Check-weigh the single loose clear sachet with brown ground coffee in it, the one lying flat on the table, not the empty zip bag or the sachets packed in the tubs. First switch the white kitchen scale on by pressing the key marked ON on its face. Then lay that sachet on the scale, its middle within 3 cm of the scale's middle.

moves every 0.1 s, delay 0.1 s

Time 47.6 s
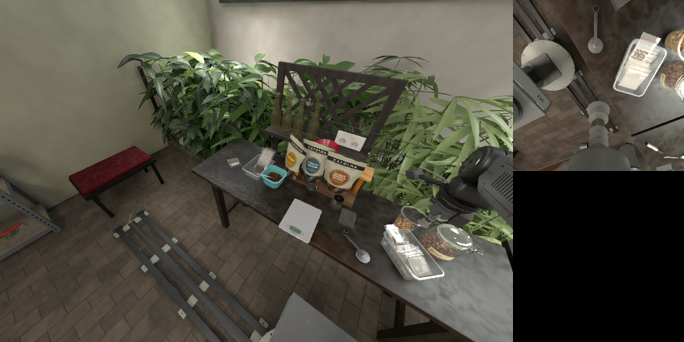C543 R611600312500600503577498564040e557533243

hold
R496503502501500500500
R489508506503499500500
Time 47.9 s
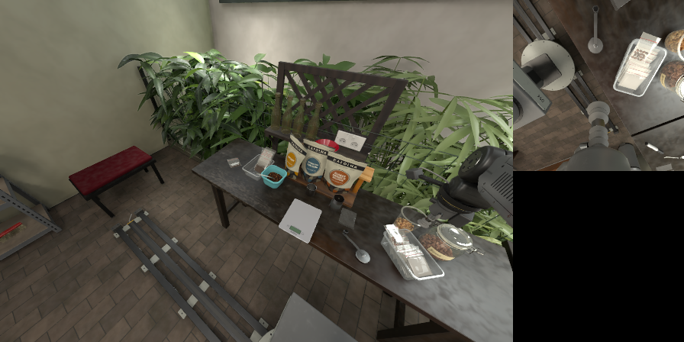C543 R610600312500600503577498564040e557533243

R480514511504498500500
R473518515506498500500
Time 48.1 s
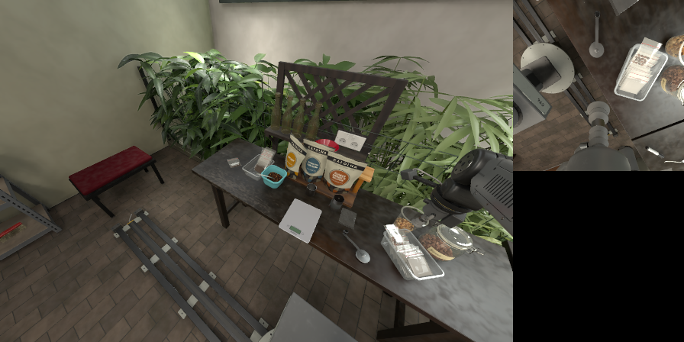C543 R607602314500600506576496565040e557533243

R468522518508498500500
R463525519509497500500
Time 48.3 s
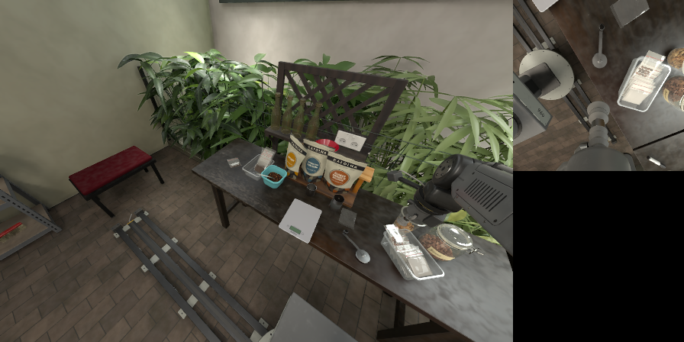C543 R601607317500599510575493566040e556533242

R460527521509497500500
R460528522509497500500
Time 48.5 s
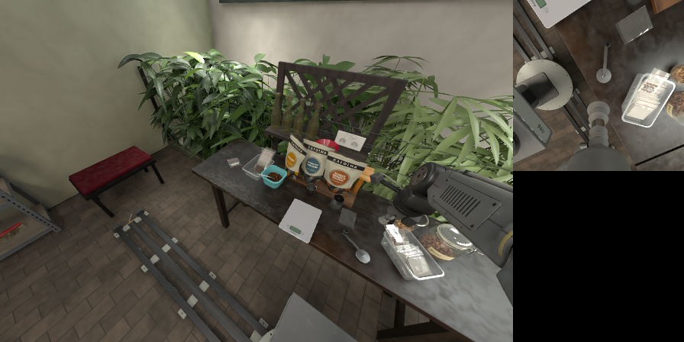C543 R592613321500599517573489567040e554532241

R460528522510496500500
R459528522510496501500
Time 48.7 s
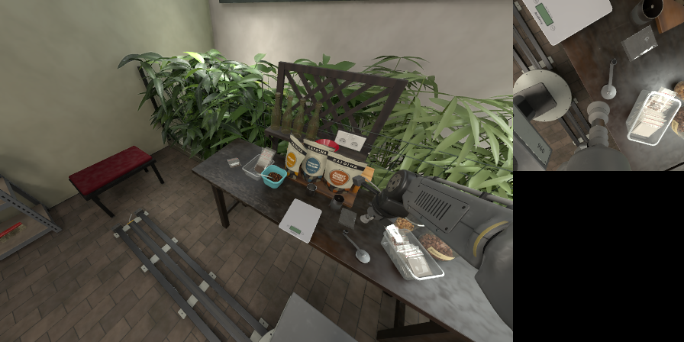C543 R583619326499597524572484568040e554532241

R460528522510497501500
R460528522510497500500
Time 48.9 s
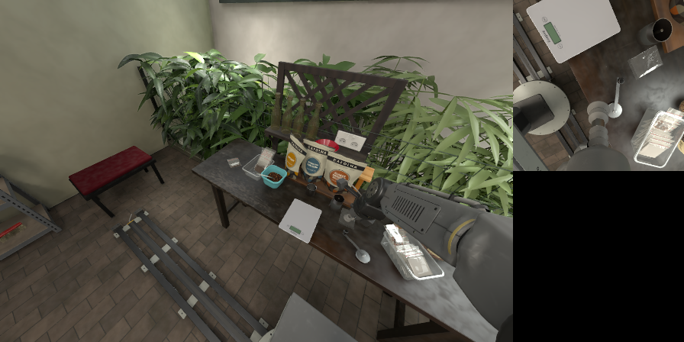C543 R574625331498595531570479569040e554533243

R459528521510497500500
R460528521510497500500
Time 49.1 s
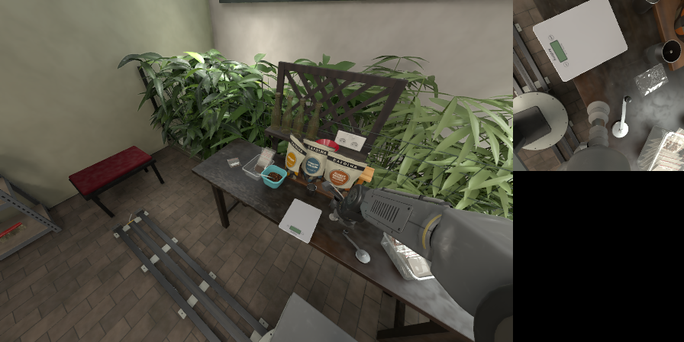C543 R565631336497593538568474568040e554533247

R461529522509497500500
R462531521509497500500
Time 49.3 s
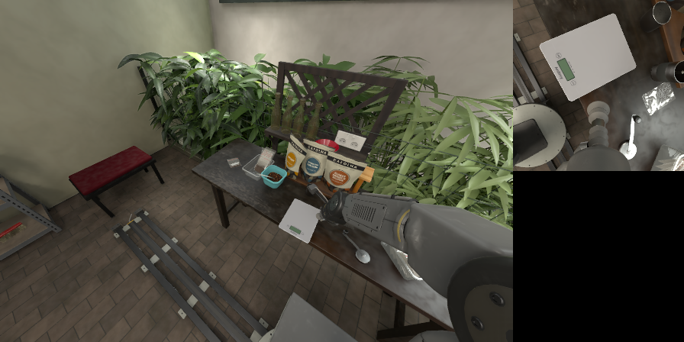C543 R556638340496590544567469568040e553534252

R465534519510497500500
R469535516509497500500
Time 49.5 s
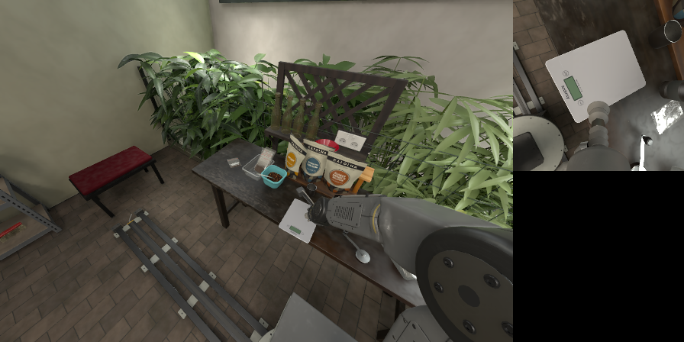C543 R548645345495586550565465567040e553536260

R475533513508497501500
R482529510506498501500
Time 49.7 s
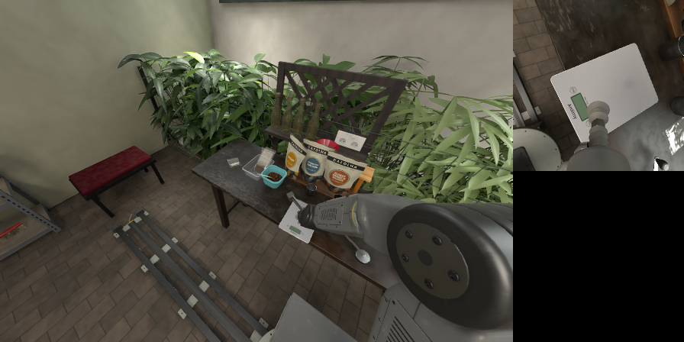C543 R541653348494583555564461566040e552539268

R489523507504499500500
R492516504503499500500
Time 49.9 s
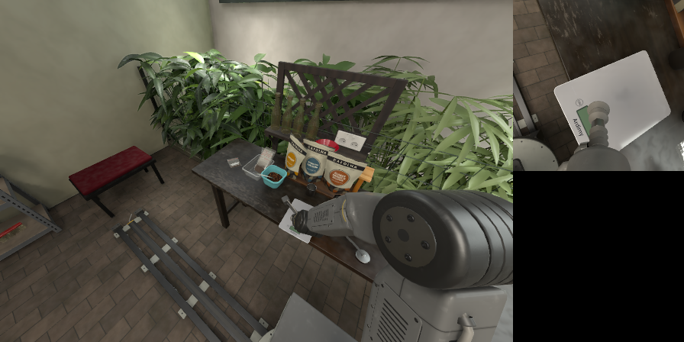C543 R538659350492581558563459565040e553543276

R496509502502499500500
hold
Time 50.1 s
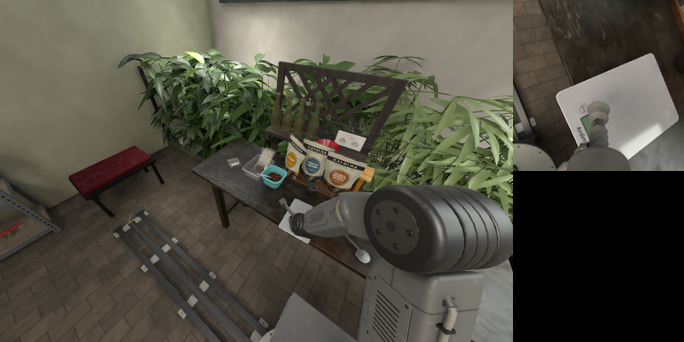C543 R537662350492580560563458565040e553545280

hold
hold
R500501500
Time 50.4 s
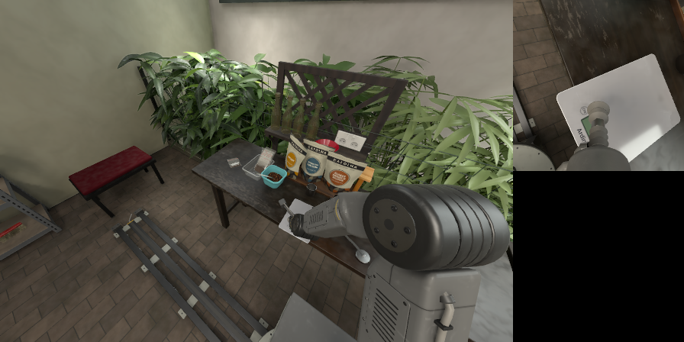C543 R537662350492580560563457565040e553546281

R499506500
R497512501
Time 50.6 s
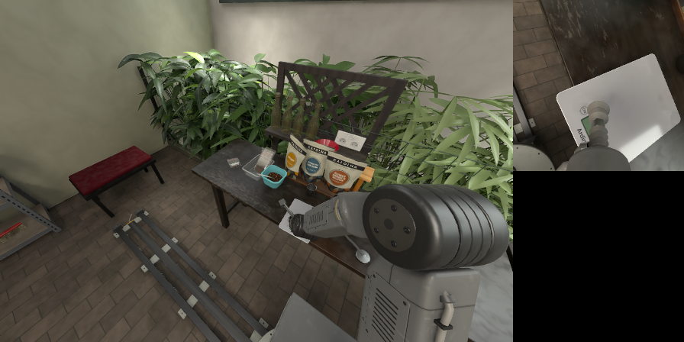C543 R537662351492579560563457565040e553546281

R497515501
R497515501
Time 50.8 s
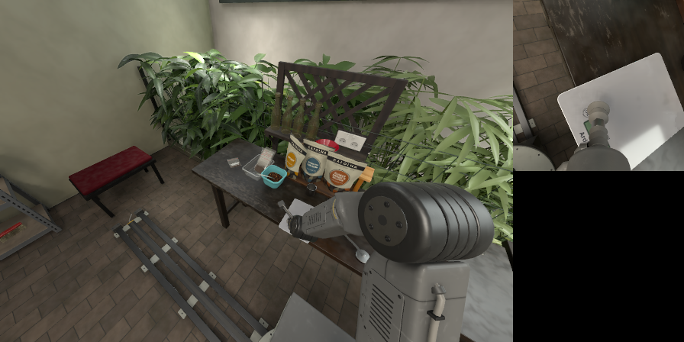C543 R536665351492580560563457565040e553548283

R498513501
R500511500
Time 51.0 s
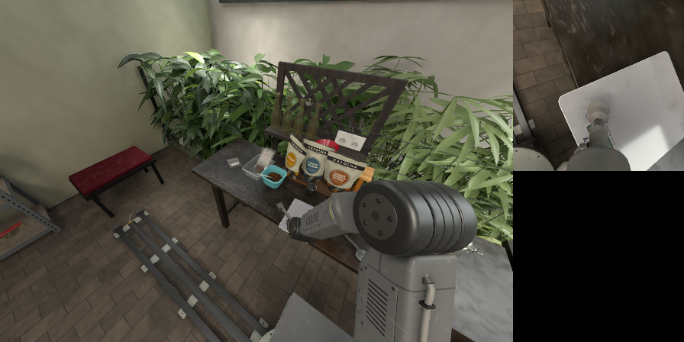C543 R535669351492580560563457565040e553550286

R501509499
R500507499
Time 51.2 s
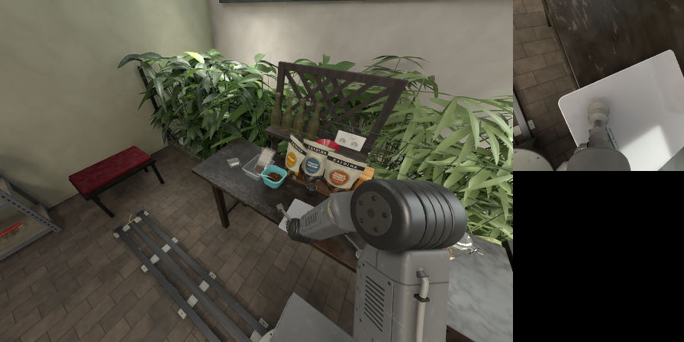C543 R535671351492579560562457565040e554552288

R500500500
R500491500
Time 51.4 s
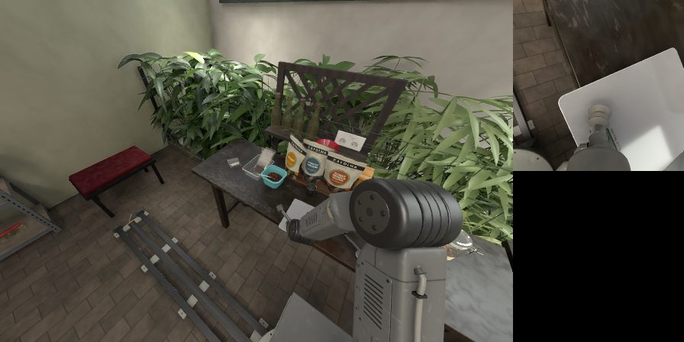C543 R535672351492579560562457565040e554552289

R500481501
R499473501
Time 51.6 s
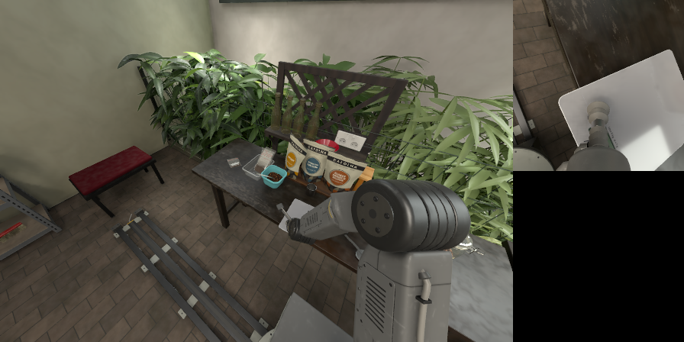C543 R535669351492580560563457565040e554551287

R497465504
R495461508501500501500
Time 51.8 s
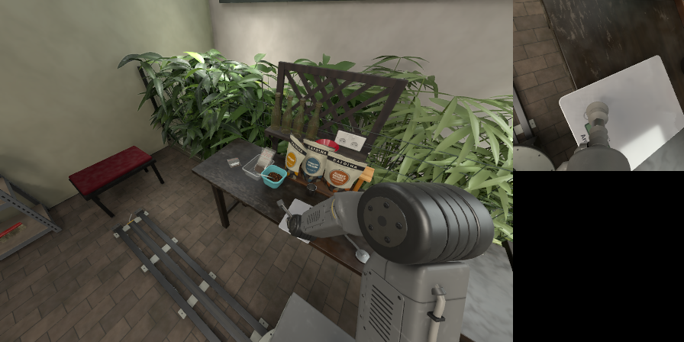C543 R535662351492580560563457565040e553547283

R492461512
R490465515501500501500
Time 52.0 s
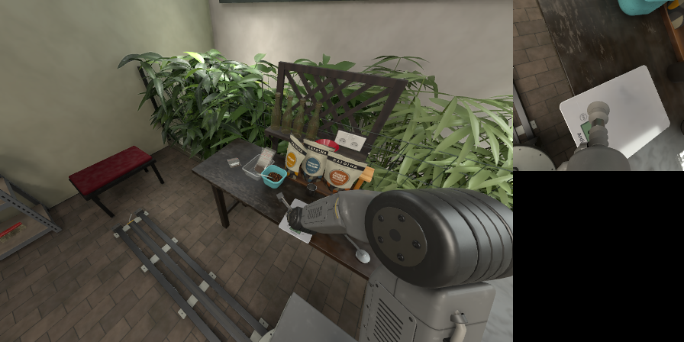C543 R534653353491579561563457565040e551543276

R489472516501499501500
R491479515501499501500
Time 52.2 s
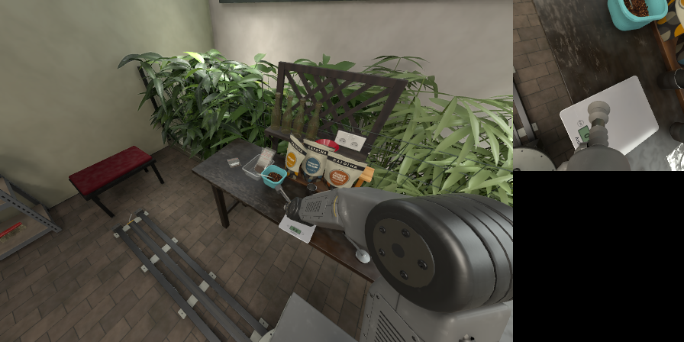C543 R531646357490578561563457565040e548541272

R493485512501500501500
R495491508
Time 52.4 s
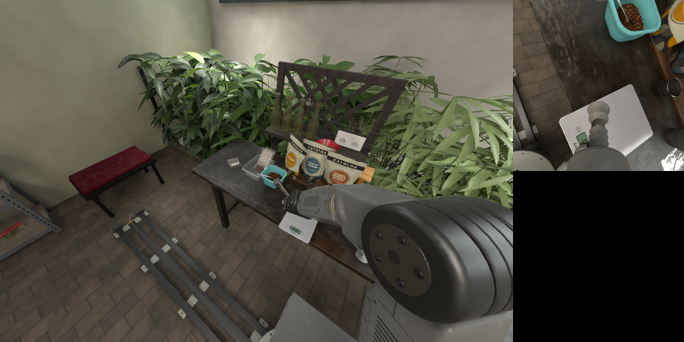C543 R529642360489578562563457565040e546540270

R497496504
R499499501
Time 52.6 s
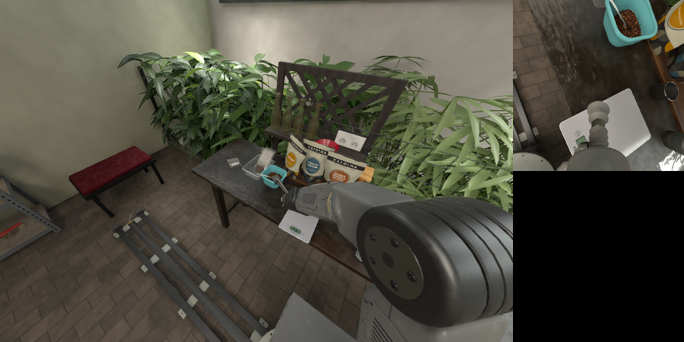C543 R528640361489578562563457565040e544540270

hold
hold
B500502499
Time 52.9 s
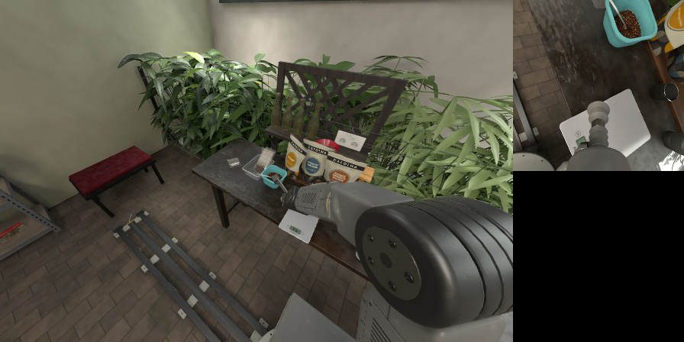C543 R528640361489578562563457565040e544540269

B500508497
B500516495
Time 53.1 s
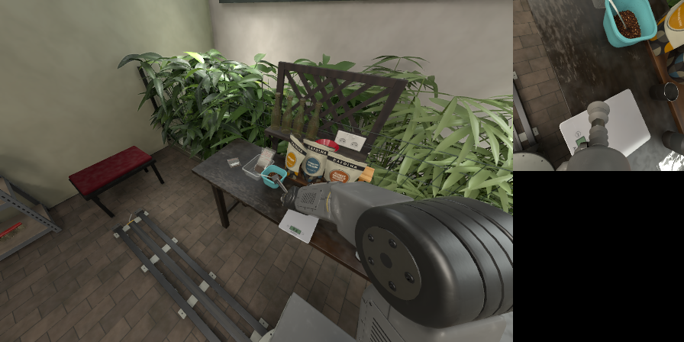C543 R528640361489578562563457564040e544540270

B500525492
B500532489
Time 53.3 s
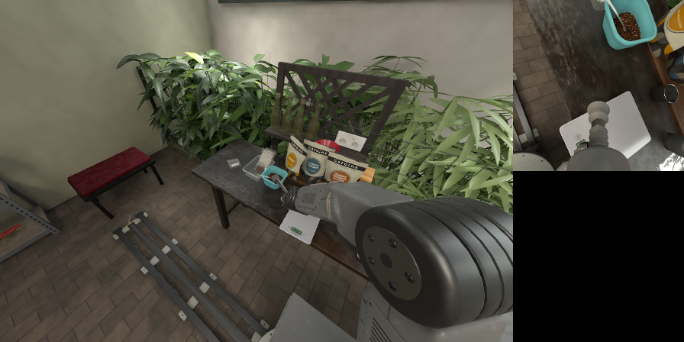C543 R528640361489578562563457564040e544540270

B499540486
B498547484
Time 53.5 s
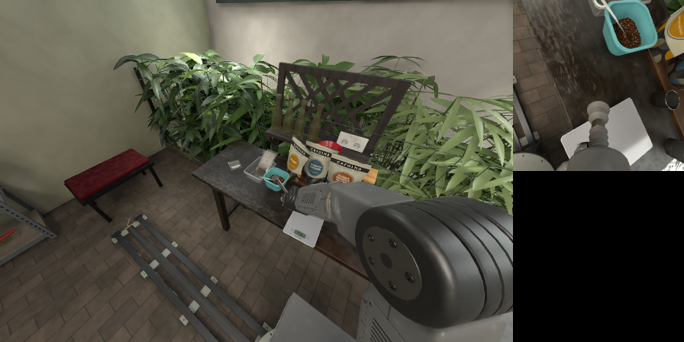C543 R528640361489578562563457565040e544540270

B498553482
B498558480
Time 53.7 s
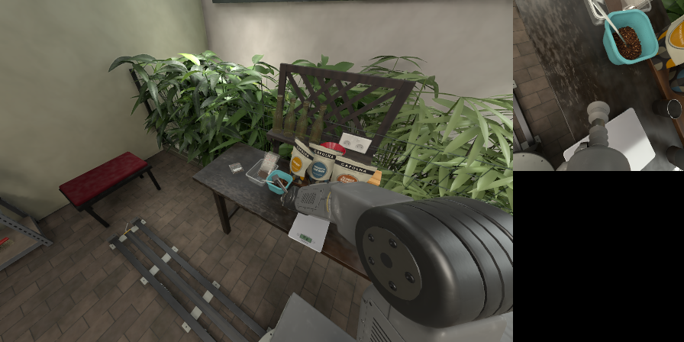C543 R528640361489578562563457565040e544540270

B496562478
B494565478
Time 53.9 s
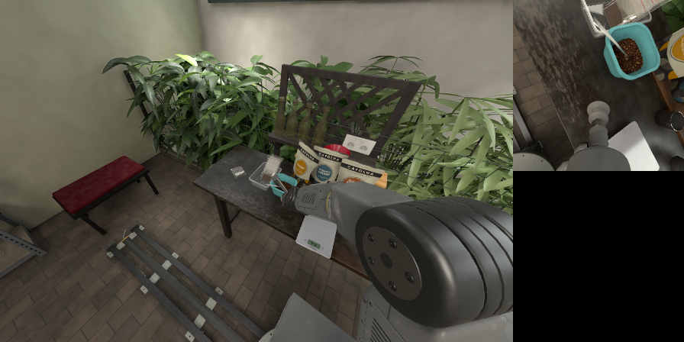C543 R528640361489578562563457565040e544540270

B493567477
B492569476
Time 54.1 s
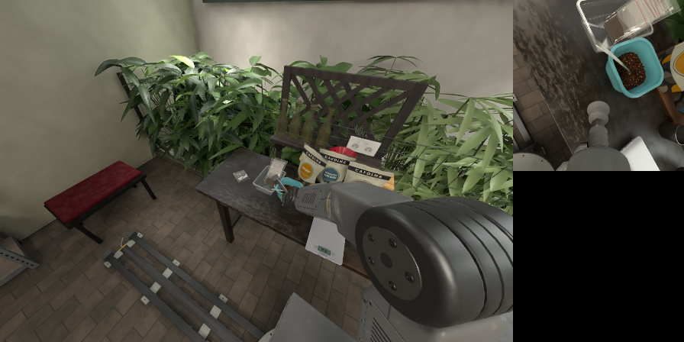C543 R528640361489578562563457565040e544540270

B491569476
B490567477
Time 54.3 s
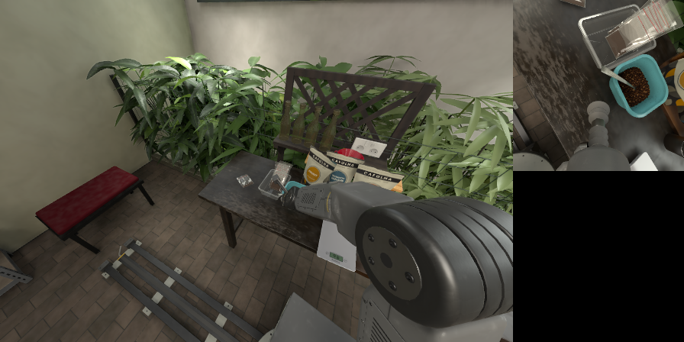C543 R528640361489578562563457565040e544540270

B489565477
B488562478
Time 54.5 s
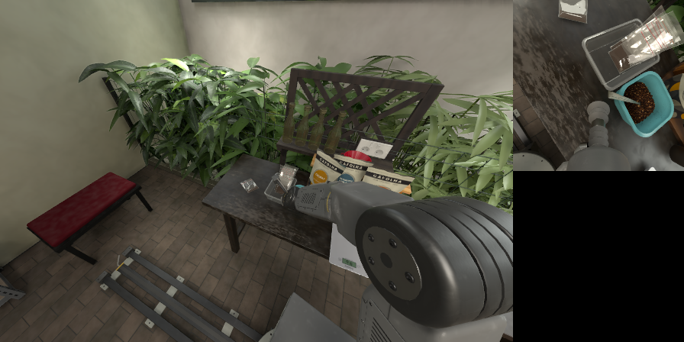C543 R528640361489578562563457565040e544540269

B488558480
B488553482
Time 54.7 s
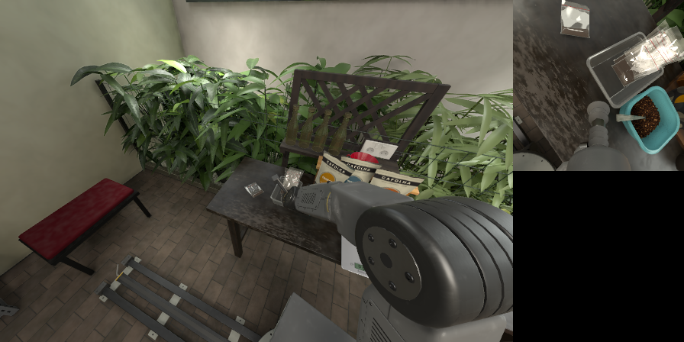C543 R528640361489578562563457565040e544540269

B488547483
B489541485
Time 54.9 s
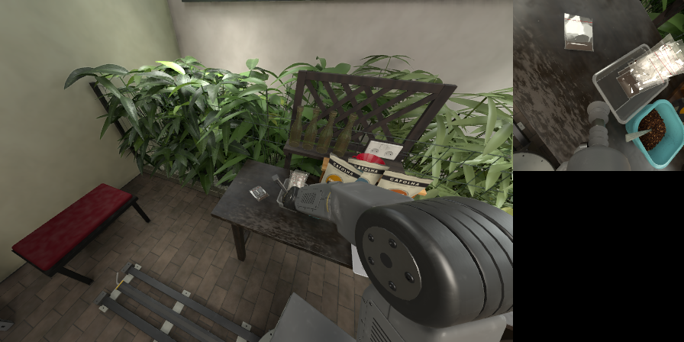C543 R528640361489578562563457565040e544540269

B491534488
B493526491
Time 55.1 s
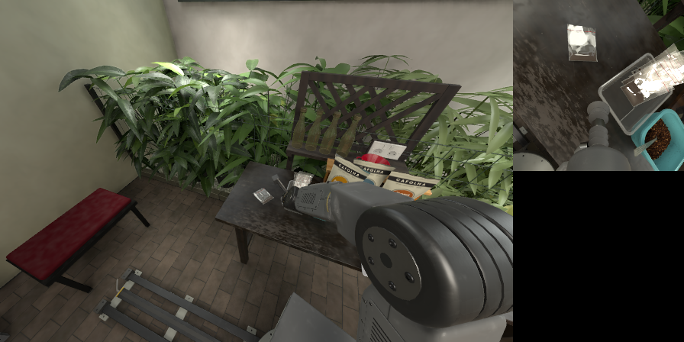C543 R528640361490578562563457565040e544540269

B495518493
B497510496
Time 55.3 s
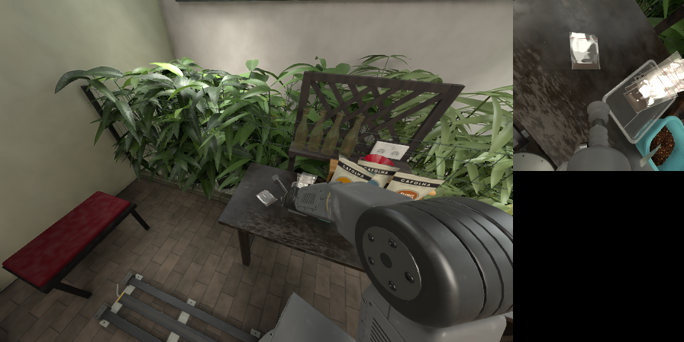C543 R528640361490578562563457565040e544540269

hold
hold
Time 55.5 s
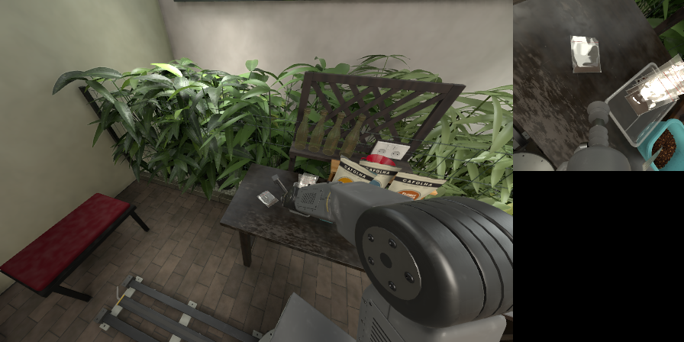C543 R528640361490578562563457565040e544540269

hold
hold
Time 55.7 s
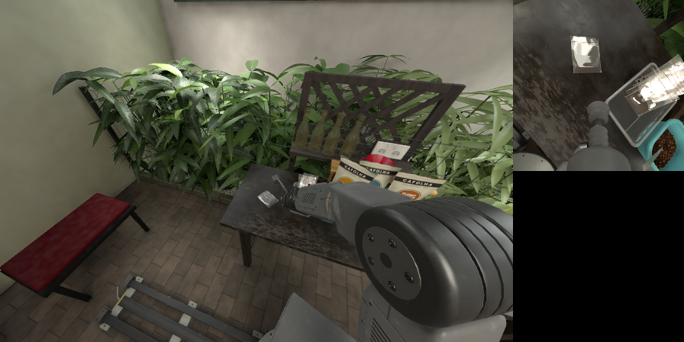C543 R528640361490578562563457564040e544540269

hold
R497502506497500500500
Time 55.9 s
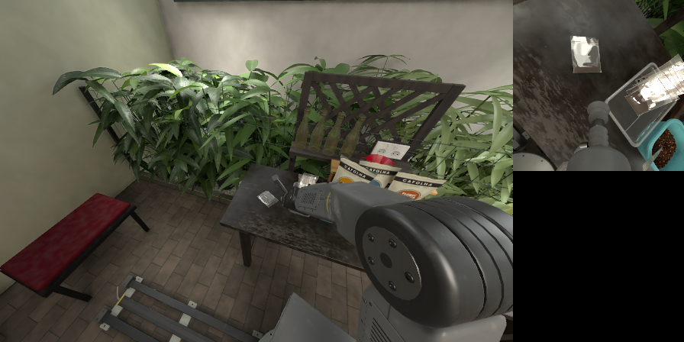C543 R528640361489578562563457565040e544540269

R494504513494500499500
R491506518491500499500
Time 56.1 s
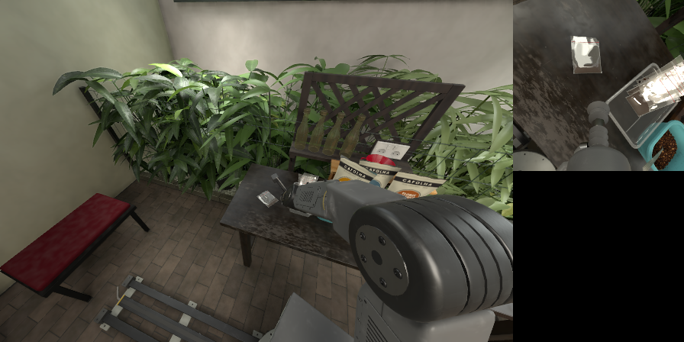C543 R527641363490580559563459566040e542541270

R490507520489500499500
R489510522486500498500
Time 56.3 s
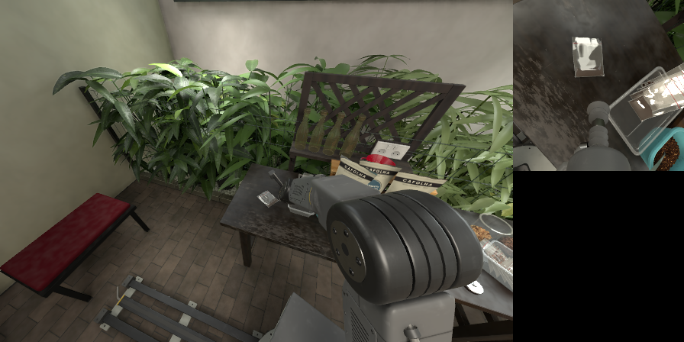C543 R525642367490584553563464569040e537543274

R488514524484500497500
R489517523484500497500
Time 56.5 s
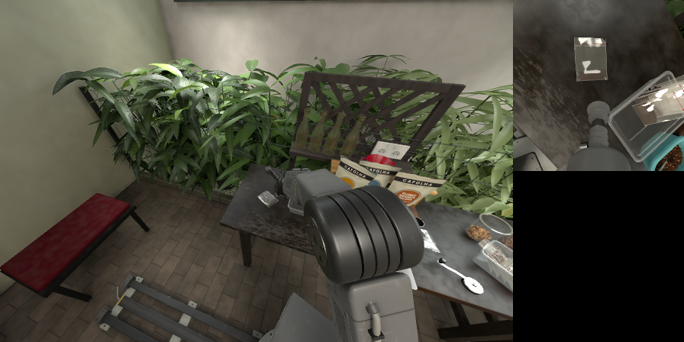C543 R523645372492590544562470573040e531547279

R490519520484500497500
R492520517483500496500
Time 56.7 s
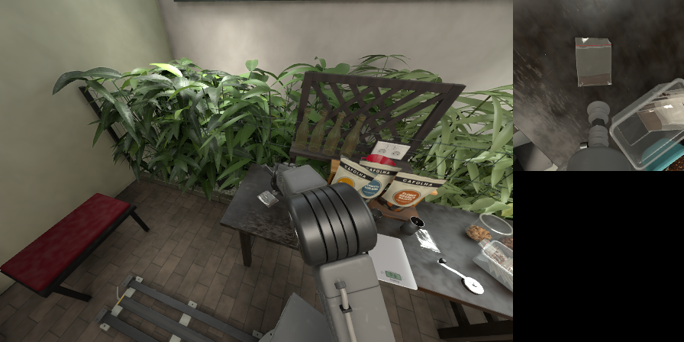C543 R520648377494595532562478576040e526554285

R493522515483500496500
R494522513485500497500
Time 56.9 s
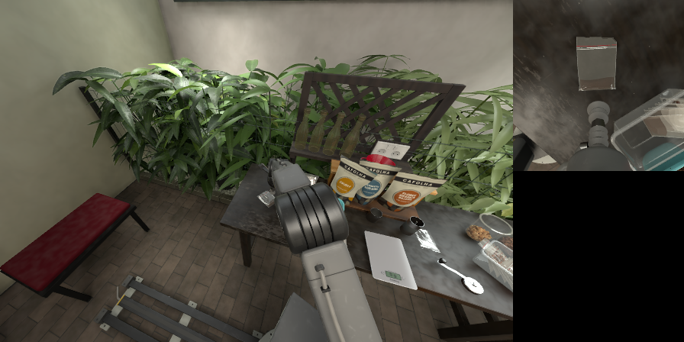C543 R518653381498598519561486578040e523562292

R495521510487500497500
R496518506489500497500
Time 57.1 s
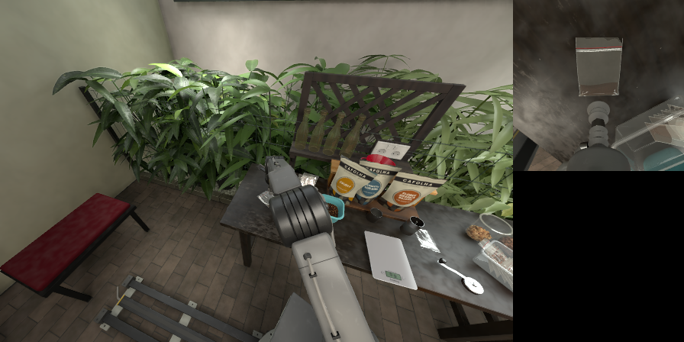C543 R517658383500600508561493579040e522570298

R498515505491500498500
R498510503493500498500
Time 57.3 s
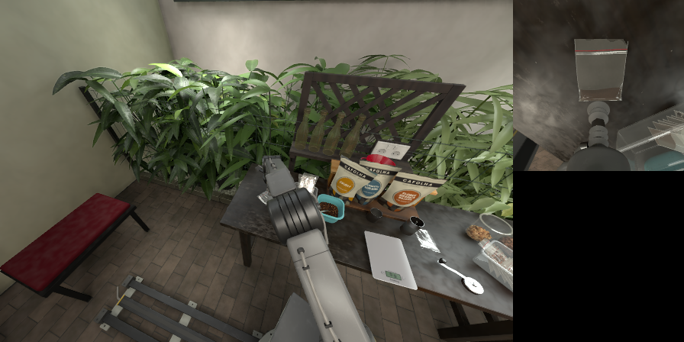C543 R516662384503600500561498580040e521578303

R499507502496500499500
hold
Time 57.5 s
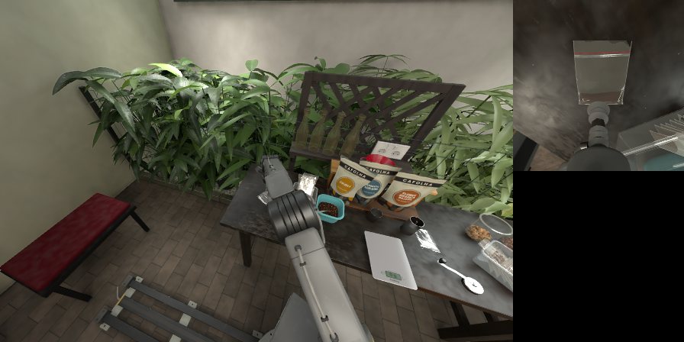C543 R516664385504600495561501580040e522583305

hold
R500500500500500500500
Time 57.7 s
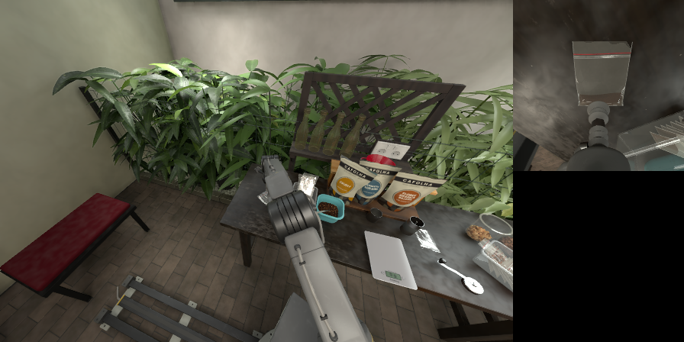C543 R516664385504600495561501580040e522584306

hold
R500502501500500500460
R501509501
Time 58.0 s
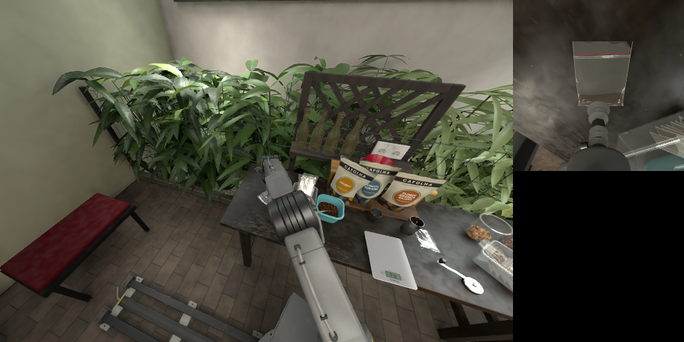C543 R516664385504600495561502580040e522584306

R502516502
R502519502
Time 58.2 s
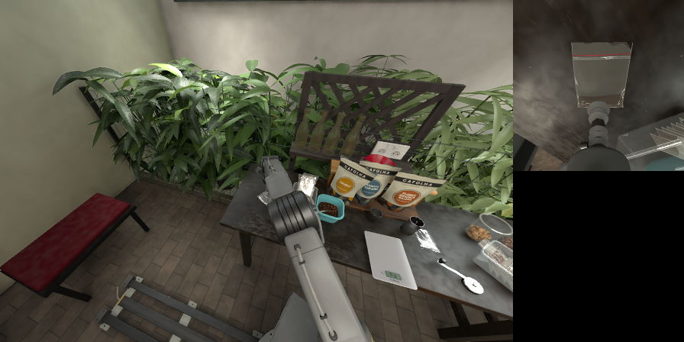C543 R516666386504600495561501580040e522586307

R502520501
R502516500
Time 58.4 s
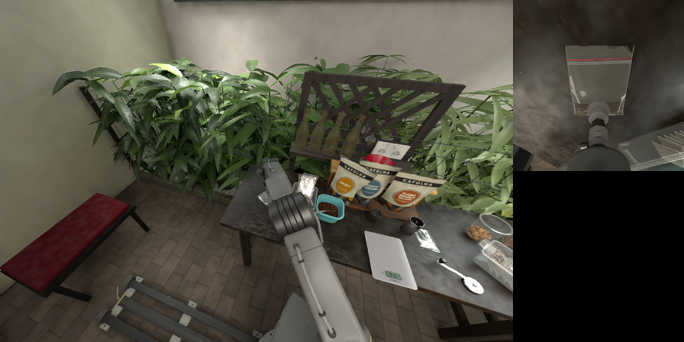C543 R517670386504600495561502580000e522588308

R501510499
R501505499
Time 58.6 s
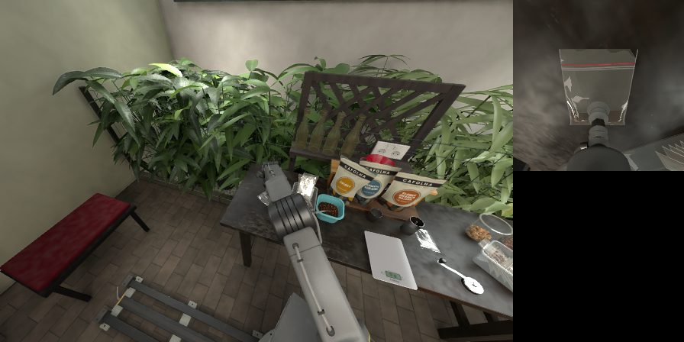C543 R517674386504600495560502580000e522590309

R501504499
hold
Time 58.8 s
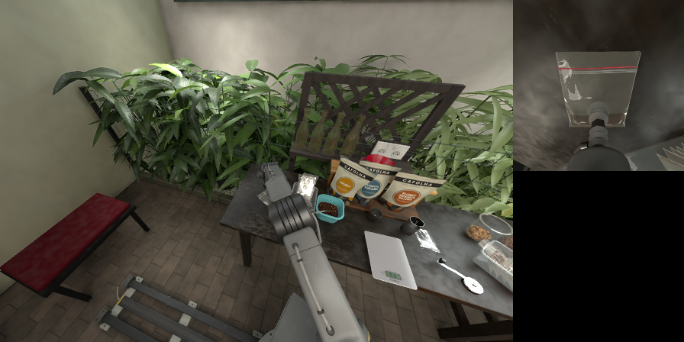C543 R517674386504600495560501580000e522590309

hold
R501497500502501500500
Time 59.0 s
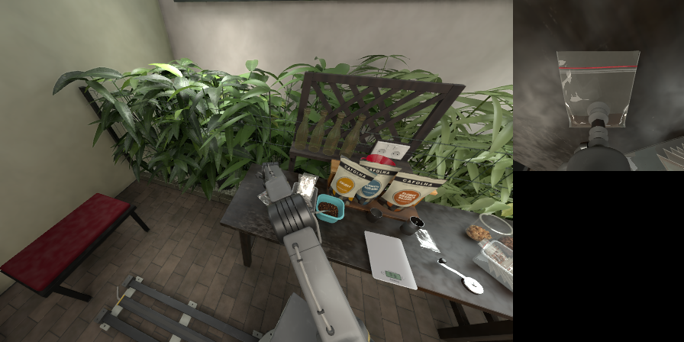C543 R517674386504600495560501580000e522590309

R501489500504500501500
R500477500508500502500
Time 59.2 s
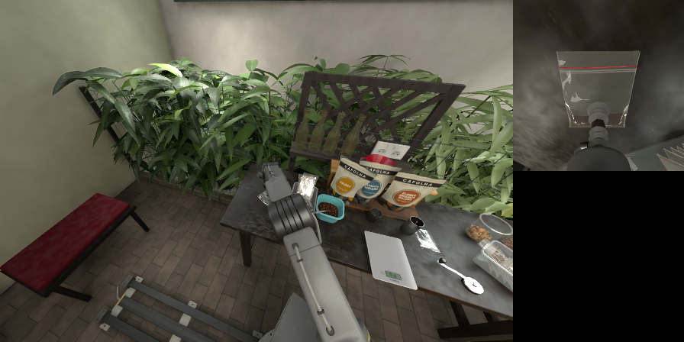C543 R517674386504600496561501579000e522590308

R500468499511500503500
R502460498513500503500
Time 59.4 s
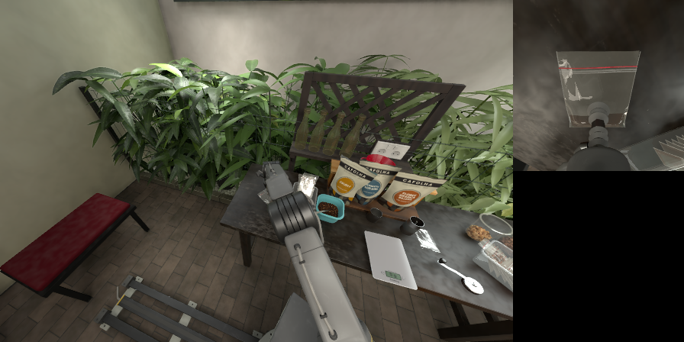C543 R517669386503600501561497579000e522584306

R506455496515500503500
R512453492517500503500
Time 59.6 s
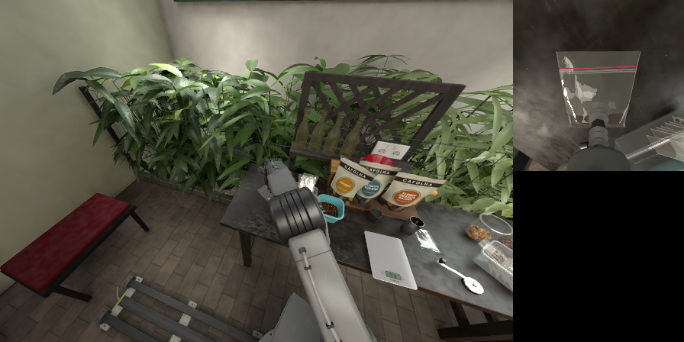C543 R518661386500599511561491579000e522574301

R518454488517500502500
R526459484516500500500
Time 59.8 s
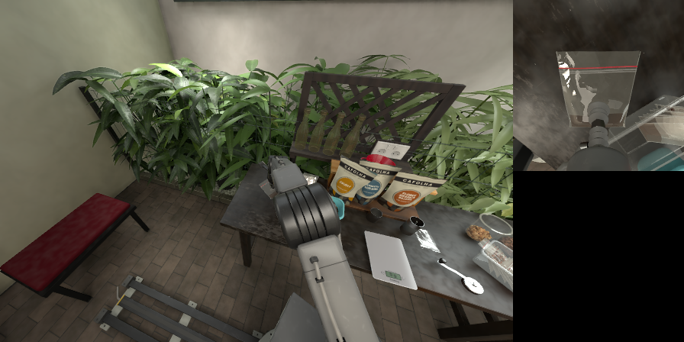C543 R520651384497597524561482577000e524564294

R533466480515500499500
R539475476512500498500
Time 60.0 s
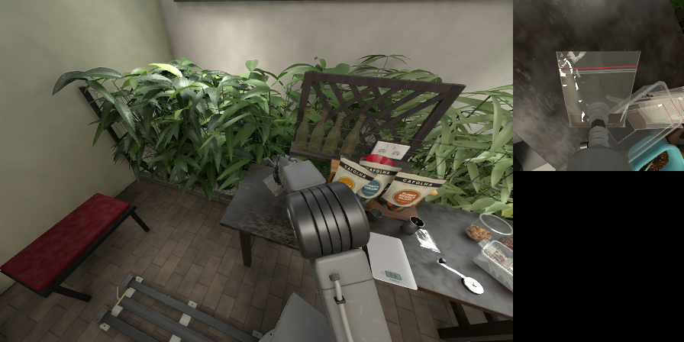C543 R526641381497593536561473574000e528554286

R542483473509501497500
R544491472507501495500
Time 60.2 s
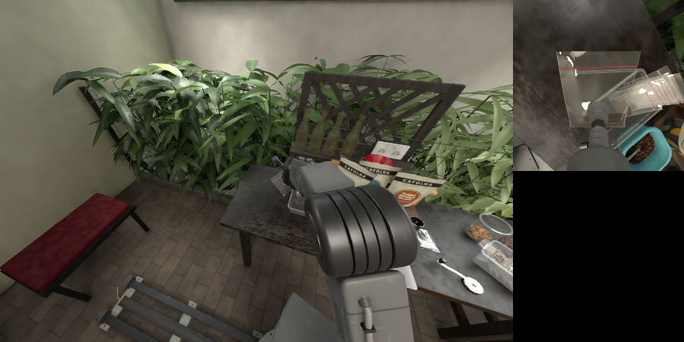C543 R534635376498589545561465571000e533547278

R545497472506501495500
R545499472505502495500
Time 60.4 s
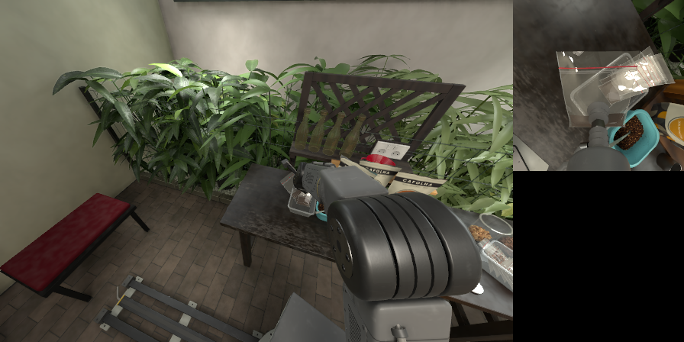C543 R544633370501586551560459568000e537542272

R545500472504502495500
R544500472503501495500
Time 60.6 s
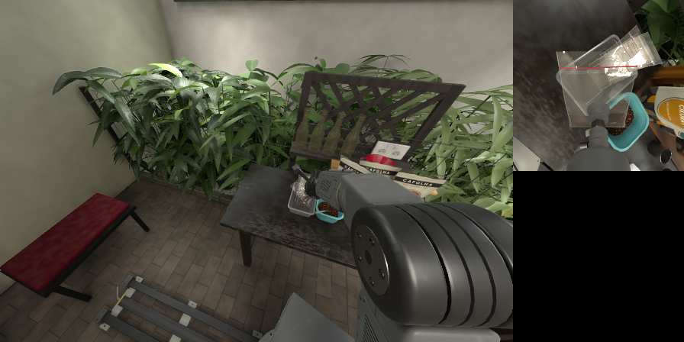C543 R554633363505584554560454566000e542539267

R545501472501501495500
R545500471499502496500
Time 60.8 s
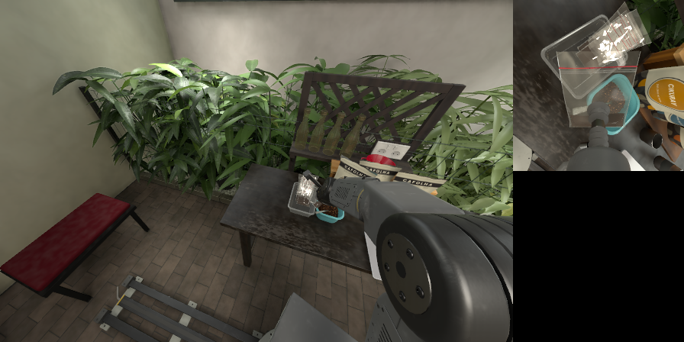C543 R564633357508582557558450564000e546537263

R545500472498502497500
R545500472495501497500
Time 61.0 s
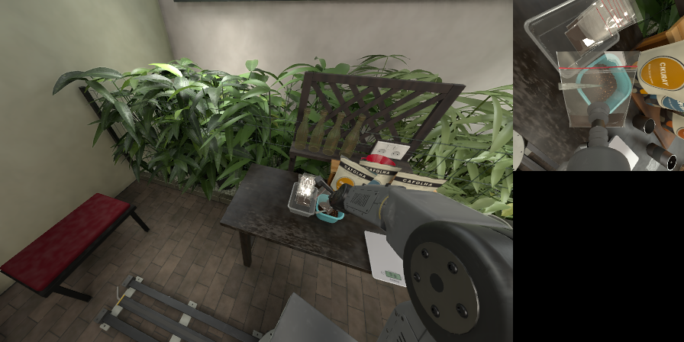C543 R574633351512582556558448563000e550536259

R545501472493501497500
R545501471492501497500
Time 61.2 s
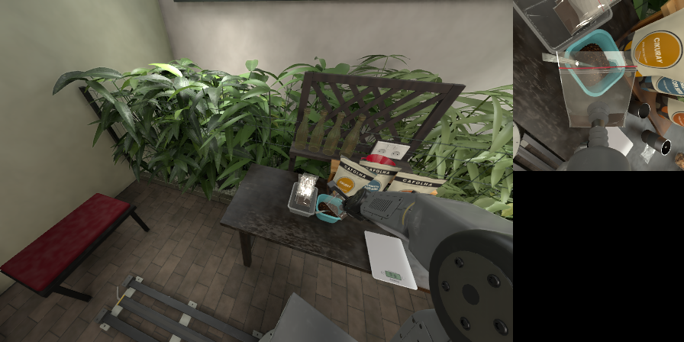C543 R584633345514583554557449564000e553535256

R545500471491502498500
R545501472490502498500
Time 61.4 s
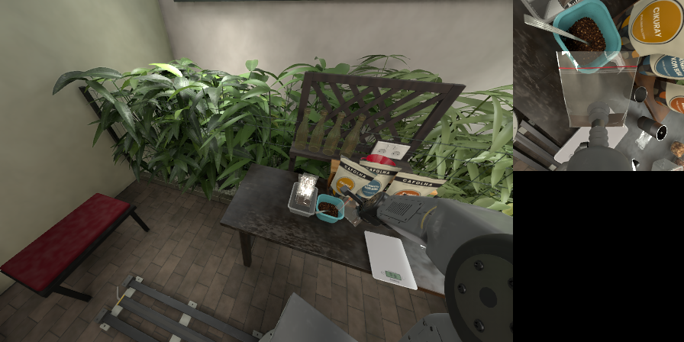C543 R594633339516586549556451567000e555535255

R545504472490501498500
R544509472489501499500
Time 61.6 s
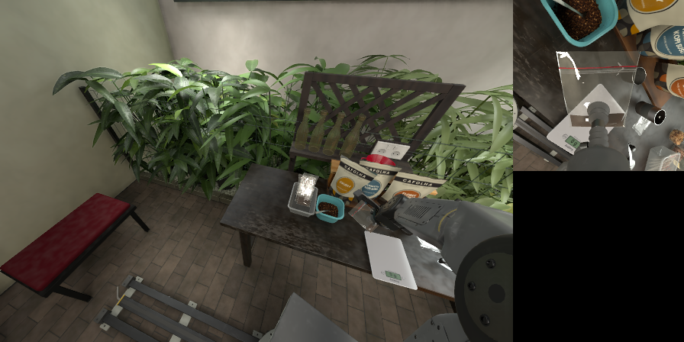C543 R604633333518589542557456570000e557535255

R543515474487502500500
R539524476485502502500
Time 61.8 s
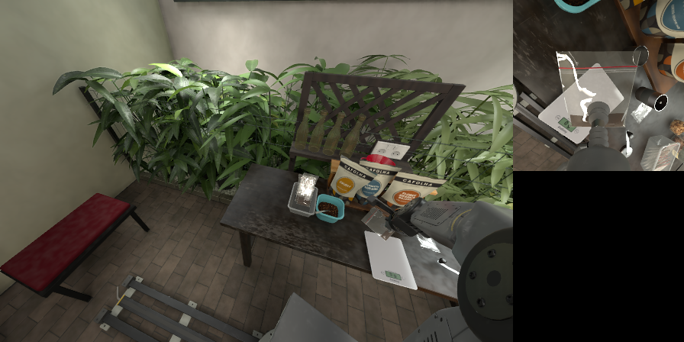C543 R614635327519592535557461573000e559536257

R533533479485501504500
R525541484485501505500
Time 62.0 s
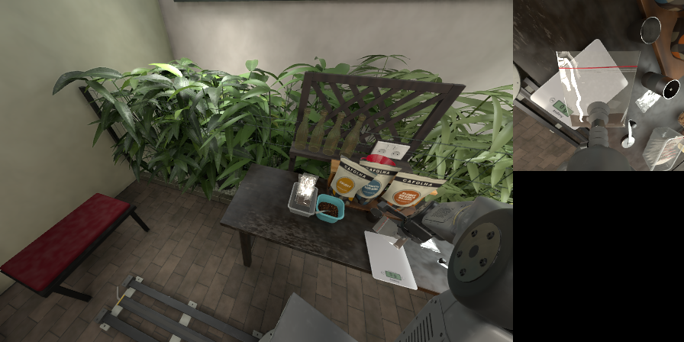C543 R623640321518595524558470576000e563538263

R518545489485501506500
R511543493486500506500
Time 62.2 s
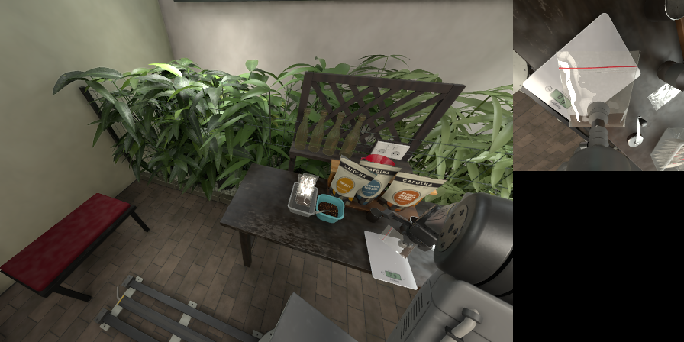C543 R628649318515598513560481578000e568543272

R505538496489500505500
R501530499493501504500
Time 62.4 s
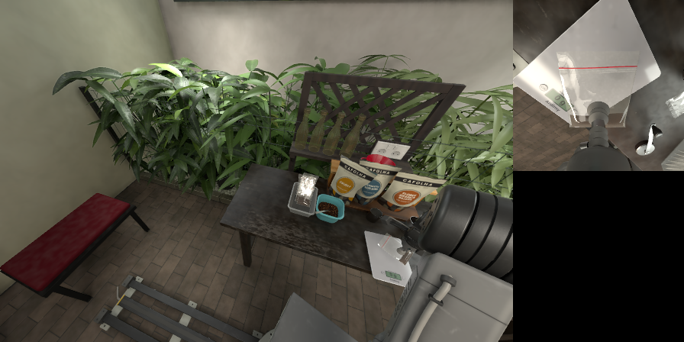C543 R631658316510599501560493579000e572550281

R500522500496501503500
R500515500498500502500
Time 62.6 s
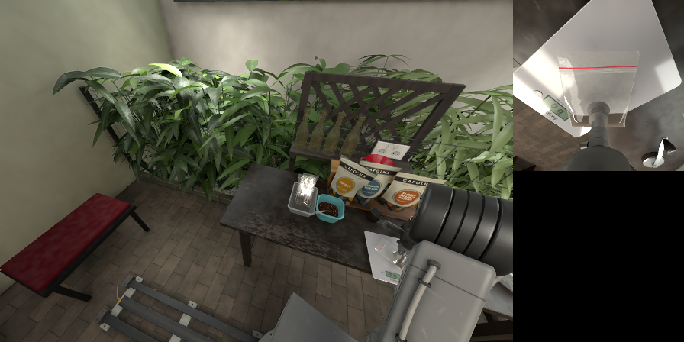C543 R632665316507600495561499579000e575554286

R500510500
hold
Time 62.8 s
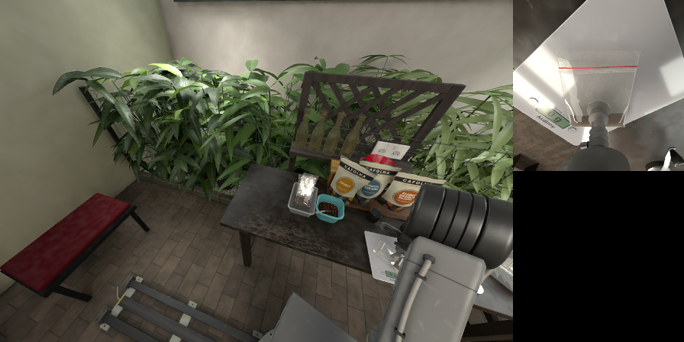C543 R632669316505600493561502579000e577557288

R500501500
hold
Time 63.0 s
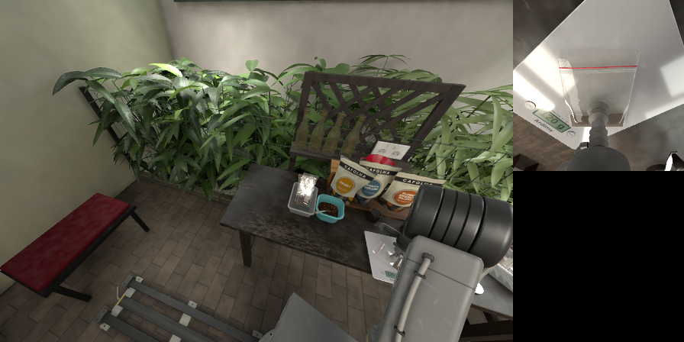C543 R632670316505600493561502579000e577558288

hold
R500500500500500500530
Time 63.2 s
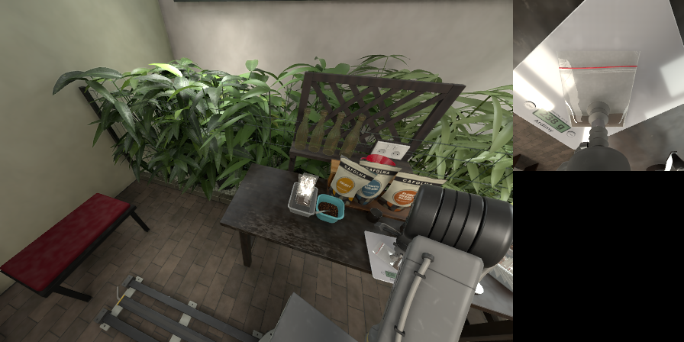C543 R632670316505600493561502579000e577558288

R500499500
R500494500
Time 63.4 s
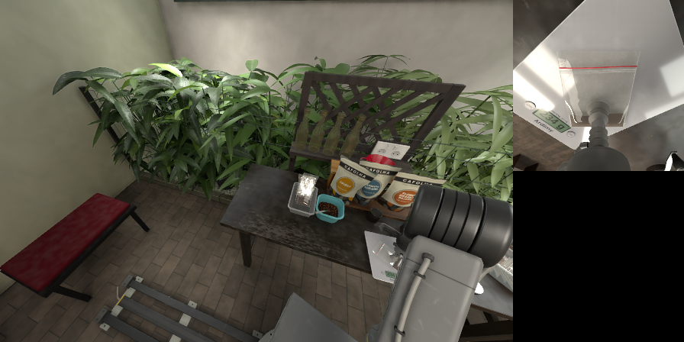C543 R632670316505600493561502579000e577558288

R499488500
R498483498502500498500
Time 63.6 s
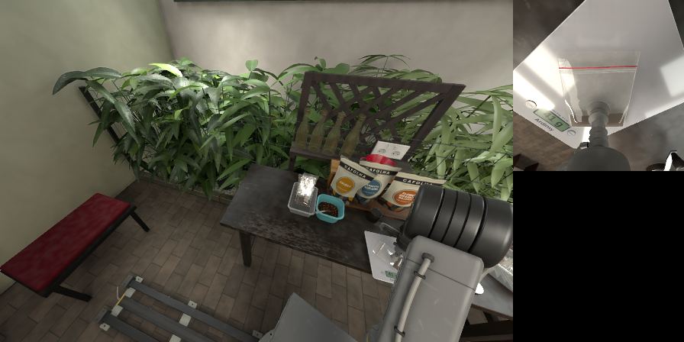C543 R632669316505600493561502579040e576557288

R496478496505500496500
R494474494509499494500
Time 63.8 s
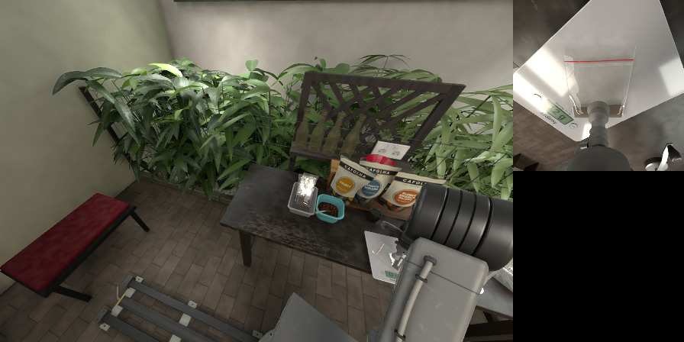C543 R631665315506600495561500579040e575555286

R492472492511499493500
R491471491512500492500
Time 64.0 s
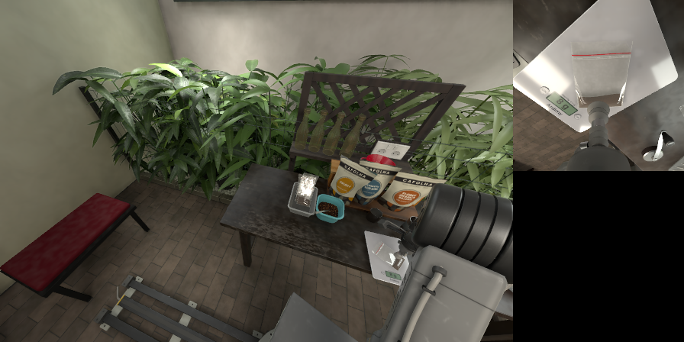C543 R630660314511599501560493579040e572549280

R491472491512500492500
R492475492511499493500
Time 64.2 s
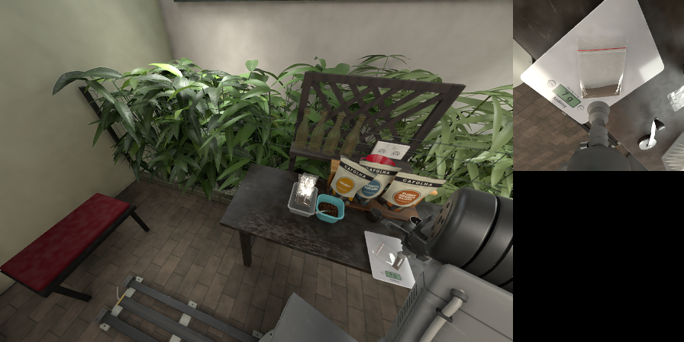C543 R628653312517598510559482578040e568543272

R493479494509499494500
R494484495507500496500
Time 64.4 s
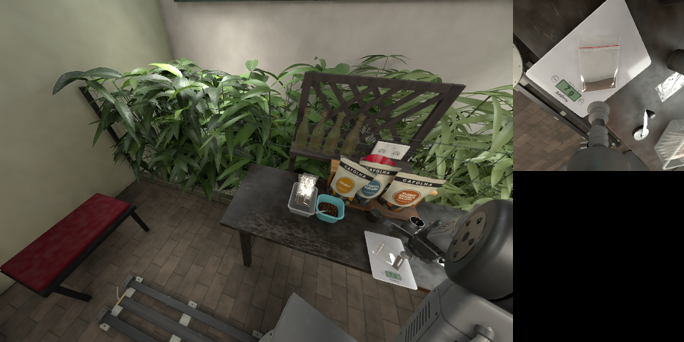C543 R626647310522596519558472577040e565539264

R496488497505500497500
R499494498
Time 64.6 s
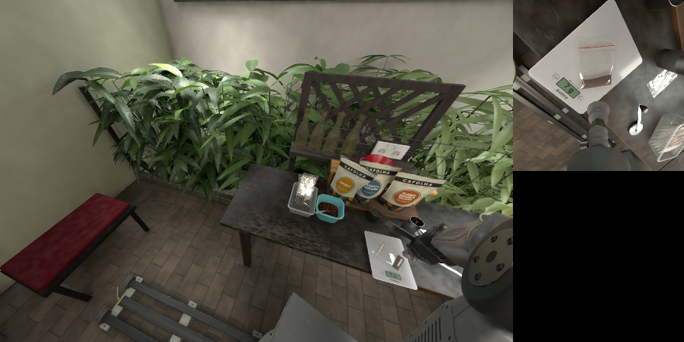C543 R625644309525594525556465575040e563537258

hold
hold
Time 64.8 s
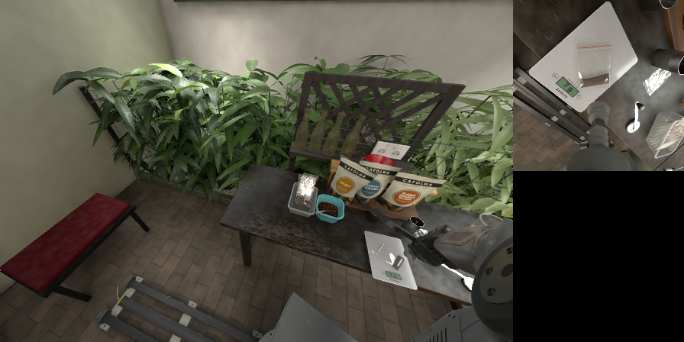C543 R625642309526593527556463574040e562536256

hold
hold
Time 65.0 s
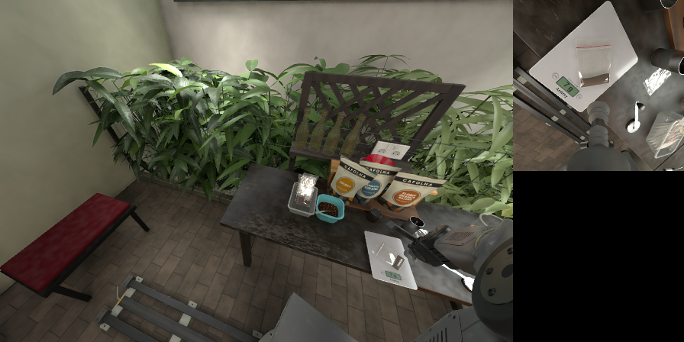C543 R625642309526593526556463574040e562536256

hold
hold
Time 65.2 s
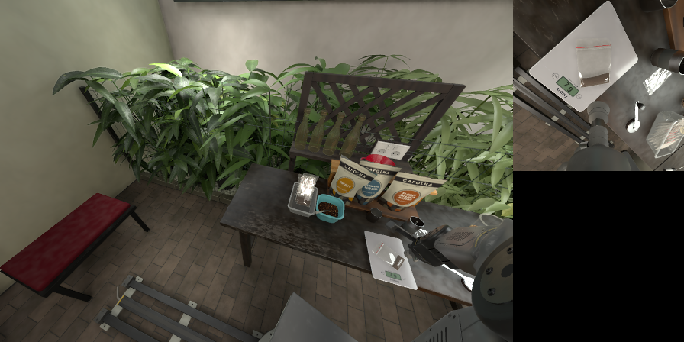C543 R625642309526593526556463574040e562536256

hold
hold
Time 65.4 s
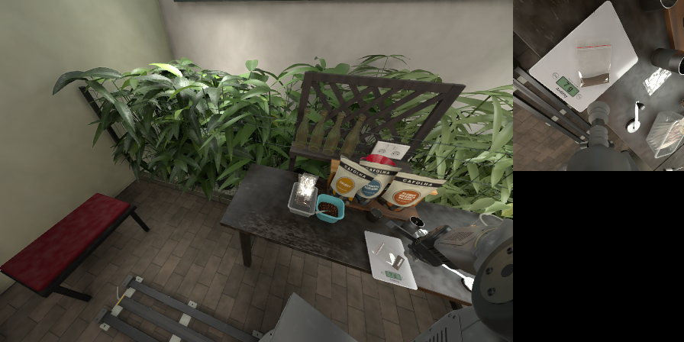C543 R625642309526593526556463574040e562536256

hold
hold
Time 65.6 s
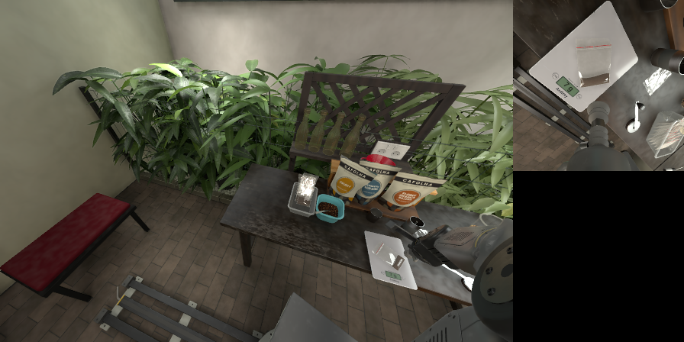C543 R625642309526593526556463574040e562536256

done
